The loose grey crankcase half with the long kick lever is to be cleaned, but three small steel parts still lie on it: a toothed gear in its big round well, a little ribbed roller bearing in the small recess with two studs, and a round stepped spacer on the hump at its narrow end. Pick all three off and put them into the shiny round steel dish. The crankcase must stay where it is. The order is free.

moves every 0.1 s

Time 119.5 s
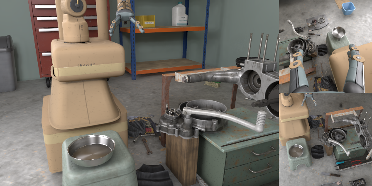C518 R483513492508566425400503491106t500437622i510562623m490562623e449435516

R500500499
R499503499
R499510499e501509500
R500517499e500518500
R500519499e499521499
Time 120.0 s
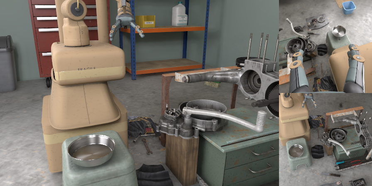C518 R484519492508566425400503491106t500437622i510562623m490562623e449439516

R500516500e498518499
R499509500e499511499
R499503499
hold
hold
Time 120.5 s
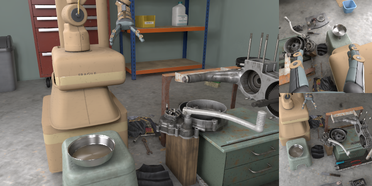C518 R483522492508566425400503491106t500437622i510562623m490562623e449444516

hold
R503503498503503499500t500502500i500499500m500499500
R507507496506507498500t500507503i500495502m500495502
R510510494509511496500t500502500i500498500m500498500
R510510494509511496500t500503499i500496499m500496499
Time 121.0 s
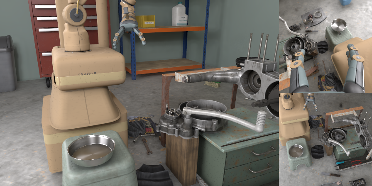C518 R486525491503572430400506502105t500441624i510560624m490560624e452445515

R506506496506506497500
Rt500503499i500497499m500497499
Rt500515503i500489503m500489503
Rt500501500i500499500m500499500
R500500499t500499499i500498499m500498499
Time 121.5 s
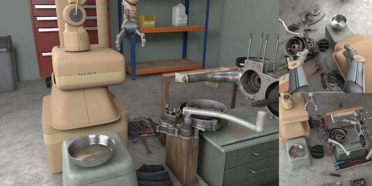C518 R488527490501575434401509508090t500448624i510552624m490552624e453445513

R505498496503504499500t500501498i500496498m500496498
R512497493507508497500t500509499i500490499m500490499
R518497490511512495500t500511500i500488500m500488500
R521499488513516494500t500509500i500487500m500487500
R525504485516520492500t500507500i500487500m500487500
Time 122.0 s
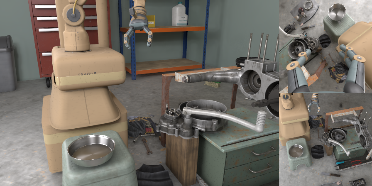C518 R495526486495584447405512527070t500456622i510540623m490540623e455446509

R527510483518523489500t500505500i500488500m500488500
R527518482518524488500t500506500i500488500m500488500
R525525483517524487500t500507500i500488500m500488500
R522531483516525486500t500508500i500488500m500488500
R520536484515526486500t500509500i500490500m500490500
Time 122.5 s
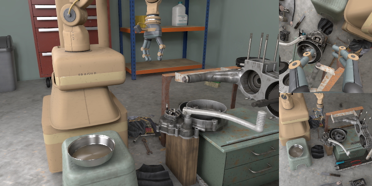C518 R510539476500598482435514575040t500467623i510521623m490521623e466452497

R519540484514527486500t500512500i500495500m500495500
R518543485513527486500t500512500i500497500m500497500
R518544486511528487500t500507500i500499500m500499500
R517544486510528487500t500509497i500491498m500491498
R516540487509526488500t500503500i500499500m500499500
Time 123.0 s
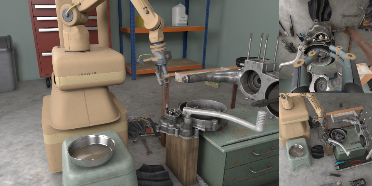C518 R521563468520598498485505599019t500481621i510514622m490514622e475467485

R515534488508524489500t500506498i500497499m500497499
R513526491506521491500t500515495i500491497m500491497
R510519493505516494500t500501501i500502501m500502501
R507513496503511496500
R505508498502507497500t500493503
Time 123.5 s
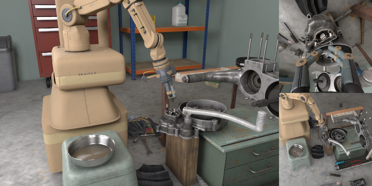C518 R527574464532595499516496599014t500485622i510514623m490514623e478479480

R503503499501504498500
R501500499
Ri500501500m500501500
hold
R499501500
R500504500501499502500
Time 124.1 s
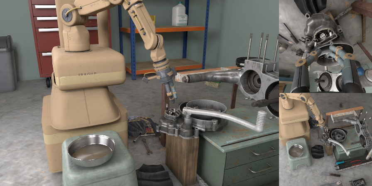C518 R527575464533594499518495598018t500483622i510516623m490516623e479480479

R500508499502499504500
R499512498502500506500
R499515497502500506500
R500517498502500504500
R500517499
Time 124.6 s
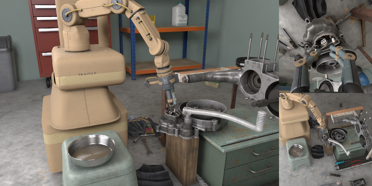C518 R527582463524597503518493598019t500483622i510516623m490516623e480489478

R499514500
R499510500
R500507500
R500505500
Rt500499500
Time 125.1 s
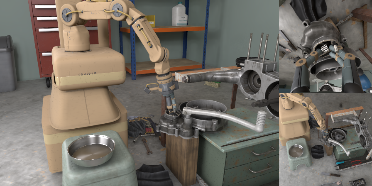C518 R527588463524597503518493598017t500484622i510516623m490516623e481494478

hold
hold
Rt500504501i500495500m500495500
hold
Rt500505500i500495500m500495500
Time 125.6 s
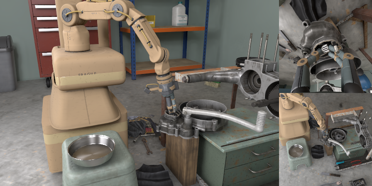C518 R527588463524597503518493598013t500486623i510513623m490513623e481494478

Rt500503499i500498499m500498499
Rt500505498i500496499m500496499
hold
hold
Rm500497499
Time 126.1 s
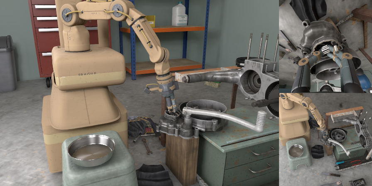C518 R527588463524597503518493598004t500491621i510510623m490510623e481494478

Ri500498499
hold
hold
R499495500
R499490499
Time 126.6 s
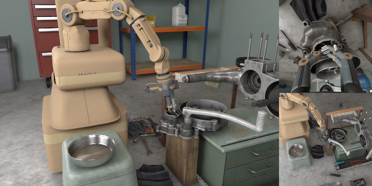C518 R527586463524597503518493598003t500491621i510509622m490508622e481493478

R499482499500501500500t500502499
R496477497500504501500t500501500
R488480492499512504500i500499500
R480487485498521506500
R473492480497528506500
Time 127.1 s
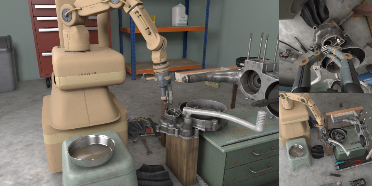C518 R521577458518598496541496591003t500491621i510509622m490507622e479483478

R469495477495532506500t500502499
R467497475494533505500i500498499
R466499472494533503500t500503499i500497499m500499500
R464501471494533502500
R463503470493533501500t500503499m500498500
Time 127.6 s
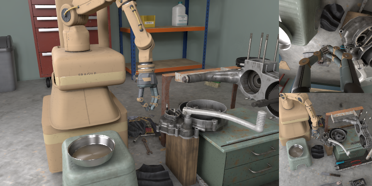C518 R501576443504598479586507550001t500492621i510509622m490507622e474477474

R462505468492533500500i500497499
R461508467492532498500
R460510467492532497500i500497500
R459511467492533496500t500501500i500498500m500501500
R459512468492532494500
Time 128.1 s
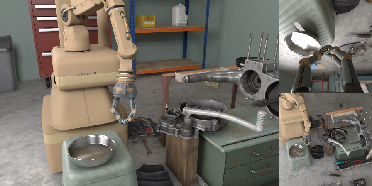C518 R479581426492594467599504489001t500492621i510509623m490506622e468480464

R460513469491531492500t500500501i500499500
R464513472491529491500m500501500
R468512476492525491500
R474510480494521492500m500501501
R480508485495516494500t500500499i500499500
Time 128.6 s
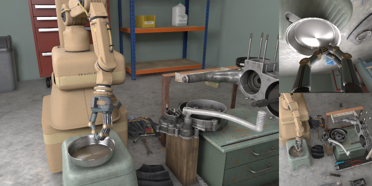C518 R461587413489591459583485446003t500491622i510509623m490508623e458486455

R486505490496511496500
R491503494498507497500m500501500
R495502496499504498500i500500499
hold
R500500500
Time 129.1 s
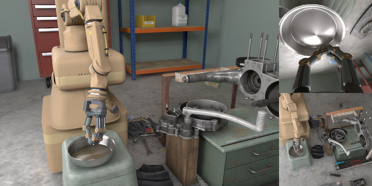C518 R458589411489590457577481439004t500491622i510510623m490509623e455489453

Rt500502500i500499500m500499500
R500501500t500503499i500498500m500498499
R500506500
R500512500
R501516500
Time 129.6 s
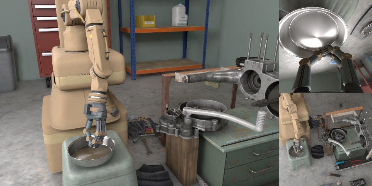C518 R458591411489590457577481439002t500492621i510509623m490507622e455491453

R501516500t500501500
R500514500t500500501
R500512500m500500501
R500508499i500499500m500501501
R500505499
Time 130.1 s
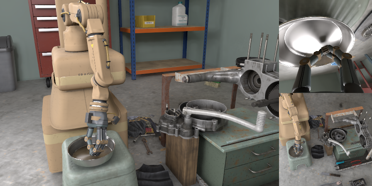C518 R458599411489590457577481439003t500491622i510509623m490508623e456498453

R500503500m500500499
Rt500500499i500501500
Rt500499500m500501500
Rt500497500i500502500m500502500
Rt500497500i500503500m500503500
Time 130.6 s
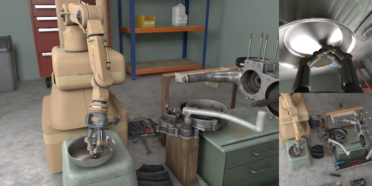C518 R458599411489590457577481439006t500490622i510511623m490509622e456499453

Rt500493500i500507500m500507500
Rt500488500i500511500m500512501
Rt500488500i500509500
Rt500489500
Rt500491500
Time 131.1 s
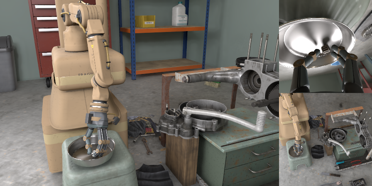C518 R458599411489590457577481439027t500479621i510521623m490520623e456499453

Rt500492501m500502500
hold
hold
R500494501
R501486503t500498501
R503477506500499500500t500504499i500497499m500498499
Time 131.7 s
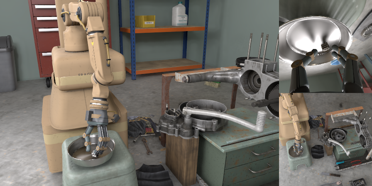C518 R459596411489590457577481439034t500473622i510522623m490522623e456495453

R507472510500497500500t500507499i500496499m500496499
R520475517499492502500t500504500i500498500m500498500
R534481523499486503500t500501500i500499500
R541485527498484503500t500504499i500496499m500496499
R545488529496485503500t500504500i500497500m500497500
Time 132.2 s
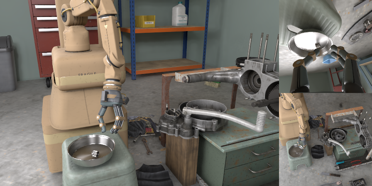C518 R473584421493588453588483455025t500479622i510518623m490519623e465483461

R546490530495485502500
R547492530495485501500t500500501
R547494529496485500500t500504499i500496499m500497499
R548496529496484499500t500500501i500500501m500501500
R548498528497483497500t500504499i500498500m500498500
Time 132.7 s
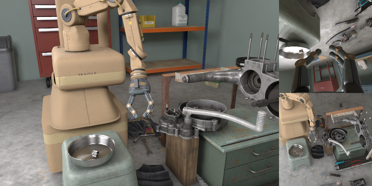C518 R496579436504584445596482480018t500483622i510515622m490515622e478482478

R548499527498482495500t500500501i500501501m500500501
R545499524498482495500
R541500521499483495500
R534500517500485495500
R527500513500488496500
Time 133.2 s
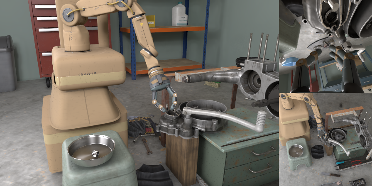C518 R521579449527580447596475512018t500483622i510516623m490516623e483485487

R519500509500491497500
R512500506500494498500
hold
hold
hold
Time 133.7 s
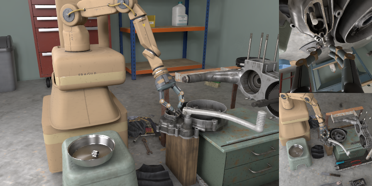C518 R528579452536579450593472523018t500483623i510516623m490515623e484487488

R500506497
R500513495500499500500
R499517494
R498517493
R498515494
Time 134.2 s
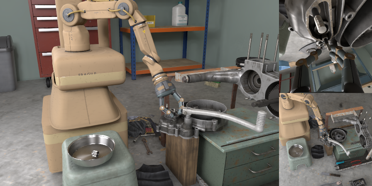C518 R528585450536579450593472524018t500483623i510516623m490515623e484493486

R498511496
R499507497
R499505498
hold
hold
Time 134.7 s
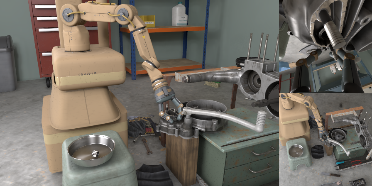C518 R528589448536579450593472523018t500483622i510516623m490515623e484497485

hold
Rt500506500i500494500m500495500
hold
Rt500506500i500494500m500495500
Rt500500499i500500499m500495500
Rm500495500
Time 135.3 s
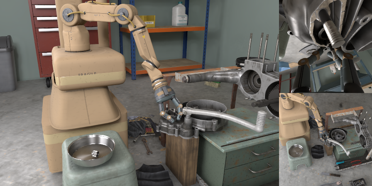C518 R528589448536579450593472523010t500487623i510514624m490509623e484497485

Rm500495500
Rm500495500
Rt500502499i500498499m500499499
Rt500505498i500495498m500498498
Rt500504499i500496499
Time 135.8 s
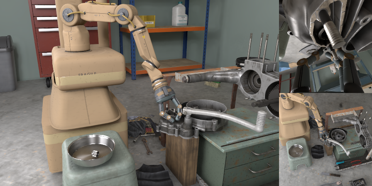C518 R528589448536579450593472523007t500488621i510513623m490505622e484497485

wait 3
Ri500497499
Rt500502499
hold
Ri500496499
hold
Rm500499500
Rt500502500
hold
Ri500495499
Rt500503499m500499500
Ri500494498
Rt500504499m500498500
Ri500494498
Ri500493498
Rt500505498m500498499
Rt500506497i500492497
Rm500498499
Ri500491497m500498499
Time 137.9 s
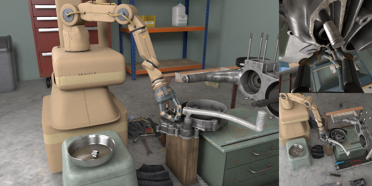C518 R528589448536579450593472523000t500492621i510512623m490501621e484497485

hold
R500500500
R500496501
R500491503
R499484505501501500500
R496480505501502500500t500506498i500495498
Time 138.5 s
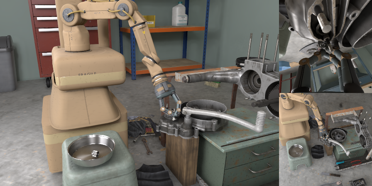C518 R527584450536579450593472522000t500494620i510505621m490501621e484493486

R483484496503507501500t500503499
R469493486505512503500t500503499i500499500m500497499
R461499480504515503500t500497502i500503502m500502502
R473501486502511502500t500500502i500500502
R490500495t500501502i500499502
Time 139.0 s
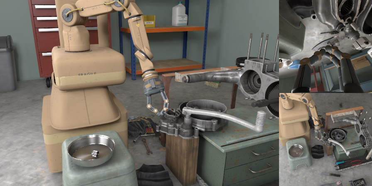C518 R514581444524583450597474503000t500493622i510506623m490503623e481485481

Rt500503501i500497501
Rt500501499i500499499m500498499
Rt500504497i500497498m500495498
R504500502499500500500t500503498i500498499m500497499
R509500506497500499500t500501500i500501500m500501500
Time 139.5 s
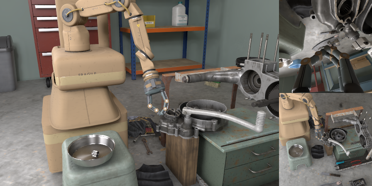C518 R514581444524583449597474503000t500495621i510504622m490502623e481485482

R514501509496500498500t500493501i500507501m500509501
R518500510495500498500t500496501i500503501m500505500
R520501511494500498500t500493501i500507501m500508501
R521503511494500498500t500497500i500503500m500503500
R516507508496499498500t500494500i500506500m500507500
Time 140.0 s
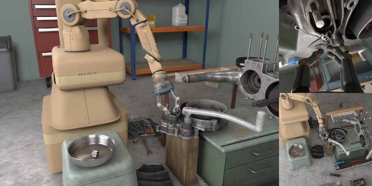C518 R524582450526576440596472505007t500489622i510510623m490510623e485492490

R509512504498499498500t500494500i500506500m500506500
R505514500499500499500
R502512499
R501508499
R501505499
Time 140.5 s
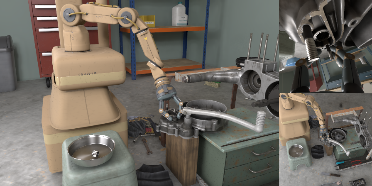C518 R527589450527574439595471506018t500483622i510516623m490516623e486500491

R500503499
hold
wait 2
Rt500503500i500497500m500496500
Rt500505500i500495500m500494500
Rt500505500i500495500
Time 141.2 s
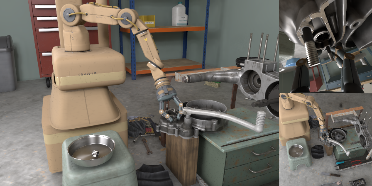C518 R527589450527575439595471506014t500485622i510514623m490513624e485501491

Rt500505500i500495500m500494500
Rt500505500i500500499m500494500
Rt500506500m500494500
Rt500502499i500497499m500498499
Rt500504498i500492498m500498498
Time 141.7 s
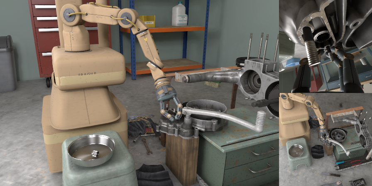C518 R527589450527575439595471506006t500490623i510514623m490506624e485501491

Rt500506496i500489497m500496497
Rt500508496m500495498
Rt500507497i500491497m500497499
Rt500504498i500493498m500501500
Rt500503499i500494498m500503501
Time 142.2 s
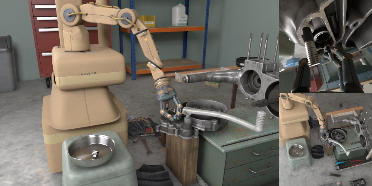C518 R527589450527575439595471506003t500490622i510512624m490502621e485501491

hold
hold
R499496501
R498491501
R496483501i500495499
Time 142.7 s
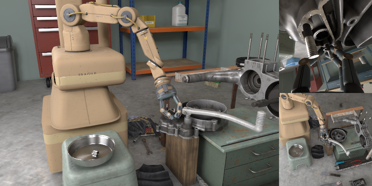C518 R527587451527575439595471507004t500489622i510512624m490504622e486499491

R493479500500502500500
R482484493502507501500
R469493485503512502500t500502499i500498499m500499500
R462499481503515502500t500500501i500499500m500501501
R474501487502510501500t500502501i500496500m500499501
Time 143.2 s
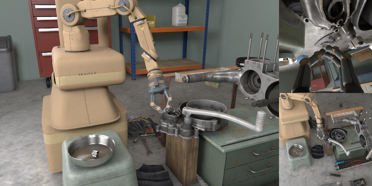C518 R517581447518577439596472494000t500493621i510507622m490504622e484489487

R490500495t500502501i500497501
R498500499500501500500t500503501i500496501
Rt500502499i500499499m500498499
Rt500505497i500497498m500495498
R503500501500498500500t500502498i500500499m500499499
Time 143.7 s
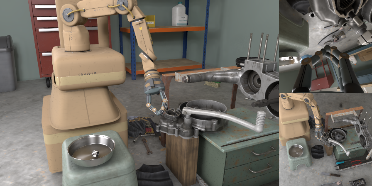C518 R512581444514578438595473487000t500496622i510504622m490503623e484488486

R506501503500496500500t500492500i500508500m500508500
R510501504499495501500t500484501i500515501m500516501
R512502505499494501500t500484501i500516501m500517501
R513502506499493501500
R515502507498492501500m500506500
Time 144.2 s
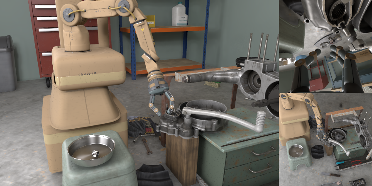C518 R517582446518577439596474496021t500482622i510517623m490517623e484490488

R517503508498491502500t500498500i500502500
R516503507499491502500
R514505506499493501500
R511509505499494501500
R507511503499496500500
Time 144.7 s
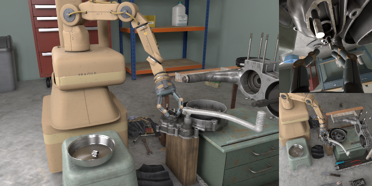C518 R526585450525576440597478512028t500478622i510521623m490521623e486496491

R503512501
R501511499500499500500
R501509497
R501506497
R500504498
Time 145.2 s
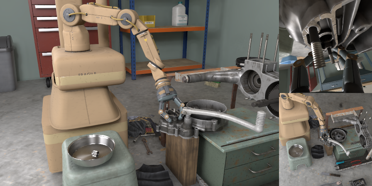C518 R528590450526575440596478514028t500479622i510520623m490521623e485502491

R500504499
hold
Rt500499501
Ri500501501
hold
R499500500t500498501i500502501
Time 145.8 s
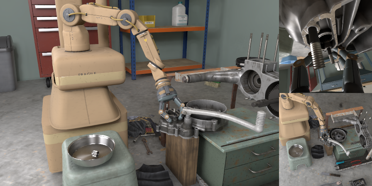C518 R528590450526575440597478514027t500479622i510520623m490521623e485502491

R498495502
R497486502
R495478500501500500500i500500499
R490477497502500500500t500501500
R484480495503500499500i500499500
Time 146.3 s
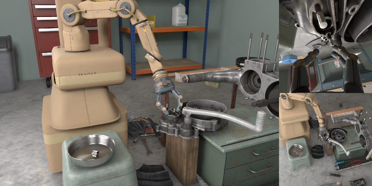C518 R524581450527577442596477514029t500478623i510521623m490521623e485492490

R483484495504500500500t500501499
R485488496503500500500
R490493498502500500500
hold
hold
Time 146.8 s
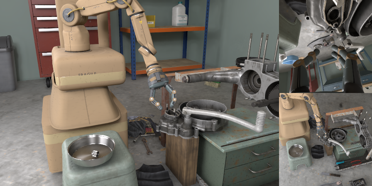C518 R519576449527579445596476513028t500478622i510521623m490521623e483483487

R500500499
Rt500496502i500503501m500503501
Rt500485504i500515503m500515503
Rt500472504i500527503m500529503
Rt500467500i500532500m500533500
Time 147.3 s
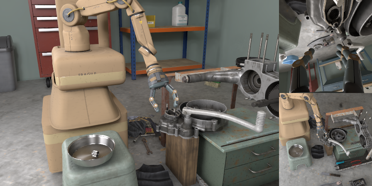C518 R519576449527579445596477513055t500465626i510534627m490534627e483483487

Rt500472497i500529497m500528497
Rt500483496i500518496m500517496
Rt500492497
hold
Rt500500499i500500499m500500499
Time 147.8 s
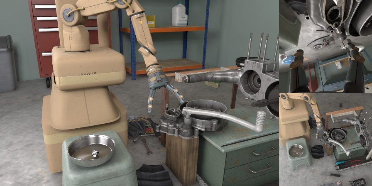C518 R519576449527579445596477513106t500437622i510562623m490562623e483483487

Rt500506500i500494500m500494500
Rt500511500i500489500m500488500
Rt500511500i500489500m500488500
Rt500510499i500489499m500489499
Rt500507500i500489498m500489497
Rt500506500i500489494m500488493
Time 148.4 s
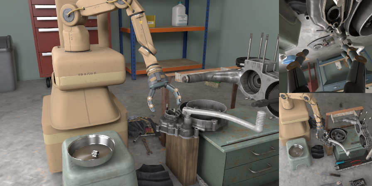C518 R519576449527579445596477513082t500451623i510547623m490547623e483483487

Rt500505499i500487488m500487487
Rt500506496i500488488m500488489
Rt500507493i500489492m500490493
Rt500509490i500490496m500490497
Rt500512489i500491499m500491499
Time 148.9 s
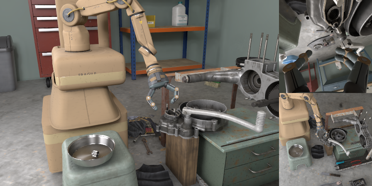C518 R519576449527579445596477513050t500462616i510527610m490526610e483483487

Rt500510492i500494499m500494499
Rt500507496i500495500m500495500
Rt500505499i500496500m500496500
Rt500505500i500497500
Rt500508500
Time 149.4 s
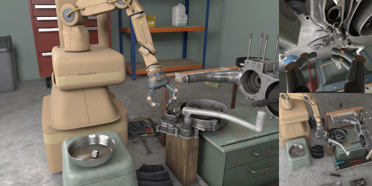C518 R519576449527579445596477513030t500474608i510519609m490518609e483483487

Rt500506499i500498499m500498499
Rt500501500i500499500m500499500
Rt500501500
Rt500505498i500495498m500496498
Rt500503500i500501500m500501500
Rt500501500i500501500
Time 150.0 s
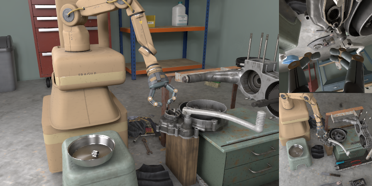C518 R519576449527579445596477513020t500482607i510516608m490516608e483483487

hold
hold
R503506500498499498500
R507512499496498497500
R509517498496497496500
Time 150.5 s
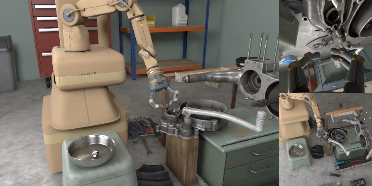C518 R520578449529577443596475515022t500481608i510517609m490518609e484487487

R510519498496497496500
R508517499
R506514500
R504511500500500499500
R503507500
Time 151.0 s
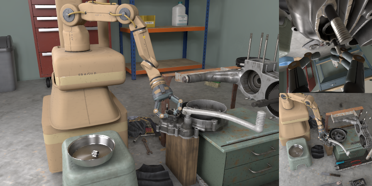C518 R525587448533573441594472519022t500481608i510517609m490518609e485497488

R501503500
hold
hold
hold
R501501500
R502503500
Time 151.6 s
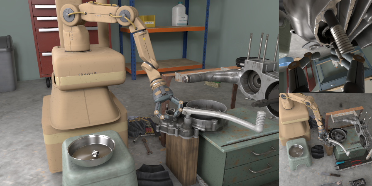C518 R525589448534573441594472519022t500481608i510517609m490518609e485499488

R503503500
R503503500
R503504500
R503504500
R503503500
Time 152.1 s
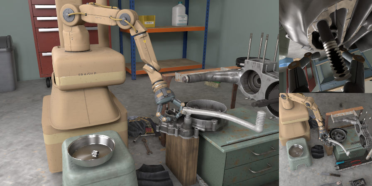C518 R527591448534573441594472519022t500481608i510517609m490518609e485502488

R502503500
R502502499
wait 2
R499500500
hold
Rt500505500i500495500m500495500
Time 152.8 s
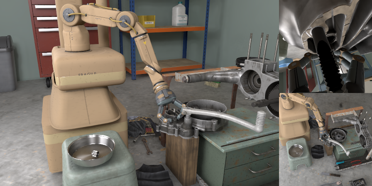C518 R528592448534573441594472519022t500481608i510517609m490518609e485503489

hold
Rm500495500
Rt500499500i500499500m500500499
Rt500501498i500497498m500500499
Rt500503497i500496498m500499499
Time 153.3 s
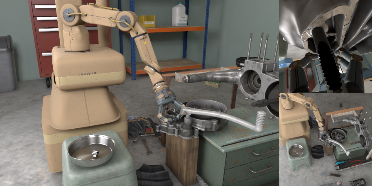C518 R528592448534573441594472519017t500483608i510515609m490514608e485503489

Rt500504497m500498499
Rt500505498i500495498m500497499
hold
hold
R499499500
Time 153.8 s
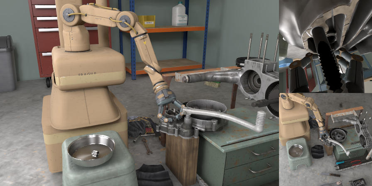C518 R528592448534573441594472519015t500484608i510516610m490511607e485503489

R498497500i500494497
R498496499
R497496499i500494498m500499500
R497495499t500502499m500498500
R497494500t500502500
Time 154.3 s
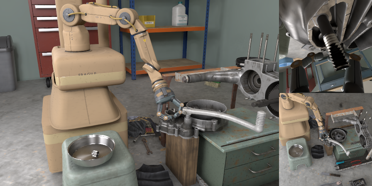C518 R527590448534573441594472519007t500489606i510510607m490510607e485501488

R498495500t500502500i500498500
Rt500502500i500498500m500498500
Rt500499502i500502502m500502502
Ri500502502m500502502
hold
R499498500
R497492499
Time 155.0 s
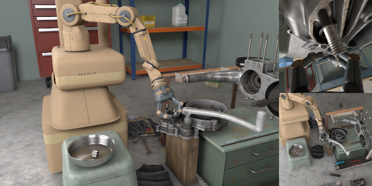C518 R526588448534573441594472519007t500489608i510510609m490510609e485499488

R495488499502503498500t500496500i500504500m500504500
R494487500506510495500t500495500i500505500m500505500
R494488501509518491500t500497500i500503500m500503500
R495490502512525488500t500493500i500507500m500507500
R496492503514530486500
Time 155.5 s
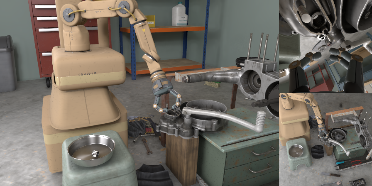C518 R524582448528577442591459490017t500484608i510515609m490515609e484491488

R497493503514532484500
R498493502514534483500
R498494502514535483500
R498494502514535483500
R498495501513535484500
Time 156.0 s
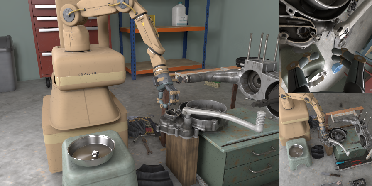C518 R522578450518584449541447426027t500479608i510520609m490520609e484486488

R498496500512536484500
R498497500512537485500
R499498499512537486500
R500499499512537486500
R500501499512537487500
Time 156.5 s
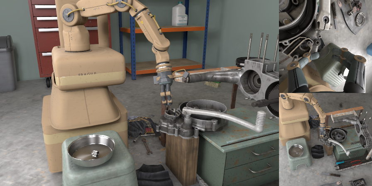C518 R522577450510591459466465413027t500479608i510520609m490520609e483486485

R500503499512537488500
R502504500512537488500
R503506499512538488500
R504508499512537489500
R504509500512533491500
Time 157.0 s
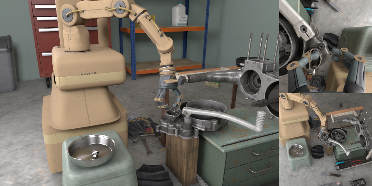C518 R523580450507596473414492449027t500479608i510520609m490520609e482491481

R505510500511527493500
R505513500508521495500
R505515500505514496500
R504512500503507498500
R502508500
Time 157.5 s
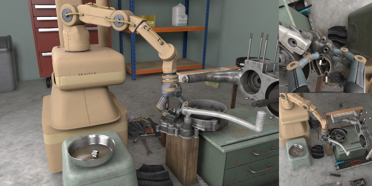C518 R526588450508598484402505482027t500479608i510520609m490520609e481502479

R500504500
hold
hold
R500504499
R499509499
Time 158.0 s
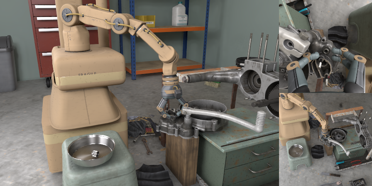C518 R526590450508598484402505482027t500479608i510520609m490520609e481505479

R499509499
R499508500
R500506500
R500504500
hold
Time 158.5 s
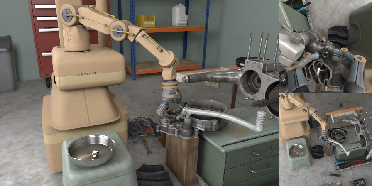C518 R526593450508598484402505482027t500479608i510520609m490520609e480512480

R500501499
hold
R499500500
hold
hold
Rt500504500i500497500m500497500
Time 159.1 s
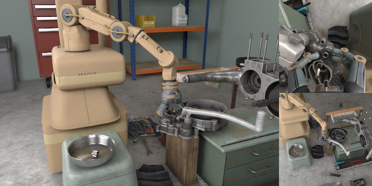C518 R526594450508598484402505482027t500479608i510520609m490520609e479512480

Rt500506500i500495500m500495500
Rt500506500i500495500m500495500
Ri500495500m500495500
Rt500498500i500495500m500499500
Ri500499499m500499499
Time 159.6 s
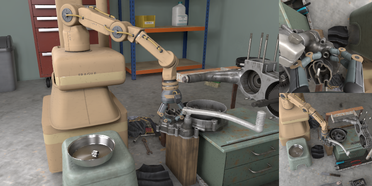C518 R526593450508598484402505482017t500484608i510515610m490516610e479512480

Rt500501498i500498498m500498498
Ri500500499
Rt500502500i500499500m500498500
Ri500498500
Rt500502500
Ri500498499m500497499
Rt500503499i500497499
Rm500496499
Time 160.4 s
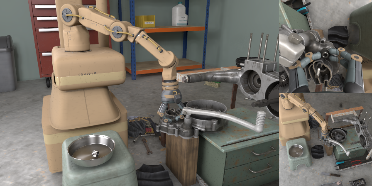C518 R526593450508598484402505482017t500483608i510514609m490515609e479512480

R499499500
R499498500
R500497500t500504498
R500496500m500497498
R499496500
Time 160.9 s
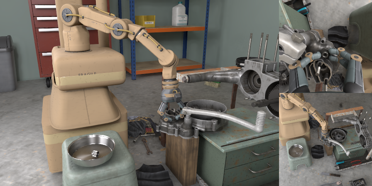C518 R526592450508598484402505482017t500483608i510514609m490514609e480510480

R500496500
Ri500497498
hold
Rm500496498
hold
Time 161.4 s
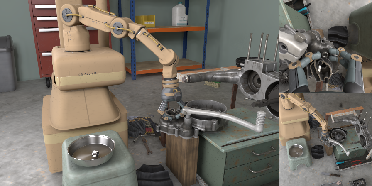C518 R526592450508598484402505482017t500483608i510514609m490514609e480509479

R499499500
R498495499
R497491498
R492488496
R486487494
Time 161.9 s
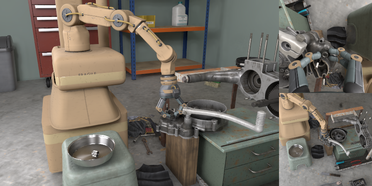C518 R524588449508598484402505482017t500483608i510514609m490514609e481502478

R477491490
R470496485
R464499482501500500500
R459500479
R457500478
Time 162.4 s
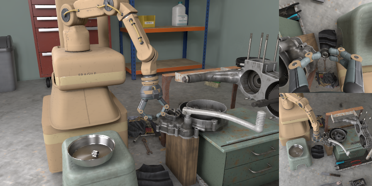C518 R505586440509598485402506482017t500483608i510514609m490514609e475489470

R457500479
R457500479
R457499478
R457500478
R457500477
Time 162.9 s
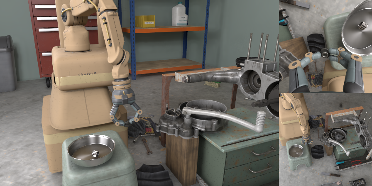C518 R481586428509598485402506482017t500483608i510514609m490514609e463483459

R457500477
R458502478499500501500
R462507481
R467511485
R475514489
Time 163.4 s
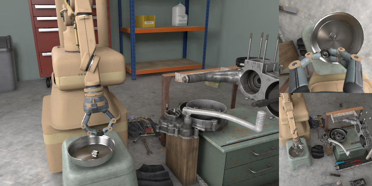C518 R461589419509598484402506482017t500483608i510514609m490514609e449485451

R481514493
R487511496
R491508497
hold
hold
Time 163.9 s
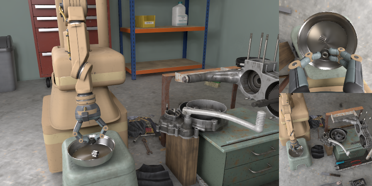C518 R456594417508598484402505482017t500483608i510514609m490514609e445490449

R500500500
hold
R500501500
R500506500
R499511500
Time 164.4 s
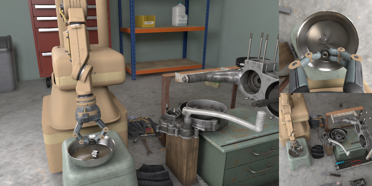C518 R456596417508598484402505481017t500483608i510514609m490514609e445491449

R499513500
R500514499
R500512499
R500509500
R500506500
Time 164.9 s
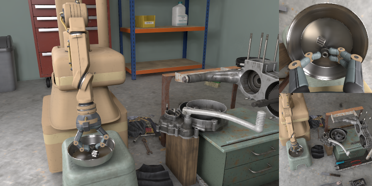C518 R456602417508598484402505482017t500483608i510514609m490514609e445498449

R500504500i500498499m500497498
Rt500501500i500499500m500499500
Rt500499500i500501500m500501500
Rt500498500i500502500
Rt500497500i500503500m500503500
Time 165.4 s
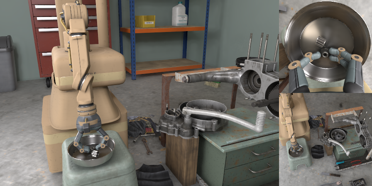C518 R456603417508598484402505482019t500482608i510515609m490515609e445499449

Rt500496500i500506500m500506500
Rm500505500
Rt500499500
hold
hold
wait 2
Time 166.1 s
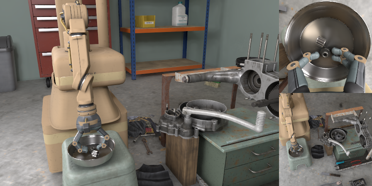C518 R456603417508598484402505482027t500479608i510520609m490520609e445499449

R500496500500500498500
R500492500500499496500
R499488500500499495500
R500485500499500494500
R502483501498500493500
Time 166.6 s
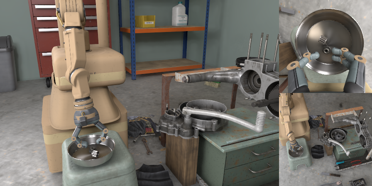C518 R456596417517597483403513481027t500479608i510520609m490520609e442494448

R503481502497499492500
R504482502497499492500
R504484502496500493500
R504487502497500494500
R503490501497499496500
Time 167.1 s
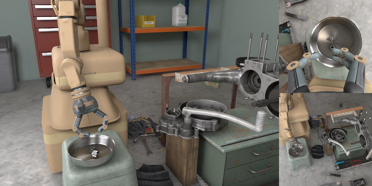C518 R459588418528593478405523479027t500479608i510520609m490520609e439485449

R502494501
R500498500500500499500
hold
hold
R500500500
Rt500495505i500505505m500505505
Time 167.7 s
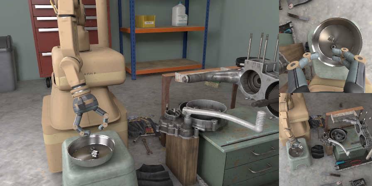C518 R459587418530593476406525479027t500479609i510520609m490520609e439484449

Rt500483513i500518513m500518513
Rt500470515i500533514m500533514
Rt500467509i500535508m500535508
Ri500522502m500522502
Rt500485498i500512499m500512499
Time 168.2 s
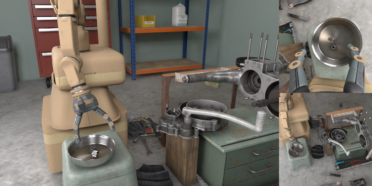C518 R459587418530593477406525479103t500442624i510559624m490559624e439484449

hold
hold
R504499503500499500500t500502500i500497500m500497500
R509498506500497500500t500509500i500491500m500491500
R514496508501495501500t500512500i500488500m500488500
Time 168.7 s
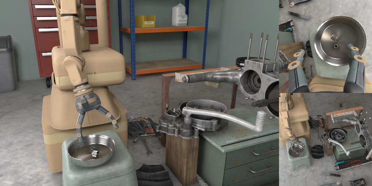C518 R462586420530593478406525476099t500443623i510556624m490556624e441483449

R517495510501493501500t500511500i500489500m500489500
R521494513501491501500t500508500i500489500m500489500
R525493516502490500500t500506500i500489500m500489500
R529491517501489499500t500505500i500489500m500489500
R532489519501487498500t500506499i500489499m500489499
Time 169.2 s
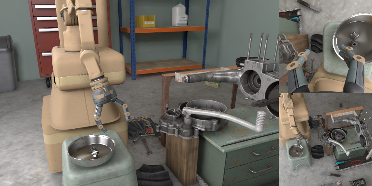C518 R476582428532593485412524459070t500455623i510539624m490539624e449479453

R534489520501486497500t500507500i500489500m500489500
R536489521500486497500t500508500i500488500m500488500
R536488521500485495500t500508500i500488500m500488500
R536488521501485494500t500508500i500488500m500488500
R535488521502485494500t500508500i500495500m500495500
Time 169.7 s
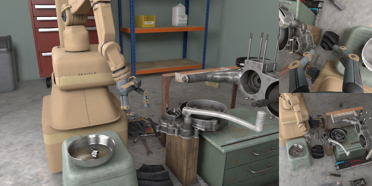C518 R494576438541591494426529439045t500465623i510524623m490524623e459476460

R535489522502485494500t500511500i500495500m500495500
R535489523502484493500t500512500i500497500m500497500
R535490523502484492500t500502499
R534491523502484492500t500506498i500493498m500493498
R535492523501484492500t500504500i500499500m500499500
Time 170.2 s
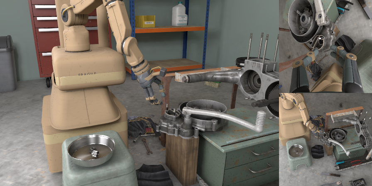C518 R514570451550586510451538421029t500475622i510518623m490518623e466476465

R536493523501484492500t500507499i500496499m500496499
R536496524501484492500t500500501i500502501m500502501
R536500523499484491500t500501500
R536503521497486491500
R534506518496489492500
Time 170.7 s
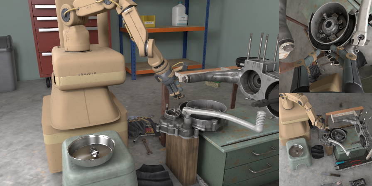C518 R534569464557579524482541410024t500480622i510518623m490518623e475484471

R531509515496491492500
R527510513496493493500
R522510511496495494500
R517510508496497494500
R514508506496499495500
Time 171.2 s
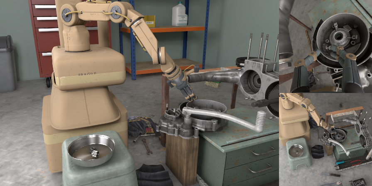C518 R549575472563574525498534406024t500480622i510518623m490518623e480495476

R510506504497499497500
R506504503498499498500
R502502501
hold
hold
hold
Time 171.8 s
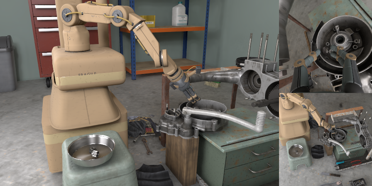C518 R551577473564573524500531405024t500480622i510518623m490518623e481499477

hold
hold
R500499499
hold
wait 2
R501502502501500499500
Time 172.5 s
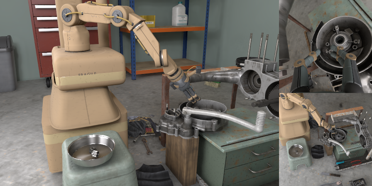C518 R552577473564573524500531405024t500480622i510518623m490518623e480499477

R502503503502500497500
R503504504503500496500
R503505506504500496500
R504505508504500496500
R504504509505499496500
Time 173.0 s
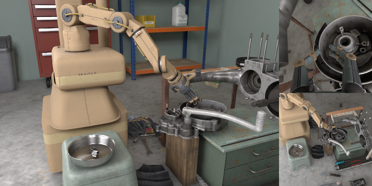C518 R554579476569567528502537407024t500480622i510518623m490518623e480504478

R503503509505498497500
R503502509505499497500
R503502509504499498500
R502502508503499499500
R501502507
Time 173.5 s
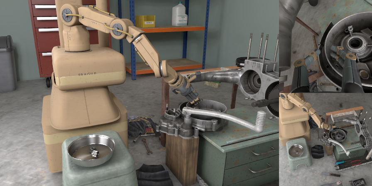C518 R556581481571562535506544410024t500480622i510518623m490518623e480510479

R501501504
hold
R500500500
hold
hold
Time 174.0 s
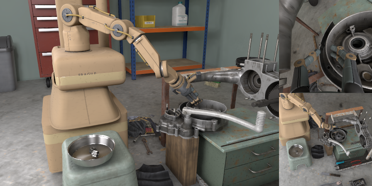C518 R556581482571562535506544410024t500480622i510518623m490518623e480511480

R499501500
R499502500
R500502500
R500502500
R501501499499500499500
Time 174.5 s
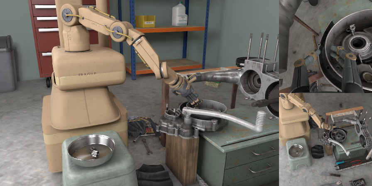C518 R556582482571562534506543410024t500480622i510518623m490518623e479513480

R502501498
R503500497499501499500
R503500497498501499500m500501500
R503501498498501499500
R503500498
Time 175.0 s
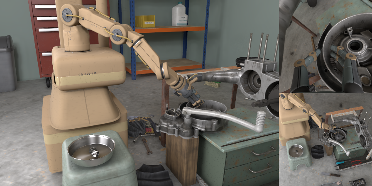C518 R558583480572561532505541409024t500480622i510518623m490519623e479515481

R502499498499501499500
hold
hold
hold
R498498501501500501500
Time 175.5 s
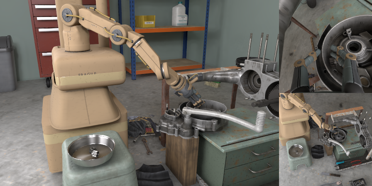C518 R558583480573561531505540408024t500480622i510518623m490519623e479515481

R497496503502499501500
R496496504502498501500
R495499504503498501500
R496500503
R497501503
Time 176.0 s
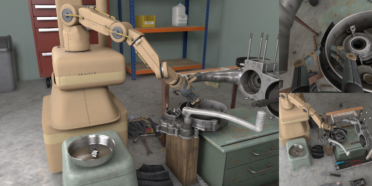C518 R557582482571561535506543410024t500480622i510518623m490519623e479513480

R499502502
R499503500
hold
hold
hold
R501501500
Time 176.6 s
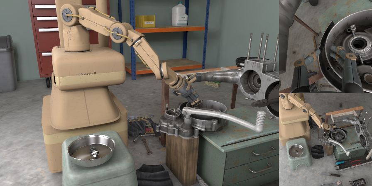C518 R557583482571561535507543410023t500480622i510518623m490517623e479514480

R502502500499501500500m500503501
R503502499
R503501498499501499500m500504501
R502501497499501499500m500505501
R502501497498501499500
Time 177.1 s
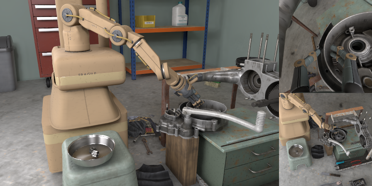C518 R558583481572561532506541409024t500480622i510518623m490518623e479516481

R502501497
R501500498499501499500
R500500499
hold
hold
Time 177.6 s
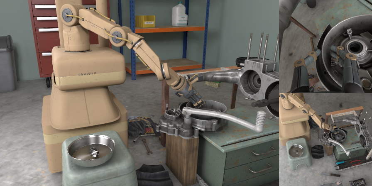C518 R559583480573561530505539408024t500480622i510518623m490520623e478517481

R500497500
R500495500m500501500
R499493501502499501500m500499500
R495493501504498502500
R491495500504498502500m500498500
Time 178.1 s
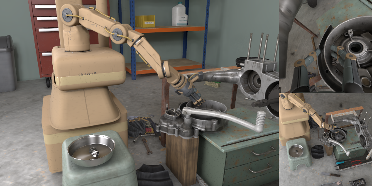C518 R558581481572561533506542409024t500480622i510518623m490520623e479514480

R488498500504498502500
R488499500502498502500
R489500500500498503500
R492502500498498504500
R496503500497498503500
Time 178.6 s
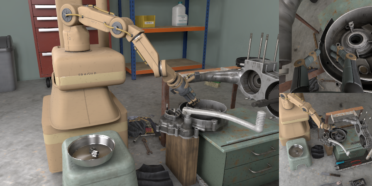C518 R553581481567564536506544410024t500480622i510518623m490519623e480509478

hold
R499500500500500501500
hold
hold
R500501501500499500500
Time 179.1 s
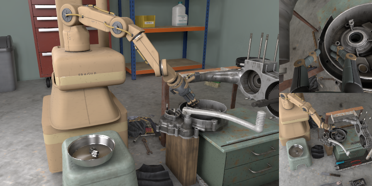C518 R553582481566566536506543410024t500480622i510518623m490519623e480509478

R500503501499499501500
R500503501
R500502501500500501500
R501500500501500500500
R502498500501500499500
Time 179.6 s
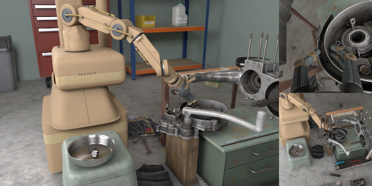C518 R553583481564567536506543410024t500480622i510518623m490518623e479511479

R502498500501501498500m500501500
R503498500501502498500
R503497499501501498500
R502497499501501498500m500502500
R502498499501502498500
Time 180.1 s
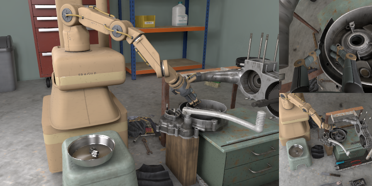C518 R555582481567564536506544410024t500480622i510518623m490518623e479511479

R502498499501502498500
R503497499501501498500
R503497499501501498500
R501499499m500499500
hold
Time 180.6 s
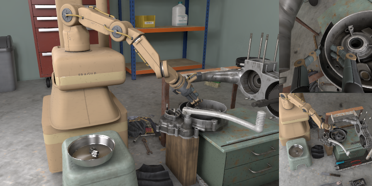C518 R556581481570562536505545411024t500480622i510518623m490519623e479512479

hold
R496499501500499501500
R492499501500497502500
R491501500498497503500
R492503500497498504500
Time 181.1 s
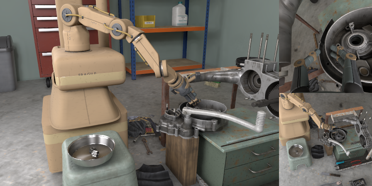C518 R553581481567564537507544411024t500480622i510518623m490518623e479510478

R495503500498498503500
R498504500
R500504501
R502502501
R501501500
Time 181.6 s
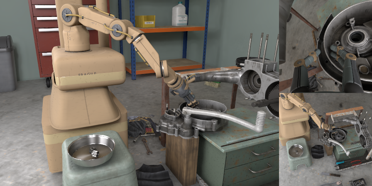C518 R553583481565567537507543410023t500480622i510518623m490518623e479511479

R500500500
Rm500502501
hold
hold
R501500500
R502501500m500503501
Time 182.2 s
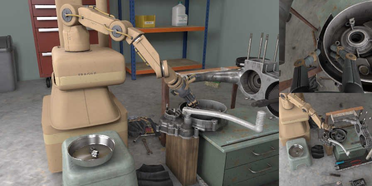C518 R553583481565567537507543410023t500480622i510518623m490517623e479512479

R502500500501500500500
R502499500502501499500m500505502
Rm500506502
Rm500507502
Rm500508502
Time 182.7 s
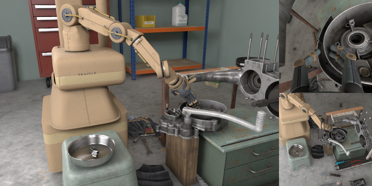C518 R554583481566566537506544411022t500480622i510518623m490515622e479513479

hold
Rm500509503
R501500500500500499500m500510503
R502499499501501498500
R502498499502502497500m500511503
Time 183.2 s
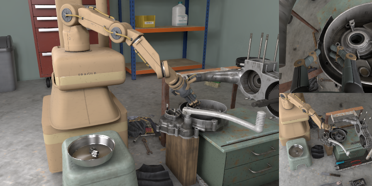C518 R554583481567565537506545411023t500480622i510518623m490516623e479514479

R502498499502502497500
R503498499m500510502
R503498499501501498500
hold
R500500500
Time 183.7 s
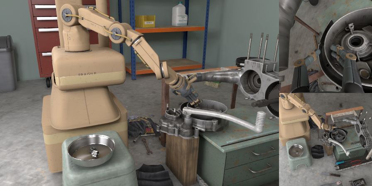C518 R556581480570561537506546412025t500480622i510518623m490521624e478514479

hold
Rm500505501
hold
Rm500503501
hold
R499499500499500500500m500502500
R498498501498499499500m500502500
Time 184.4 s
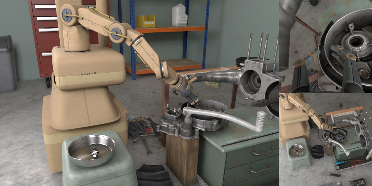C518 R556581480570561537506546411025t500480622i510518623m490522624e479513479

R497498501495495498500m500501500
R495499501492491497500m500497499
R494500501490488497500m500496499
R493501501489488497500m500496499
R493503501490488496500
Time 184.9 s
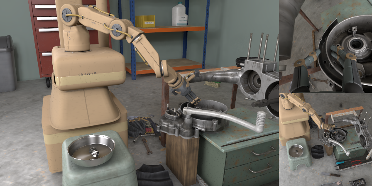C518 R553581481567564538523531408025t500480622i510518623m490520623e479510478

R494504501490488496500
R495505500491489496500
R495505500492490497500
R496505500495493498500
R498504500498496498500
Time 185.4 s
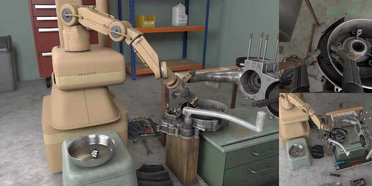C518 R551584481563566540542515410024t500480622i510518623m490519623e478513478

R498504500499499499500
R499503500
hold
hold
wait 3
R500501500m500502501
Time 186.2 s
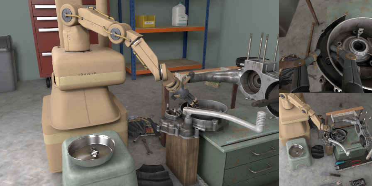C518 R550586481563566540543513411023t500480622i510518623m490518623e478514478

R500503500
R499503500
R499502500m500504502
Rm500505502
hold
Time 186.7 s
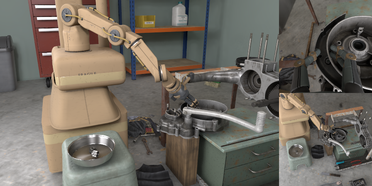C518 R550586481563566540543513411022t500480622i510518623m490516622e477516478

Rm500506502
Rm500507502
Rm500508503
R500500501
R501499501m500509503
R502498501
R502497501m500510503
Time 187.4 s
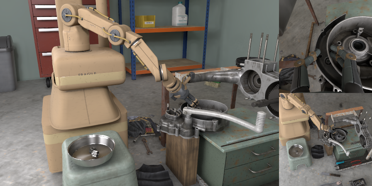C518 R551586481563566540543513410023t500480622i510518623m490516623e478515478

Rm500510502
Rm500510502
Rm500510502
Rm500510502
Rm500510502
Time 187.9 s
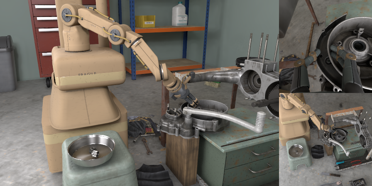C518 R551586481563566540543514411024t500480622i510518623m490518623e478515478

R501498500
R502496500
R502495500
R502496500
R501497500
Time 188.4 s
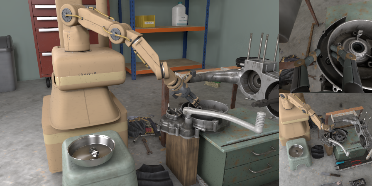C518 R552584481563566540543513411025t500480622i510518623m490521624e478514478

hold
Rm500505501
Rm500504500
Rm500503500
R499499500500501499500m500502500
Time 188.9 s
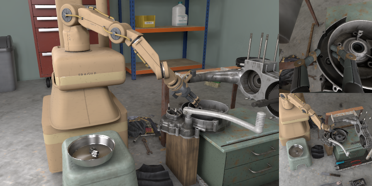C518 R552584481564566540542513410026t500480622i510518623m490523624e478514478

R498498500499501498500m500501500
R498498500499501499500m500498500
Rm500495499
hold
hold
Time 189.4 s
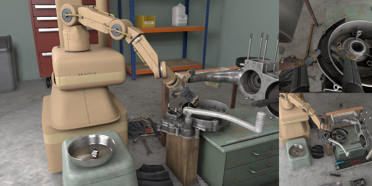C518 R551583481565566539541512410025t500480622i510518623m490520623e479511478

R499502499m500498500
R499504499
hold
R500501500
hold
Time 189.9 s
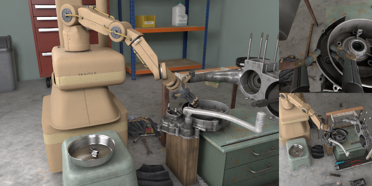C518 R551585481565566539542512410024t500480622i510518623m490519623e478513478

hold
R501502501502502502500
R501504502504503503500
R500504502502502502500
R499503500
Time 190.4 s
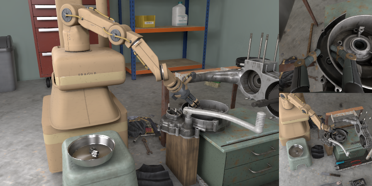C518 R552586481564567539538516409023t500480622i510518623m490518623e478515479

R500502501
R501499501501500500500
R502497501m500502501
R503495501
R504493500500500500500m500503501
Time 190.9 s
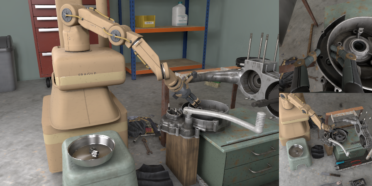C518 R552585481564566539538517409023t500480622i510518623m490517623e478516479

R504493499
R504493499500501499500
R505494499m500501500
R506494498499501499500m500499500
R506495498498502499500
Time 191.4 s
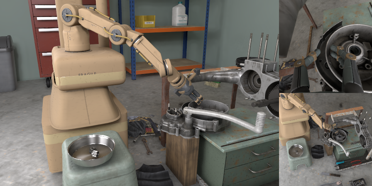C518 R556582481565566537536515408024t500480622i510518623m490519623e478515480

R505496499498502498500
R504497498498501498500
R502498498
hold
hold
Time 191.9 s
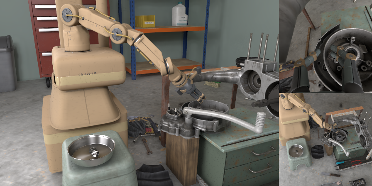C518 R557581480567566534535512407024t500480622i510518623m490519623e479514480

R501497497496499497500t500499501i500502500m500502500
R503494494491498495500t500497501i500503500m500503500
R505492492487497494500t500497500i500503500
R506491490485496494500
R505491490485496494500t500497500i500503500m500503500
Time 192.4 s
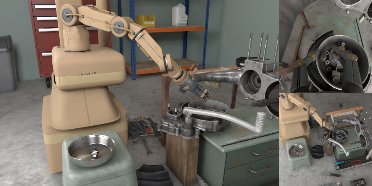C518 R560577476571566524541489409030t500477622i510521623m490521623e481508480

R505491490485496494500t500498500m500502500
R506491490485496494500t500497500i500504500m500504500
R506491490485497494500i500502500m500502500
R506492490484497495500t500496500i500504500m500504500
R506492490484496495500t500498500i500502500m500502500
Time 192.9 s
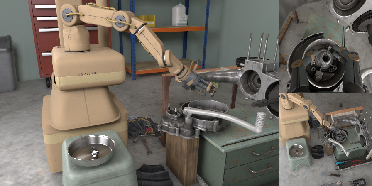C518 R563572470577564510544460420038t500473622i510526624m490526624e482503481

R505491490484496496500t500496500i500504500m500504500
R505491490484497496500t500498500i500502500m500502500
R506491490484497496500t500496500i500504500m500504500
R506492490484497497500t500498500i500502500m500502500
R505493492487497498500t500497500i500504500m500504500
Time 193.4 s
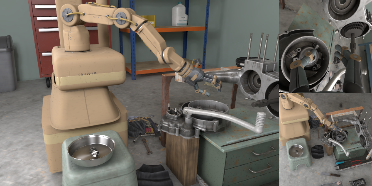C518 R567568464580560497546436439045t500470622i510529623m490529624e483500482

R504494493490498498500
R502496496494499499500t500498500
hold
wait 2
Rt500496500i500503500m500503500
Rt500480500i500520500m500520500
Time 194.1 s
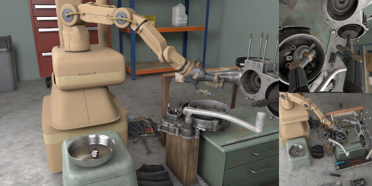C518 R567567463581559494546431444054t500465622i510533624m490533624e483500482

Rt500458493i500543493m500543493
Rt500450482i500552482m500552482
Rt500459477i500542477m500542477
Rt500476481i500524481m500524481
hold
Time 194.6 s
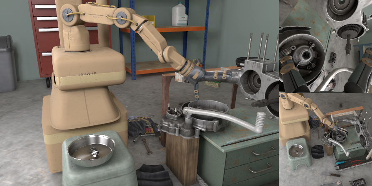C518 R567567463581559494546431444106t500409602i510591603m490591603e483500482

Rt500496495
Ri500501499
R499502500t500504503i500495504m500495504
R498507500t500509508i500489509m500489509
R498510500t500509507i500487510m500490508
R498510501i500487509m500494503
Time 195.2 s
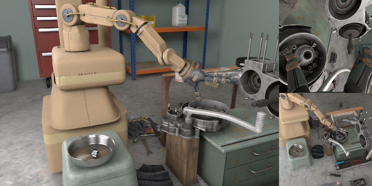C518 R567569463581559494546431444106t500418611i510584609m490584611e483503482

R499509501t500498497i500488508
R499507501i500489507m500500498
R499504500t500503502i500488508m500495503
Rt500510507i500490506m500489507
Rt500512508i500495503m500488508
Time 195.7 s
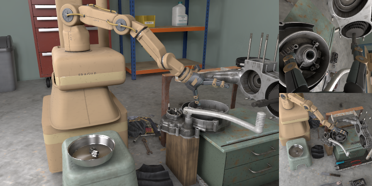C518 R567573463580559494546431444106t500421612i510568620m490578614e482506483

Rt500513508i500496502m500487508
Rt500503502i500495502m500498501
Rt500513505i500486505m500490504
Rt500502501i500499500m500496502
Rt500502502i500503499m500497502
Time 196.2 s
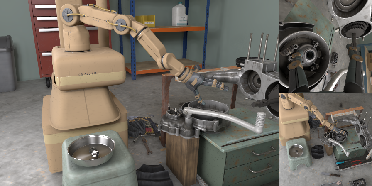C518 R567573463581559494546431444106t500438622i510556625m490563623e482506483

Rt500510503i500495501m500492503
R500500500t500494496i500510495m500507496
Rt500486492i500515491m500513492
Rt500478487i500522487m500520488
Rt500480485i500522486m500521486
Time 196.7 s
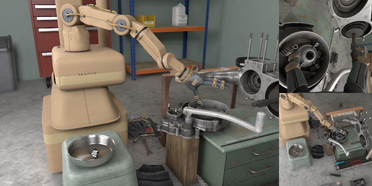C518 R567573463581559494546431444106t500427616i510571618m490572617e482507483

Rt500481484i500521484m500521484
Rt500486487i500515487m500515487
Rt500492493
Rt500495495
hold
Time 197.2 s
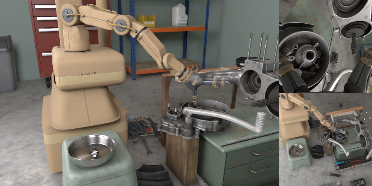C518 R567573463581559494546431444106t500408601i510591604m490591604e482507483

hold
hold
hold
R501501501
R502502503
R502503503
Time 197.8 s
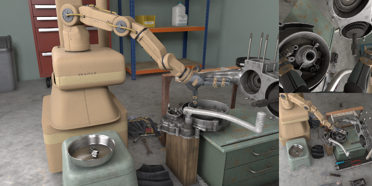C518 R567573464581559494546431444106t500407600i510590605m490590605e482508483

R502503502
hold
Rt500499498
hold
Rt500498498
hold
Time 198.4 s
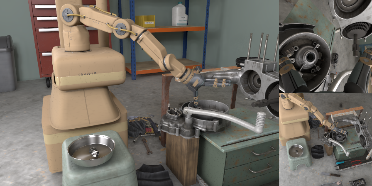C518 R568574464580559494546431444106t500407600i510590605m490590605e482510484

R501500500499500499500
R501499500t500498497
R501498499500501499500
R501497499500501499500
hold
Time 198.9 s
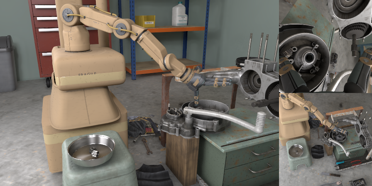C518 R569574464581558493545430445106t500406599i510590605m490590605e482510484

R500499499t500499499
Rt500499500
hold
R499500500t500499499
R499501500t500497496
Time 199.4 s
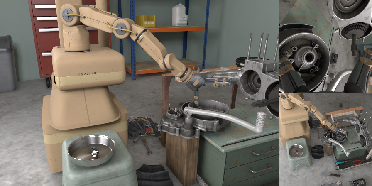C518 R569574464581558493546430445106t500409602i510590605m490590605e482510484

R498502501500500500500t500496495
R498503501
R500502500t500495493
R502501499
R502500498499500498500t500494493
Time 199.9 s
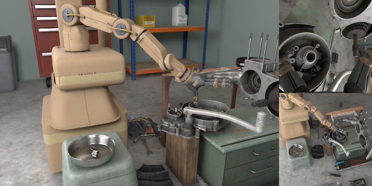C518 R568574464580559493546431445106t500411604i510590605m490590605e482510484

R503499498498501497500t500493492
hold
R503500499
hold
hold
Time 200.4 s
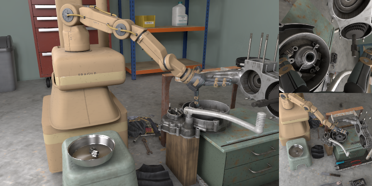C518 R569574464581558492545430445106t500410603i510590605m490590605e482511484

hold
hold
R502499498499501498500
R502498498
R502498499499501498500t500494492
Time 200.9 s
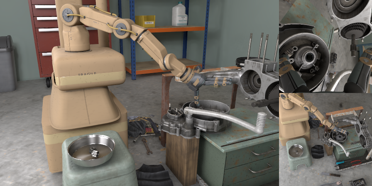C518 R569573464581558492545429446106t500411604i510590605m490590605e482510484

R502498499
Rt500494492
Rt500493492
hold
Rt500493492
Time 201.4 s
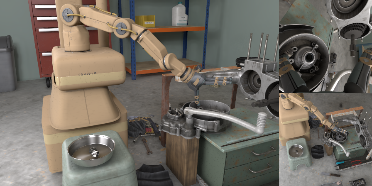C518 R569573464582557491544429446106t500411604i510590605m490590605e482510484

hold
Rt500494493
R502497499499501498500
R504495500498501497500
R505494499497501496500
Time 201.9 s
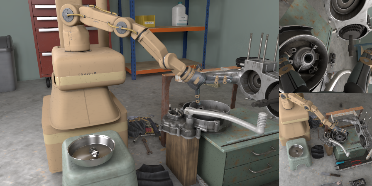C518 R570572464582556490543428446106t500411603i510590604m490590604e482509484

R505493498496502495500
R505494497495503495500
R505496497495503495500
R504499497
Rt500495494
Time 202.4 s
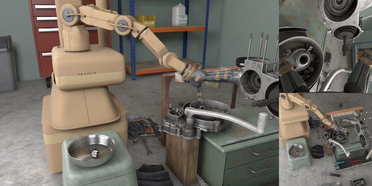C518 R571568463584552485538423449106t500411604i510590604m490590604e483507486

R502502498
hold
hold
hold
R503500498497501496500
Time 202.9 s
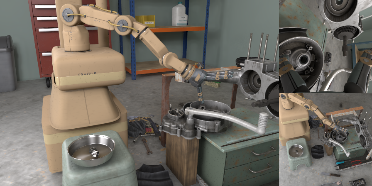C518 R572568463585551484538422450106t500411604i510590604m490590604e483507486

R505498497495502495500
R504499495495502495500
R503501495496502496500
hold
hold
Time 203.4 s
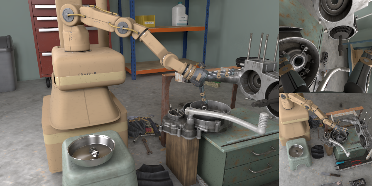C518 R573567462586547480533418453106t500412604i510590604m490590604e483509487

hold
hold
hold
hold
hold
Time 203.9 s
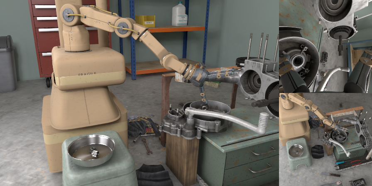C518 R573567462586546479533418453106t500413605i510590604m490590604e483509487

hold
hold
hold
Rt500493494
hold
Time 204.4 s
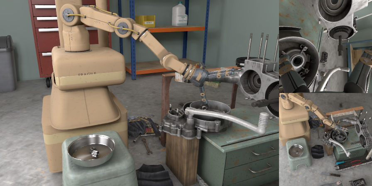C518 R573566462586546479533418453106t500410603i510591604m490591604e483509487

hold
Rt500497495
hold
hold
hold
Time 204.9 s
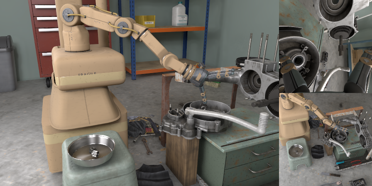C518 R573567462586547480533418453106t500410603i510591604m490591604e483509487

Rt500496494
Rt500494492
Rt500493491
R500503498t500493491
R500503497t500495493
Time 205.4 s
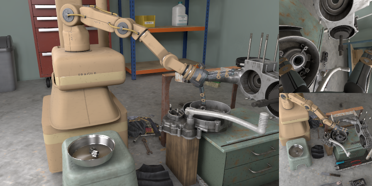C518 R573567461586547480533418453106t500406598i510591604m490591604e483509487

R499502496
R499503495
R500503495t500497496
R500502496
R501502497498501498500
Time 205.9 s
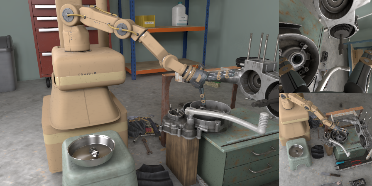C518 R573568460586547480533418453106t500406598i510591604m490591604e482510486

Rt500497497
Rt500499499
Rt500500501
R499500499500500499500
hold
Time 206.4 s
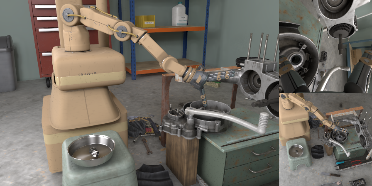C518 R573568460587545478532417454106t500407600i510591604m490591604e482512486

hold
R495501499503498501500
R491503499506496503500
R488504501507496505500
R486505502506497506500
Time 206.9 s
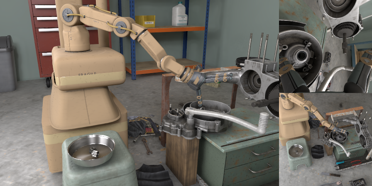C518 R569570460585551486538423449106t500406599i510591604m490591604e482508483

R487504503505498505500
R489504503504498504500
R492502502503499503500
R494500502
R494500502500500500500
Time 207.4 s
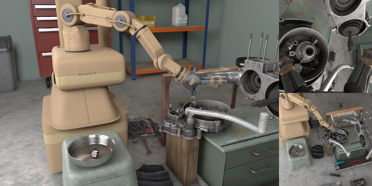C518 R565571461583556491543427446106t500409603i510591603m490591603e482503481

R493500502
R493500502t500496495
R493500502t500494493
Rt500493492
Rt500492490
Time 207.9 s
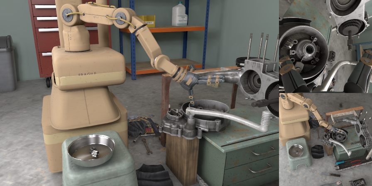C518 R562571461583555490542427446106t500410604i510591603m490591603e482500481

Rt500492490
Rt500492489
Rt500492490
Rt500492490
hold
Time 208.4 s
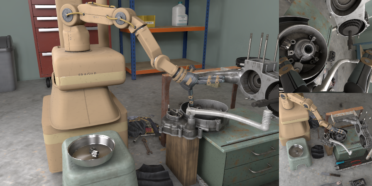C518 R562571461583555490542427446106t500408601i510591603m490591603e482500481

Rt500493490
hold
R498500501t500493490
hold
hold
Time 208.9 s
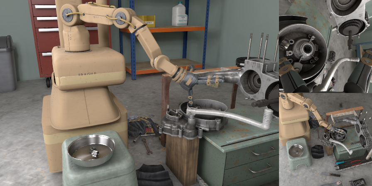C518 R562572462583555490542427447106t500406598i510592603m490592603e482500481

hold
hold
Rt500495492
hold
Rt500495493
R500499501
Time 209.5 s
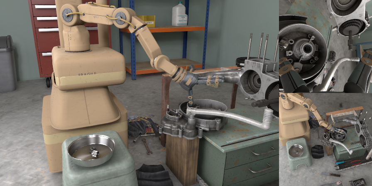C518 R562572462583555490543427446106t500406598i510592603m490592603e482500481

R504497500501500500500
R508494501502501498500
R511493504502502497500t500499499
R512494507502502497500t500500501
R511498509502501497500
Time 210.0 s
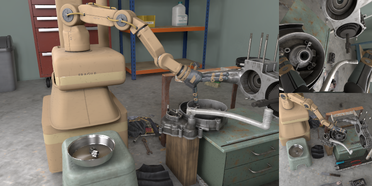C518 R567569464585552490538427443106t500408601i510592603m490592603e483502483

R510501510502501497500t500499499
R506503507502501498500
R503504504502501498500
R501503502
hold
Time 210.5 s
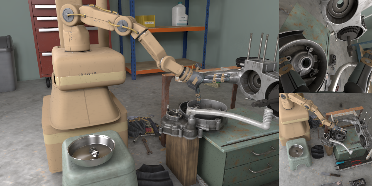C518 R570571467586550490535428441106t500407600i510592603m490592603e483507485

hold
R499503499
R499506499
R496503498
R493501498
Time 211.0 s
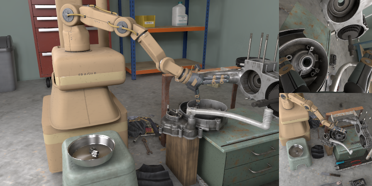C518 R570572466586550490535428440106t500407600i510592603m490592603e483508485

R492500497499500500500
R492499497
hold
Rt500499499
hold
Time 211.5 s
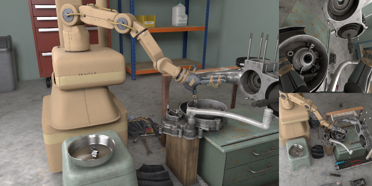C518 R567572465586550490535427441106t500407600i510592603m490592602e483505484

hold
hold
Rt500498498
R499500500
R500501501
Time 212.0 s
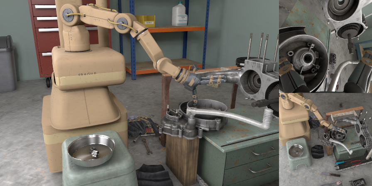C518 R567572466586550490535427441106t500407600i510592602m490592602e483505484

R502502500
R505503499t500498497
R507503498
R507503496
R505502496t500499499
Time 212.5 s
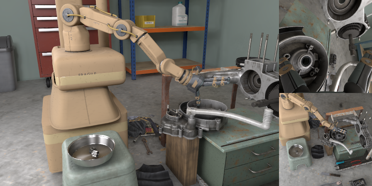C518 R570574465586550490536428441106t500406599i510592602m490592602e482511485

Rt500500501
R500499499
hold
hold
R499494500500498501500
R499489501499496502500
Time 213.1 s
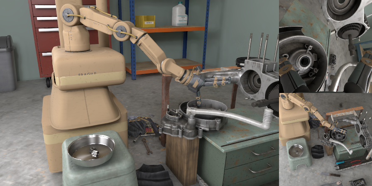C518 R570572464586550491536427442106t500406599i510592602m490592602e482511484

R495490503498494504500
R492494504497492505500
R492499504497493504500
R493503503498494504500
R495505501
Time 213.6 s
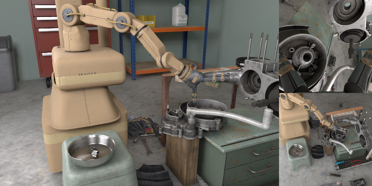C518 R567571466582557499549428450106t500406599i510592602m490592602e482504483

R498506500
R501504501
R504501502
R507499502
R508500501
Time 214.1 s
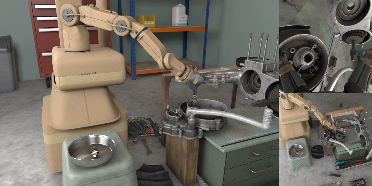C518 R569572467582557499550429450106t500406599i510592602m490592602e482508483

R507500499
R505500497
R502496497
R498493498
R493494500
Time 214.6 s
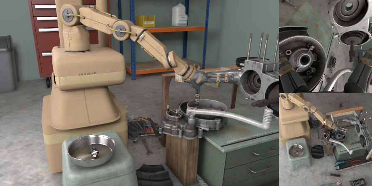C518 R570571466582558499550429450106t500406599i510592602m490592602e482510483

R488498499
R488501498
R491503497
R495503498
hold
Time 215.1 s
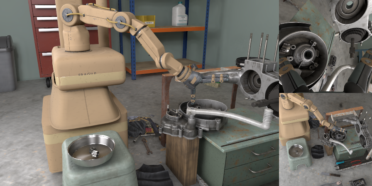C518 R566572465582557499549429450106t500406599i510592602m490592602e482504482

R499500500
hold
R500499500500501499500
R504497502501505497500
R508495503503509495500
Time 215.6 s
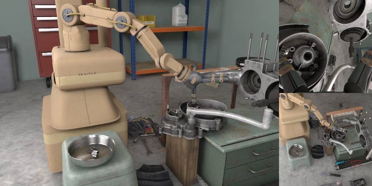C518 R567571466584555496545428447106t500406599i510592602m490592602e482504483

R510498503503509494500
R511501504503507495500
R507504503502504497500
R502505501
R498504500
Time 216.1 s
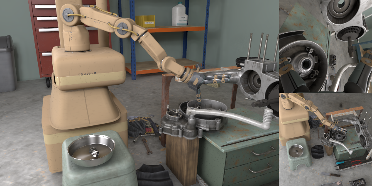C518 R571572467586550490535427441106t500406599i510592602m490592602e483510486

R495503498
R493502497
R493502496
R494502497498498500500
R495501498497496502500
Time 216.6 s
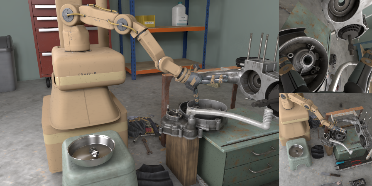C518 R568572466585551491537428441106t500407600i510592602m490592602e483506485

R496499499496494503500t500498498
R497496500496492503500
R496497499497492504500t500500499
R495499498498494504500t500499499
R496500499499497502500
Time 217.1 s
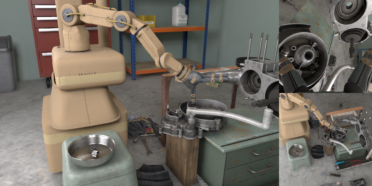C518 R566571466582557499549428450106t500407600i510592602m490592602e482503482

R498500499
hold
hold
R504499502501502498500
R508499505501504497500
R506502504501503498500
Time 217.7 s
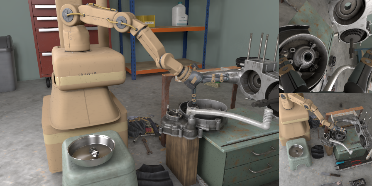C518 R567571467583556498547428449106t500407600i510592602m490592602e483504483

R502505502
R497504498
R493502495
R493501494
R494500495
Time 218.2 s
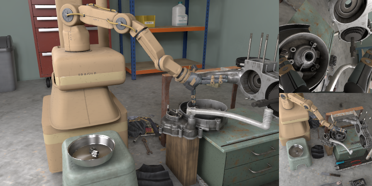C518 R566572466584555497545428447106t500407600i510592602m490592602e482505483

R499500497t500499498
R505500498
R508500500
R509500501
R508500500
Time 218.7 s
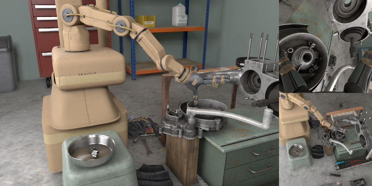C518 R568572465584555497545428448106t500408601i510592602m490592602e482508483

R506499498t500498497
R502497498t500497497
R499494499
R492495501499498501500t500499498
R486497503498496503500t500499499
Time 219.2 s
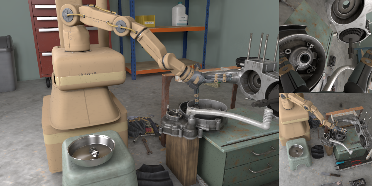C518 R568571465583556497547428449106t500406599i510592602m490592602e482506483

R489499502499497502500
R495499501
hold
hold
R505500502501502498500
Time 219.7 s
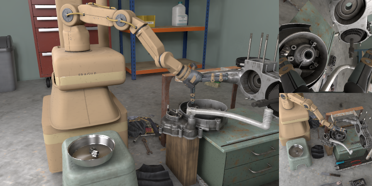C518 R566570466582557499549428451106t500407600i510592602m490592602e482502482

R509501505501504497500
R507503505501503498500
R503504503
R501504501
R500503500
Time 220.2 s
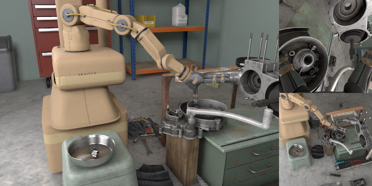C518 R569572468584555497545428448106t500407600i510592602m490592602e483507484

hold
hold
hold
Rt500499498
R500501499
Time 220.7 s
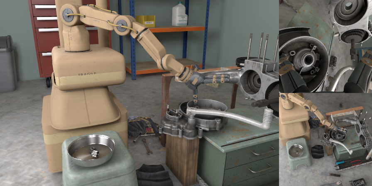C518 R569572468583555497546428448106t500407600i510592602m490592602e483507484

R498501498
R497501497t500498497
R496501497
R496501496
R496501496499500499500t500497496
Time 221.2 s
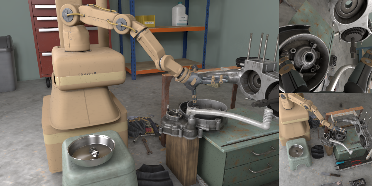C518 R567573467583555497545428447106t500407600i510592602m490592602e482506483

R496501496
hold
hold
hold
R501501499
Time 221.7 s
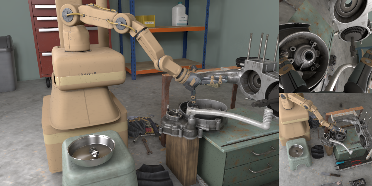C518 R566573466584555496545428448106t500406599i510592602m490592602e482505483

R502501498
R502500497
R503500498
R504500498t500499499
R504500499
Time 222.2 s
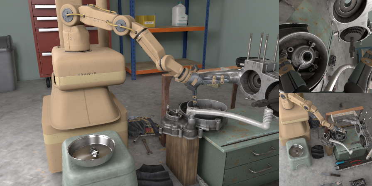C518 R568572465584555497545428448106t500406599i510592602m490592602e482507483

R504500499
R504500499
hold
hold
hold
R500498499t500499499
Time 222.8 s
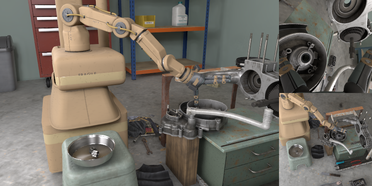C518 R569572465584555497545428448106t500406599i510592602m490592602e482509483

R499495500
R497495501500499500500
R494497502499498501500t500499499
R492501502499497502500
R493503501499497502500
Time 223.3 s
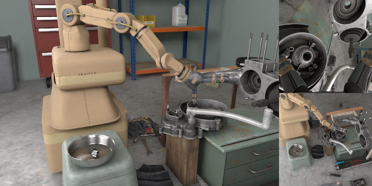C518 R567571466583556498548428450106t500407600i510592602m490592602e482504482

R496504501t500499499
R498505500
R499503500
R499501500
hold
hold
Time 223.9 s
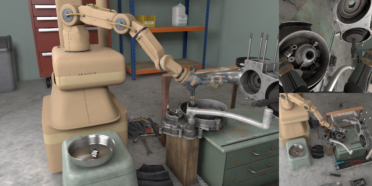C518 R566573466582557499549428451106t500407600i510592602m490592602e482505482

R500501501
R500503501
R500503501
hold
R500501500
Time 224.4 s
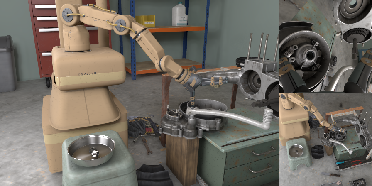C518 R566574466582557499549428451106t500407600i510592602m490592602e482507482

R500501500500500500500
Rt500498498
hold
Rt500498497
R501502500
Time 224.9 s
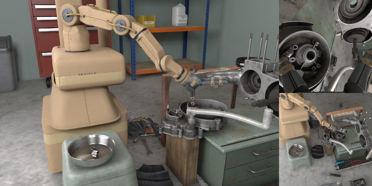C518 R566574466582558499550428451106t500408601i510592602m490592602e482507482

R502502499
R502502498t500498497
R503501497t500498497
R505498498499501498500
R506495499498502497500
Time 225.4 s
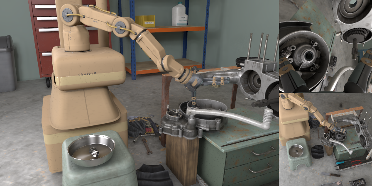C518 R567574466582557499550428451106t500406598i510592602m490592602e482509482

R507491499497502496500
R508489498497502495500t500499499
R508490499497501495500
R506492500497501496500t500500501
R505494500498502497500
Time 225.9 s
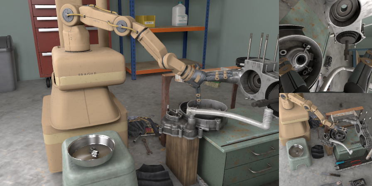C518 R571569465585552494543422454106t500408601i510592602m490592602e482508484

R504496499498502498500
R502498499
R501499500499500499500
hold
hold
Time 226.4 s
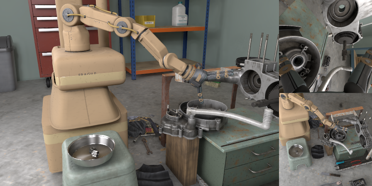C518 R572568465586550491542421455106t500409602i510592602m490592602e483509485

R495503505505497501500
R492507510509495503500
R494508508506495503500
R497506505502496501500
R498504502500498500500
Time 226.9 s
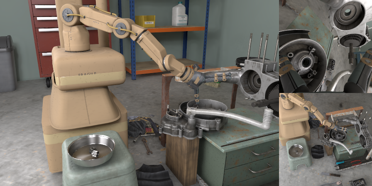C518 R570571469585553502547426452106t500410603i510592602m490592602e482510484

R499503500t500497496
R499504499500503500500t500496495
R499504497502508499500t500495493
R499504496502510499500t500494493
R499504496501510499500
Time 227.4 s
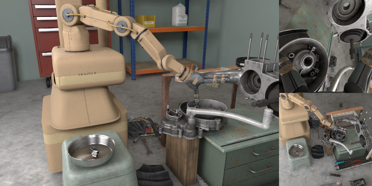C518 R569572468584554494542428445106t500407600i510592602m490592602e483508485

R499504496501509499500t500496495
R498504497501509499500
R497504496502510499500
R497504496502510498500
R498504498501507498500
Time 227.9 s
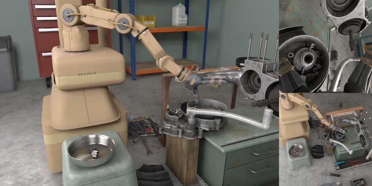C518 R568572465583554484533430437106t500406599i510592602m490592602e484505486

hold
hold
R500499500499501498500
R500496499499498499500
R502494501498494499500
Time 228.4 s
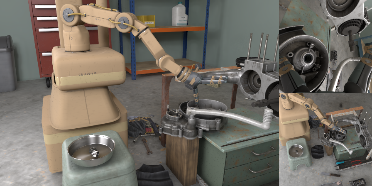C518 R568572465583554484534430438106t500406599i510592602m490592602e484504486

R503494504497490499500t500498498
R503497505497488499500t500499499
R502499505497488500500t500499500
R501499503498492500500t500500499
R500499501t500498498
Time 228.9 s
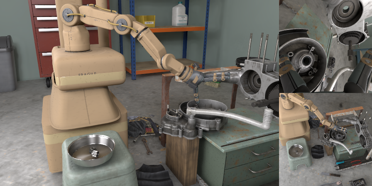C518 R569570468585553498545426449106t500411604i510592602m490592602e483506484

hold
hold
R498501499500501501500
R497502499500502502500
R498502499
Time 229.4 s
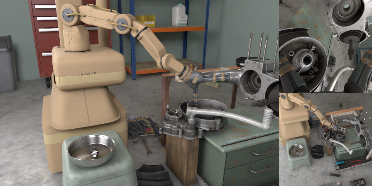C518 R569571468584554497545427448106t500407600i510592602m490592602e483506484

hold
hold
R499500500
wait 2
R499502500
R499503500
R499503500
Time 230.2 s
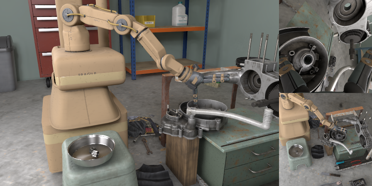C518 R568572468584554496545427448106t500407600i510592602m490592602e483506484

hold
R498503499
R497503498
R497502497
R497502497
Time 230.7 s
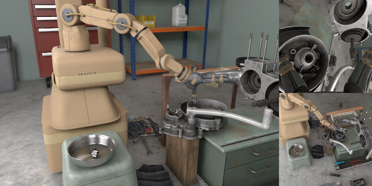C518 R567572467583555497546428448106t500408601i510592602m490592602e483505483

R497502497t500498498
R497502497
hold
hold
Rt500498497
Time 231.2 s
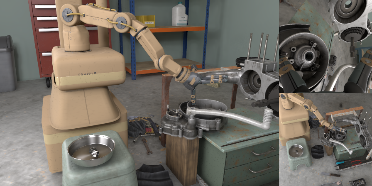C518 R566572466583555497546428448106t500407600i510592602m490592602e482504483

hold
R500502500500501499500
R500502499500502499500
R501501497500503499500
R501501496500505499500
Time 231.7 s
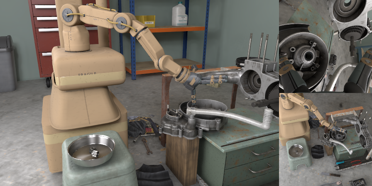C518 R566572466584555495544428447106t500406599i510592602m490592602e483505483

R500502495500506499500
R500502496500506498500
R501502496500506498500t500499499
R501502496500506498500
R502502496500506498500
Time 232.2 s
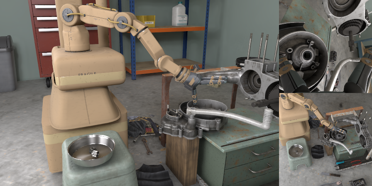C518 R566572464583554487537429440106t500406599i510592602m490592602e483504484

R502503496499505498500t500499499
R501503497499503499500
R500503498499502499500t500499499
R500502498498501498500t500499499
hold
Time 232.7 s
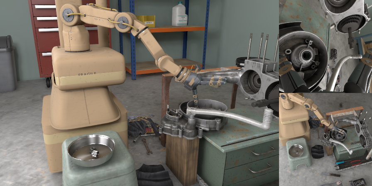C518 R566572463582554482533430437106t500406599i510592602m490592602e483504485

hold
R501499501
R500495503
R503495507498498496500
R505499510499496496500t500500499
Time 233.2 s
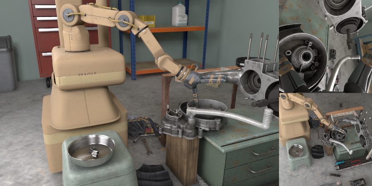C518 R567571464584552482532428439106t500406599i510592602m490592602e484503486

R503503507499497497500t500499500
R501504503
R500504500
R499503499t500499498
R500501499
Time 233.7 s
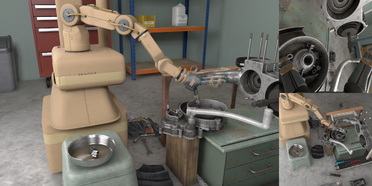C518 R568573466585550484532426440106t500409602i510592602m490592602e484507487

R500501498t500497497
R500501498
R501501498t500497497
R501500498
R501500497
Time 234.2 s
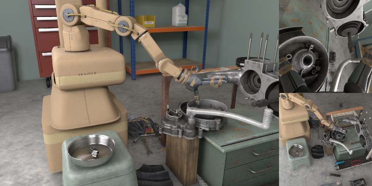C518 R569573466585550484532427440106t500407600i510592602m490592602e483508487

R502500497
R502500498
R501500498
R501500498
Rt500498497
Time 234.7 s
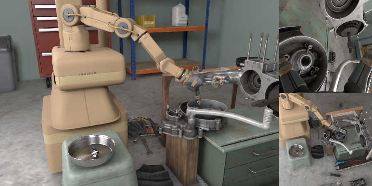C518 R570573465585550484532427440106t500407600i510592602m490592602e483510486

R500500499
R500500499
hold
hold
R501500498t500499499
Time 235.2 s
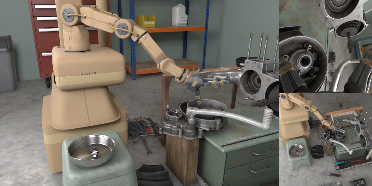C518 R570573464585550484532427440106t500406598i510592602m490592602e483510486

hold
R501501498
R502501498
R501500498
R500499499
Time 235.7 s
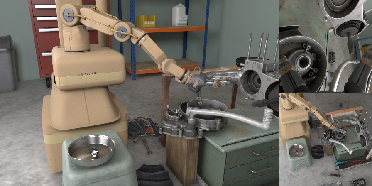C518 R571573464585550484532427440106t500406599i510592602m490592602e482513486

R499495500
R498491501500499500500
R494491501500496502500t500500499
R489494502499492504500t500500501
R488499503498489506500
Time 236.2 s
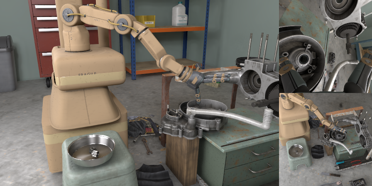C518 R568570464584552489538427443106t500407600i510592602m490592602e483505484

R488504503497489506500
R491506501498493504500
R496505501
R499503500
hold
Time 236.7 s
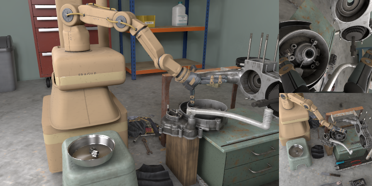C518 R565573465582557496548428449106t500407600i510592602m490592602e482504482

hold
hold
R500495501501503498500
R502492501502506496500
R508495502501509494500
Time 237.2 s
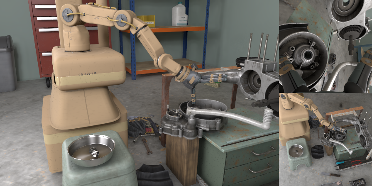C518 R566571465583555494544428446106t500407600i510592602m490592602e483502483

R512499504501510493500
R508504503501509494500
R503507500501507495500
R501507498501504497500
R500505498
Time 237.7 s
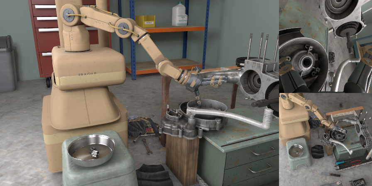C518 R569573466586547482528425440106t500407600i510592602m490592602e483510487

R499503497
R499501496
R500500495
R501500495
R501500496
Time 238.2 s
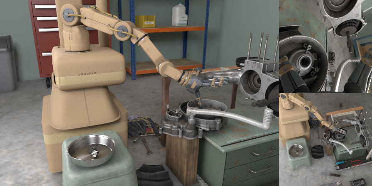C518 R570574464586547482528426439106t500407599i510592602m490592602e482512487

R500500496
R500501496t500499499
R500500496
hold
R499500498
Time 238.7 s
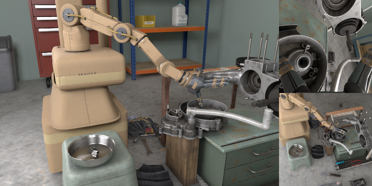C518 R570574463586547482527426439106t500407600i510592602m490592602e482514486

hold
hold
R500500502t500498498
R500500504
R499500505t500499498
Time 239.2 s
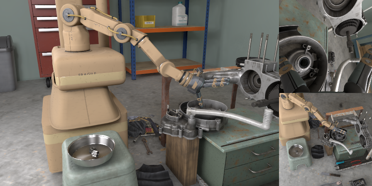C518 R571574463586547482528425440106t500407600i510592602m490592602e482514487

R499501505t500499499
R498501503
R497500500
R496499499
R496499498
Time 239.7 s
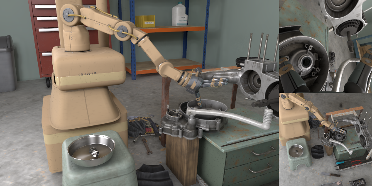C518 R570574465587547482528425440106t500407600i510592602m490592602e482512487

R497498498
R497496498
R496494498
R496494498t500498497
R498496497
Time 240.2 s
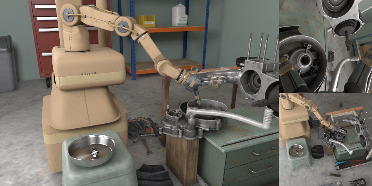C518 R568572464587547482527425439106t500407600i510592602m490592602e483508486

R500499497
R500500497
Rt500498497
hold
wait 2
R501496502498497502500
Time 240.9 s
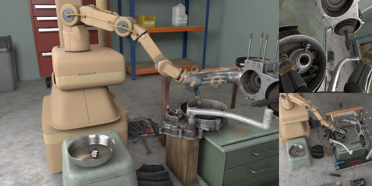C518 R568572463586547482528426439106t500407600i510592602m490592602e483508486

R502493504498495504500t500498497
R498495503499496507500t500499498
R492500501499496508500t500499499
R491503500499496508500t500499499
R492506499499497507500t500499499
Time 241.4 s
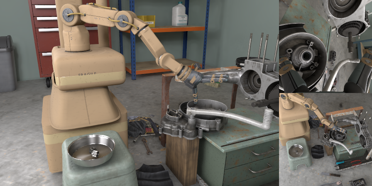C518 R566571464581557487541429443106t500407599i510592602m490592602e483503485

R494506500499498504500
R497505500
R500504500
R500503500
hold
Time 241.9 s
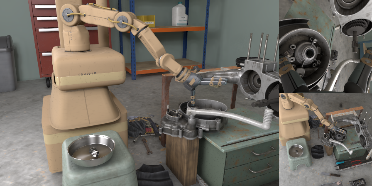C518 R565574464579560488545430445106t500407600i510592602m490592602e483504484

hold
hold
R500499501500500500500
R499499501
R499500500
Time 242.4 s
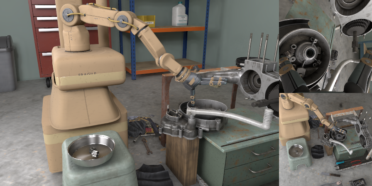C518 R565574465579560488545430445106t500408601i510592602m490592602e483503484

R500502500t500498498
R501503500
R502503500t500498497
R503503500
R503503500
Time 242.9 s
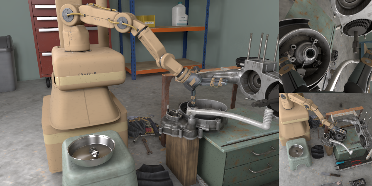C518 R565574464579561489546431445106t500407600i510592602m490592602e483505485

R504501499500501498500t500498497
R504500498500502498500
R505498498500503497500
R505496497500503496500
R504495497500504496500t500499499
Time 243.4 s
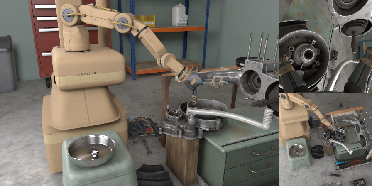C518 R567573464579560487544430443106t500406598i510592602m490592602e483505485

R502495497500504496500
hold
R500498498
hold
hold
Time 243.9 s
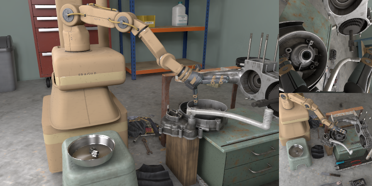C518 R567572463581557485539429442106t500406599i510592602m490592602e483504485

R501496496499500497500t500500499
R502493493498500495500t500499500
R502497491497501493500
R502502491497501492500t500499498
R500507494498501494500t500498498
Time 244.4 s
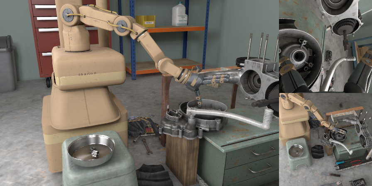C518 R568571460586548482532423445106t500408601i510592602m490592602e483507484

R499510498499500496500
R499508500
R499504501
R499501503
R499499503
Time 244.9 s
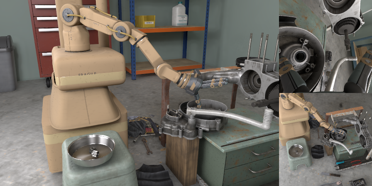C518 R568574460587545481529421446106t500407600i510592602m490592602e481513485

R499500503
R500500504
hold
R499500501
Rt500497496
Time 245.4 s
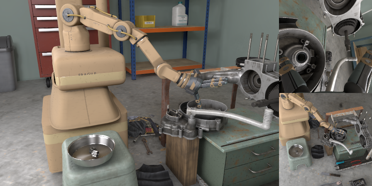C518 R568574461587545481529421446106t500408602i510592602m490592602e482512485

hold
Rt500496495
R499498498
R500496496500500501500t500496495
R501492498501499502500
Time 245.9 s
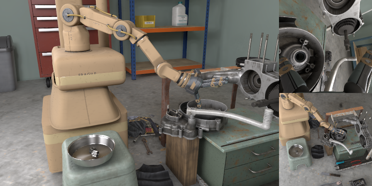C518 R568573460587545481529421446106t500406599i510592602m490592602e482512485

R501488501501498504500t500499498
R499491506502495506500t500500501
R497496510503491508500
R494502510502490509500
R493506509501491509500
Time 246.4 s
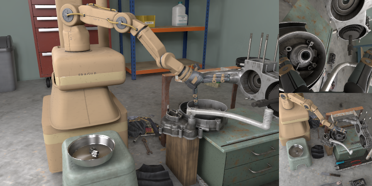C518 R567571464582558494547428448106t500409602i510592602m490592602e483504483

R495507506
R497506503
R498504502
hold
Rt500497496
Rt500496495
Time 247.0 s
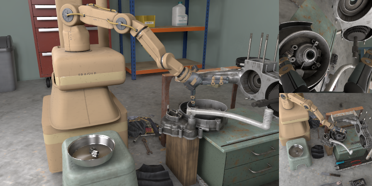C518 R566574466580560496550430449106t500409603i510592602m490592602e482505483

R500500499500500500500t500495494
Rt500495493
Rt500497495
Rt500497496
hold
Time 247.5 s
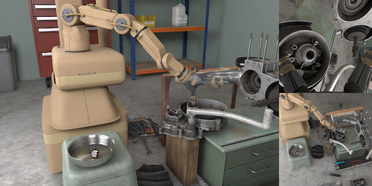C518 R566574466580560496550430449106t500407600i510592602m490592602e482506483

hold
R499500500t500497496
R499500500500500500500
R500500501499500499500
R501499501
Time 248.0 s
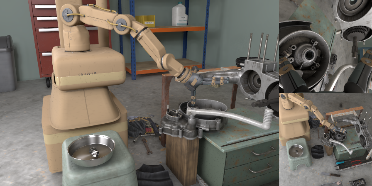C518 R566574466581559496550429450106t500406598i510592602m490592602e482506483

R501499500499501499500
R501499500499501498500
R501499500
R501499500
Rt500498498
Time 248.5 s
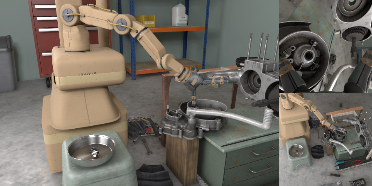C518 R567573466581558495549428451106t500406598i510592602m490592602e483506483

hold
Rt500499498
R501500499499501499500
R501500499499501498500
Rt500499499
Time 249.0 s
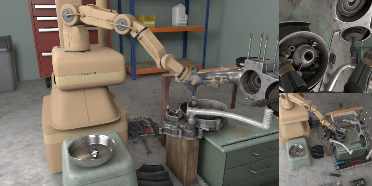C518 R567573466581558494548427451106t500406598i510592602m490592602e483506484

hold
R501500500
Rt500499499
hold
hold
R502500499
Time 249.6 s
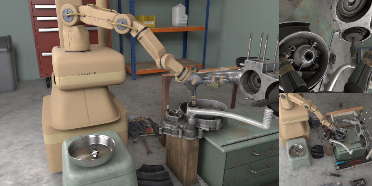C518 R567573466581558494548427451106t500406599i510592602m490592602e483506484

R502500499499501498500t500499499
hold
hold
hold
R502500499
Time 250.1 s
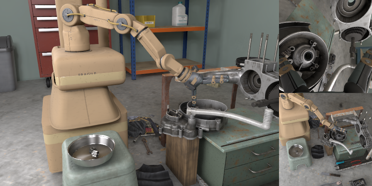C518 R567573466582557493548427451106t500406599i510592602m490592602e483506484

R502498499499501498500
R503497499
R503497499499501498500
R501499499499501498500
Rt500500501
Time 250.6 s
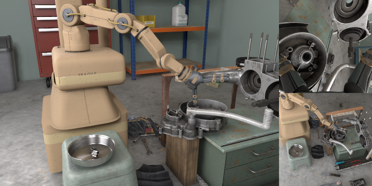C518 R568572466583556492546425452106t500406599i510592602m490592602e483505484

hold
R501500499
Rt500499499
hold
hold
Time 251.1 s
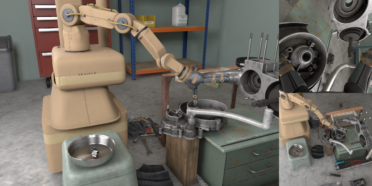C518 R568572466583556492546425452106t500407600i510592602m490592602e483505484

R499499498501501500500
R497499497502503502500
R495502495503505504500
R493504494504506505500
R495503496503504503500
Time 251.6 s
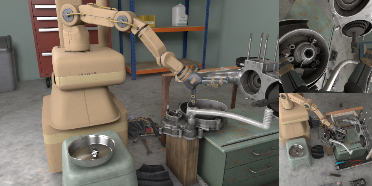C518 R565573464578561489546431445106t500407600i510592602m490592602e483503484

R498501499501502501500
hold
hold
R499501500
R499502500
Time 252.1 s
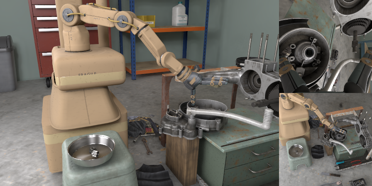C518 R565574464578562488546431444106t500407600i510592602m490592602e483503484

R499502500
R500502500
R500502500
R500502500
hold
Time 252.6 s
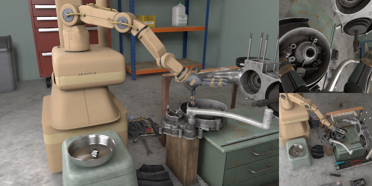C518 R565575464578562489546431444106t500407600i510592602m490592602e483504484

R501501499
R501501499t500499498
hold
hold
R502500499t500499498
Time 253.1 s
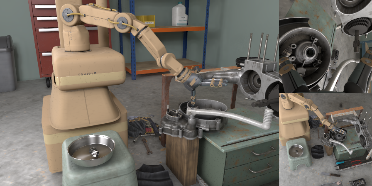C518 R565575464578562489547432444106t500407600i510592602m490592602e483505484

R503500499
R503501499t500498497
hold
Rt500498497
hold
R501500499
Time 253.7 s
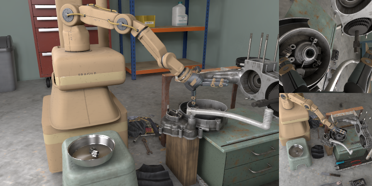C518 R566575464577562489547432444106t500407599i510592602m490592602e483506484

R499499500t500498498
R498498499
R498498499
R498499499
Rt500499499
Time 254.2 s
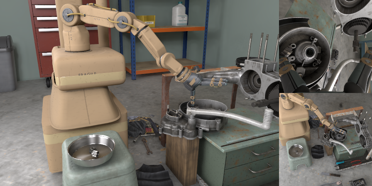C518 R565574464578562488546431444106t500407599i510592602m490592602e483504484

R500502500
Rt500500499
R501502500t500500499
R502502499
R503501499t500499499
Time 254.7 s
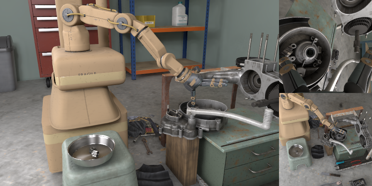C518 R565575464577562489547432444106t500408600i510592602m490592602e483505484

hold
hold
hold
R502501499
R503500499499500498500
R504498500499500497500
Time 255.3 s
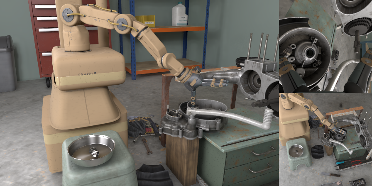C518 R566575464578562489547432444106t500406599i510592602m490592602e483506484

R504496499499501495500
R503495499499501494500
R503496499
R503497499500500497500
R501499499
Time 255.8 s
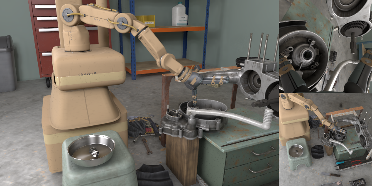C518 R567573464581558489543429445106t500406599i510592602m490592602e483505484

hold
hold
R501500499
hold
R501501499
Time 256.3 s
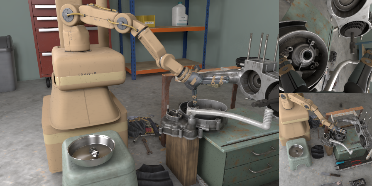C518 R567573464581557489543429445106t500406599i510592602m490592602e483505484

R502501499
R503500499
R503499499
R504500500499499498500t500501501
R504500500499496498500
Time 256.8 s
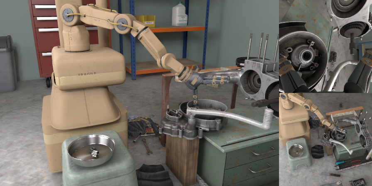C518 R568573464581557490543429445106t500406598i510592602m490592602e483506484

R504500500500495499500
R504501500500496499500
hold
Rt500502502
hold
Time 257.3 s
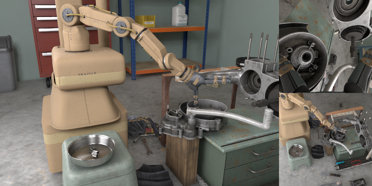C518 R568573465582558495547429448106t500406598i510592602m490592602e482508483

hold
Rt500502502
R501501499499500498500
R500502499
R499501500
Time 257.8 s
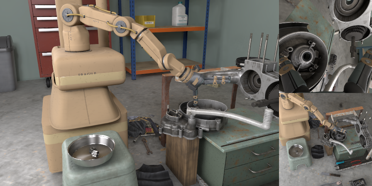C518 R568573465582558495547429448106t500407599i510592602m490592602e482508483

R498499500
R497498499499502499500
R496500497500503501500t500499499
R495503497500505503500
R494504496500506504500t500498497
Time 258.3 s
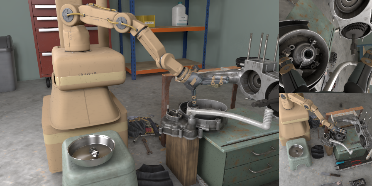C518 R566573464581559493546429447106t500408601i510592602m490592602e483504483

R495504497500504503500
R498502498500502501500t500499499
hold
Rt500498498
hold
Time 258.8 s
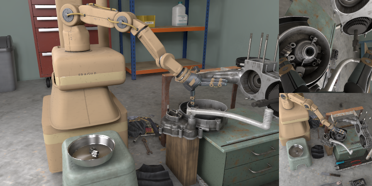C518 R565574463578561488546431444106t500407600i510592602m490592602e483504484

hold
R498500500
R498501501
R499502501
R500503500
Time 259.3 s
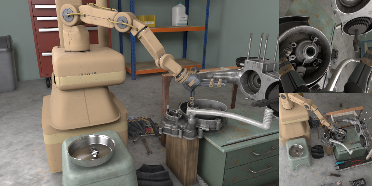C518 R564575463578561488546431444106t500407600i510592602m490592602e483504484

R501503499
R502501499
R502501499
hold
R501500499
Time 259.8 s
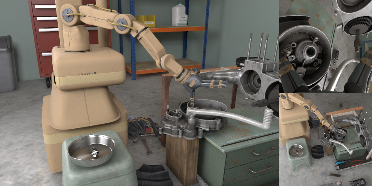C518 R565576463578562489547431444106t500406599i510592602m490592602e483506484

hold
hold
R502500499
R502500500
R503498500500500498500
R503496500500500496500
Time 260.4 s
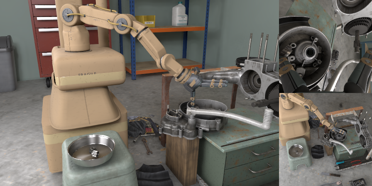C518 R565575464578561489546431445106t500406599i510592602m490592602e483506484

R503494499500501496500t500501501
R504493499499501496500
R504493499499501495500
R504494499499501495500
hold
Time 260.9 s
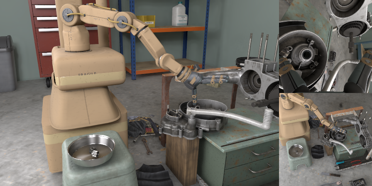C518 R566572464582556488542428445106t500406598i510592602m490592602e483504484

R501499499t500502502
hold
Rt500502502
hold
hold
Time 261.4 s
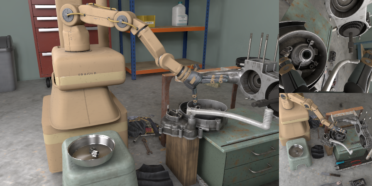C518 R566571464582556488542428445106t500407600i510592602m490592602e483503484

R502499499500502498500
R503497499500503497500
R504497499499503497500t500499500
R504497499499503497500
R504497499499503497500
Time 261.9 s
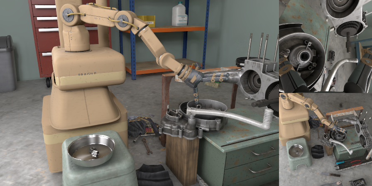C518 R568570464583554485537427443106t500407599i510592602m490592602e484503485

R504498499499503497500
R503499499
hold
hold
hold
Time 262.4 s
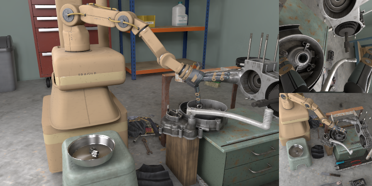C518 R569569463583553483535426443106t500406599i510592602m490592602e484503486

R502500499
R504499500499501498500
R505498500
R506499499499501498500
R506499499499501497500
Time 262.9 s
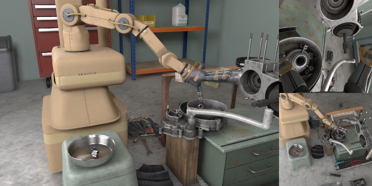C518 R571568463584551482533425443106t500407599i510592602m490592602e484505487

R504499500
hold
hold
R500501499500500499500t500500499
Rt500499499
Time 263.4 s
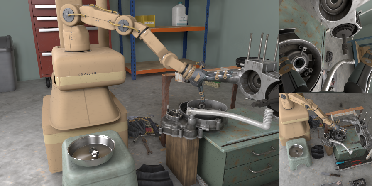C518 R572568463585550481532424443106t500408601i510592602m490592602e484507487

hold
Rt500498497
Rt500498497
hold
hold
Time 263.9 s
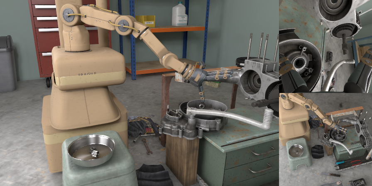C518 R572568463585550481532424443106t500407600i510592602m490592602e484507487

R501500499
Rt500498497
R501500499
R501500499t500497496
R501499500
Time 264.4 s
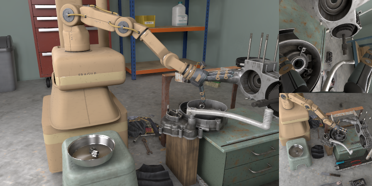C518 R573568463585550481531424443106t500407599i510592602m490592602e483508487

R500499500
hold
R499498499t500499500
R499496500t500500501
R499494500
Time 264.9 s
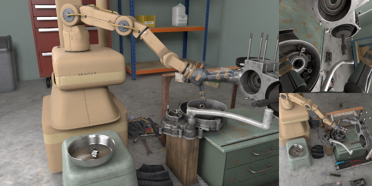C518 R573567463585549481532424443106t500409603i510592602m490592602e484507487

R500491499500498500500
R500491497500496500500
R499494498500497501500
hold
hold
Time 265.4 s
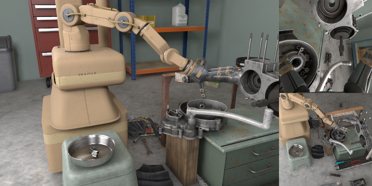C518 R573564463585550484534424444106t500409602i510592602m490592602e484504486

hold
Rt500499498i500501500m500501500
Rt500505505i500493506m500493506
Rt500515513i500483515m500482515
Rt500523517i500475517m500476517
Rt500522515i500478513m500478514
hold
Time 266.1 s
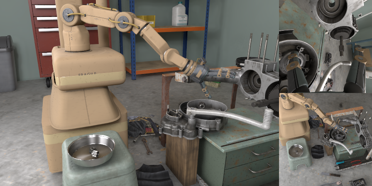C518 R573564463585550484534424444106t500430619i510569620m490570620e484504486

hold
hold
Rt500501500
R499500500499499500500t500504500i500496501m500496501
R498502499497496501500t500509503i500492503m500492503
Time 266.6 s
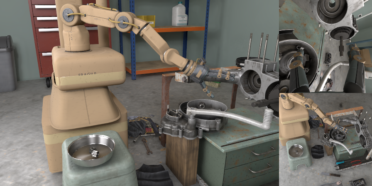C518 R573564463585550484535424445106t500438623i510562623m490563623e484504486

R496503498495493502500t500501500i500498500m500498500
R495503498493491503500t500503499i500497499m500497499
R495504498491489503500t500507498i500493498m500493498
R495504498490488503500t500507500i500499500m500499500
R494504498489487504500t500512502i500491502m500491502
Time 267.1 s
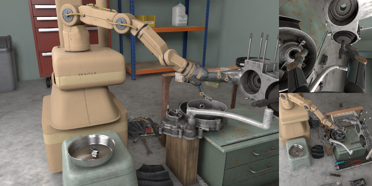C518 R571566462584554493549419467093t500448623i510555624m490555623e482505483

R493505497489487504500t500500499i500497500m500496500
R493505497489487503500t500503499i500491499m500491499
R493503497489486502500t500505499i500492499m500492499
R492503497489486502500t500508499i500491499m500490499
R493504498489486503500t500508500i500490500m500490500
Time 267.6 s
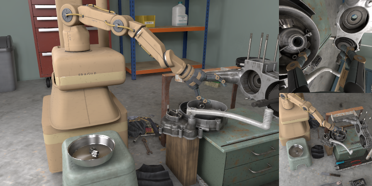C518 R567569460582558503558418499071t500456622i510542623m490541623e480507479

R493504499489486503500t500507500i500489500m500488500
R493504501490486502500t500506500i500495500m500495500
R493504503490486501500t500506500i500493500m500493500
R493505504489487501500t500507500m500495500
R493505506488487501500t500507500i500490500m500490500
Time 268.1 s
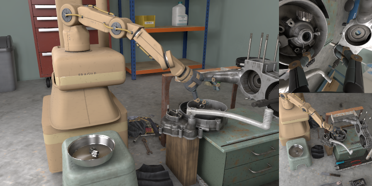C518 R563572462577562511557424531051t500466623i510531623m490531623e479509477

R494506508488486500500t500509500i500495500m500495500
R494507510489486500500t500505500i500495500m500495500
R494508511489487500500t500505500i500496500m500496500
R495508513488488500500t500506499i500495499m500495499
R495509514488488500500t500516495i500488497m500488497
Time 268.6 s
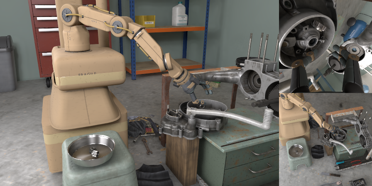C518 R561576468574566515546435560033t500475622i510523623m490523623e480508478

R495509514490488500500t500503499i500497499m500497499
R496507512491490500500t500498501i500502501m500502501
R497506510493493500500
R498504508496495500500i500503501
R498502505497497500500
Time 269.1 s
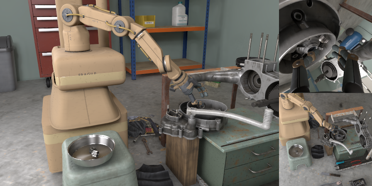C518 R559580474571568517536444575032t500477622i510523623m490522623e481508481

Rt500499500m500501500
hold
hold
R500503501501501499500
R500505502502502499500
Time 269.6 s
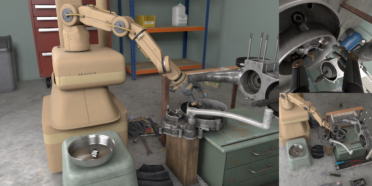C518 R559581474572568517536444574033t500476622i510523623m490523623e481508481

R500505503502502499500
R500504503501502498500
R499504502501502499500
R500502501
hold
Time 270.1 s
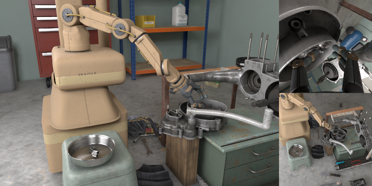C518 R560583476573566516537442572033t500476622i510523623m490523623e481510482

R499500500
hold
hold
R500501500i500499500m500499500
R500502500t500504499i500497499m500497499
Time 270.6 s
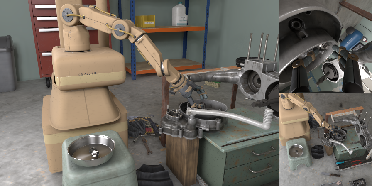C518 R560584476573566516537442572033t500476622i510523623m490523623e481511482

R500502500500500499500t500502500i500498500m500498500
R500502500t500503500i500498500m500498500
Rt500507498i500494499m500494499
Rt500502500i500499500m500499500
Rt500506499i500495499m500495499
Rt500497501i500502500m500501500
Rt500498501i500501501
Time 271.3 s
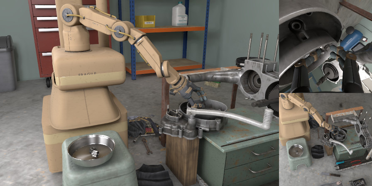C518 R560584476574566516537442572020t500483621i510518622m490517622e481512482

R500501500t500498501i500500501m500501501
R500502499t500502501i500498501m500498501
R500503499t500502499i500498499m500499500
R500503500t500506498i500495498m500495498
R500502500t500510497i500492498m500492498
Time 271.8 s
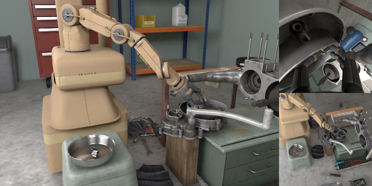C518 R560586475573566516537442572019t500483621i510516623m490517623e480515483

R500501500t500503501i500497501m500496501
R499501500t500500501i500499500m500500501
Rt500503499i500496498m500499499
Rt500507497i500493497m500496498
Ri500494498m500496498
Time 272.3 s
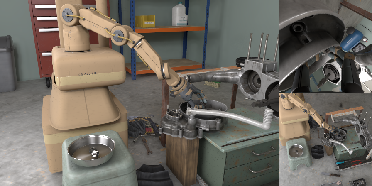C518 R560586475573566516537442572011t500488621i510514622m490512622e479516483

Rt500506497
Rt500508497i500491498m500495499
Rm500496499
Ri500491497
Rt500508497i500490496
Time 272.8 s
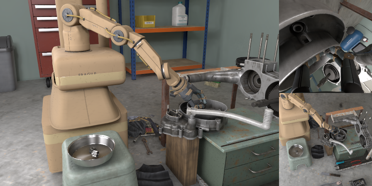C518 R560586475574566516537442572008t500489621i510513623m490508621e479516483

Rt500504499i500492498m500500501
Rt500505498i500492497
R500498499t500506498i500491497m500499500
R500496499t500507497m500498499
R500494499
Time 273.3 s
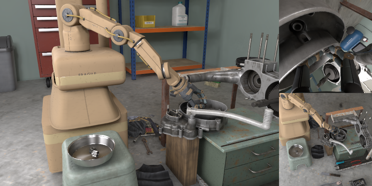C518 R560586475574566516537442572008t500489621i510513623m490508621e480515483

R499493499500500501500
R499490498
R499489497500500502500t500508497i500490496
R499490496t500509496i500489496m500497499
R499490496499500501500t500510496i500488496m500496499
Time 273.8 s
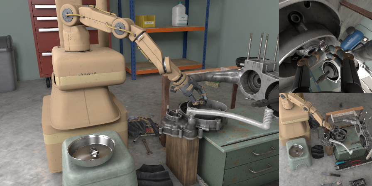C518 R560581474572568516538443572007t500489621i510513623m490508621e481509482

R499492496t500511495i500487495
R499495497
R499497498
hold
hold
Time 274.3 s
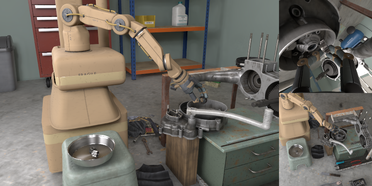C518 R560579473572568515539443573007t500489621i510513623m490507621e481506481

hold
R499494497501501501500
R497488494502502502500
R493483490503504503500
R489481486504506504500
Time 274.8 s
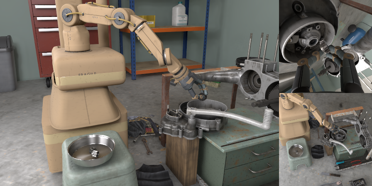C518 R559574470570570515543443570007t500489621i510513623m490507621e481501479

R482483482505509505500
R475488479506511506500
R470491478507513507500
R468493478507514507500
R466495478507515506500
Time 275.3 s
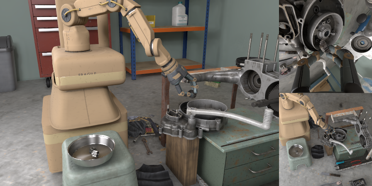C518 R543567458564576508564441549007t500489621i510513623m490507621e477486474

R464497478507516506500
R462499479507516506500
R461501480507515505500
R460503481507516505500
R458505481506516504500
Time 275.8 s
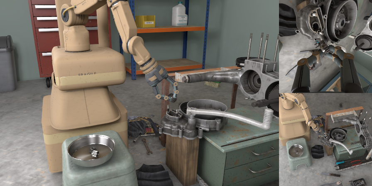C518 R521568446558581500580443519007t500489621i510513623m490507621e469477467

R458506481505516504500t500511496i500486494
R458506482505517504500
R458505482506517504500
R458505482505517504500
R458505482505517503500
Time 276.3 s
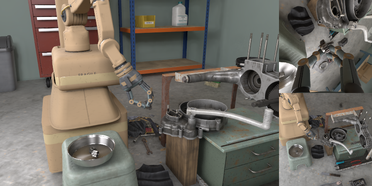C518 R498570437552585491584447487007t500489621i510513623m490507621e459473460

R458506482505517503500
R459506481504517503500
R459506481504517503500
R459506481504517503500
R459509482504517503500
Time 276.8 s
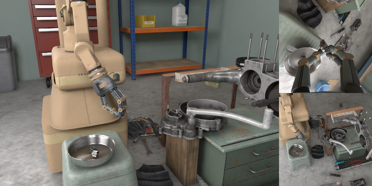C518 R475574427544588483577453457007t500489621i510513623m490507621e446473454

R463514483504516503500
R468519484504514502500
R476522487503511501500
R484522491502508501500
R490518494501505501500
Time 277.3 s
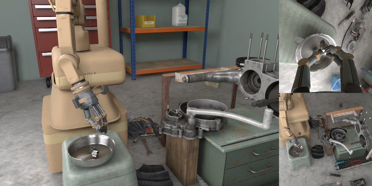C518 R462584421538590480567458439007t500489621i510513623m490507621e438482449

R495513497500503500500
R498507498
Rt500507497i500489496m500501501
hold
hold
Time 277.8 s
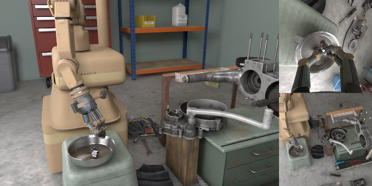C518 R461587420538590479566458438007t500489622i510513623m490508622e437485448

R500506500m500499499
R500513499
R500516498
R500516498t500508496i500488495m500499500
R501513498t500510495i500487494m500498499
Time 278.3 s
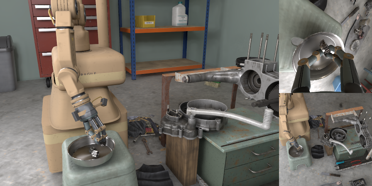C518 R461594419538590479566458438007t500489621i510513623m490508622e437492447

R501510499t500511495i500486494m500497499
R500508500
R499505499t500508497i500489496
Rt500503499i500496499m500499500
Rt500499500i500501500m500501500
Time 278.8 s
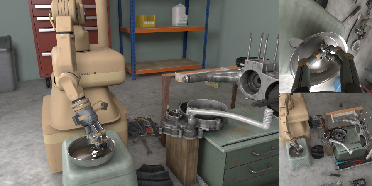C518 R461597419538590479566457438007t500489621i510513623m490508622e437495447

Rt500499500i500501500m500502500
Rt500498500i500502500m500503500
Rt500497500i500502500m500503500
Rt500493500i500505500m500508501
Rt500491500i500508500m500511501
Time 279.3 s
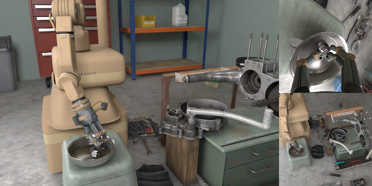C518 R461597419538590479566458438018t500483622i510518623m490513622e437495447

Rt500492500i500506500m500510501
Rm500507501
hold
hold
R500500500
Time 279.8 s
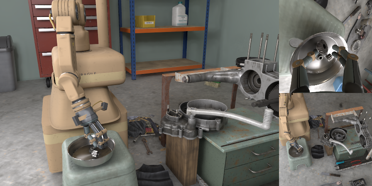C518 R461597419538590479566458438031t500477622i510523623m490522623e437495447

Rm500501500
hold
hold
R497497501t500497501i500503500m500503500
R494494502
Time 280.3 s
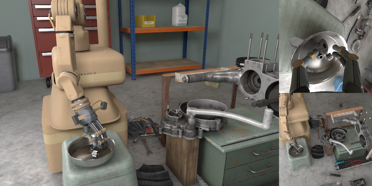C518 R461597419538590479566458438033t500476622i510523623m490523623e437495447

R492492503t500494500i500505500m500506500
R492489504t500498500i500502500m500502500
R491483505t500495500i500505500m500505500
R491477505
R491471505
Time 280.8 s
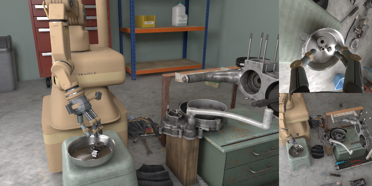C518 R456588422538590479566457438045t500470622i510529623m490529623e433486448

R491467504
R492465504
R492465504
R493470504
R494476503
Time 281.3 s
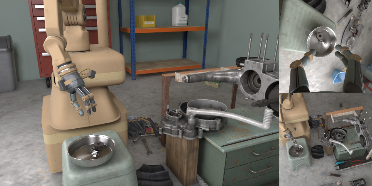C518 R452570424538590479566457438047t500469622i510530623m490530623e430469454

R495482502
R497488502
R499494501
hold
hold
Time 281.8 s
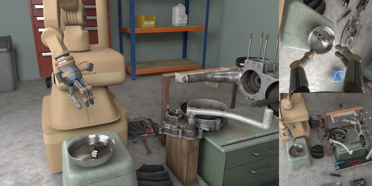C518 R450564425538590479566458438047t500469622i510530623m490530623e429464457

hold
hold
hold
hold
hold
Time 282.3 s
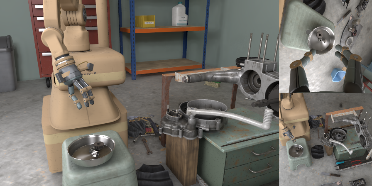C518 R450564425538590479566458438047t500469622i510530623m490530623e429464457

hold
hold
hold
hold
hold
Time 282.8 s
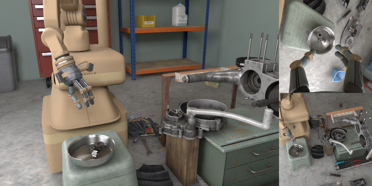C518 R450564425538590479566458438047t500469622i510530623m490530623e429464457

done
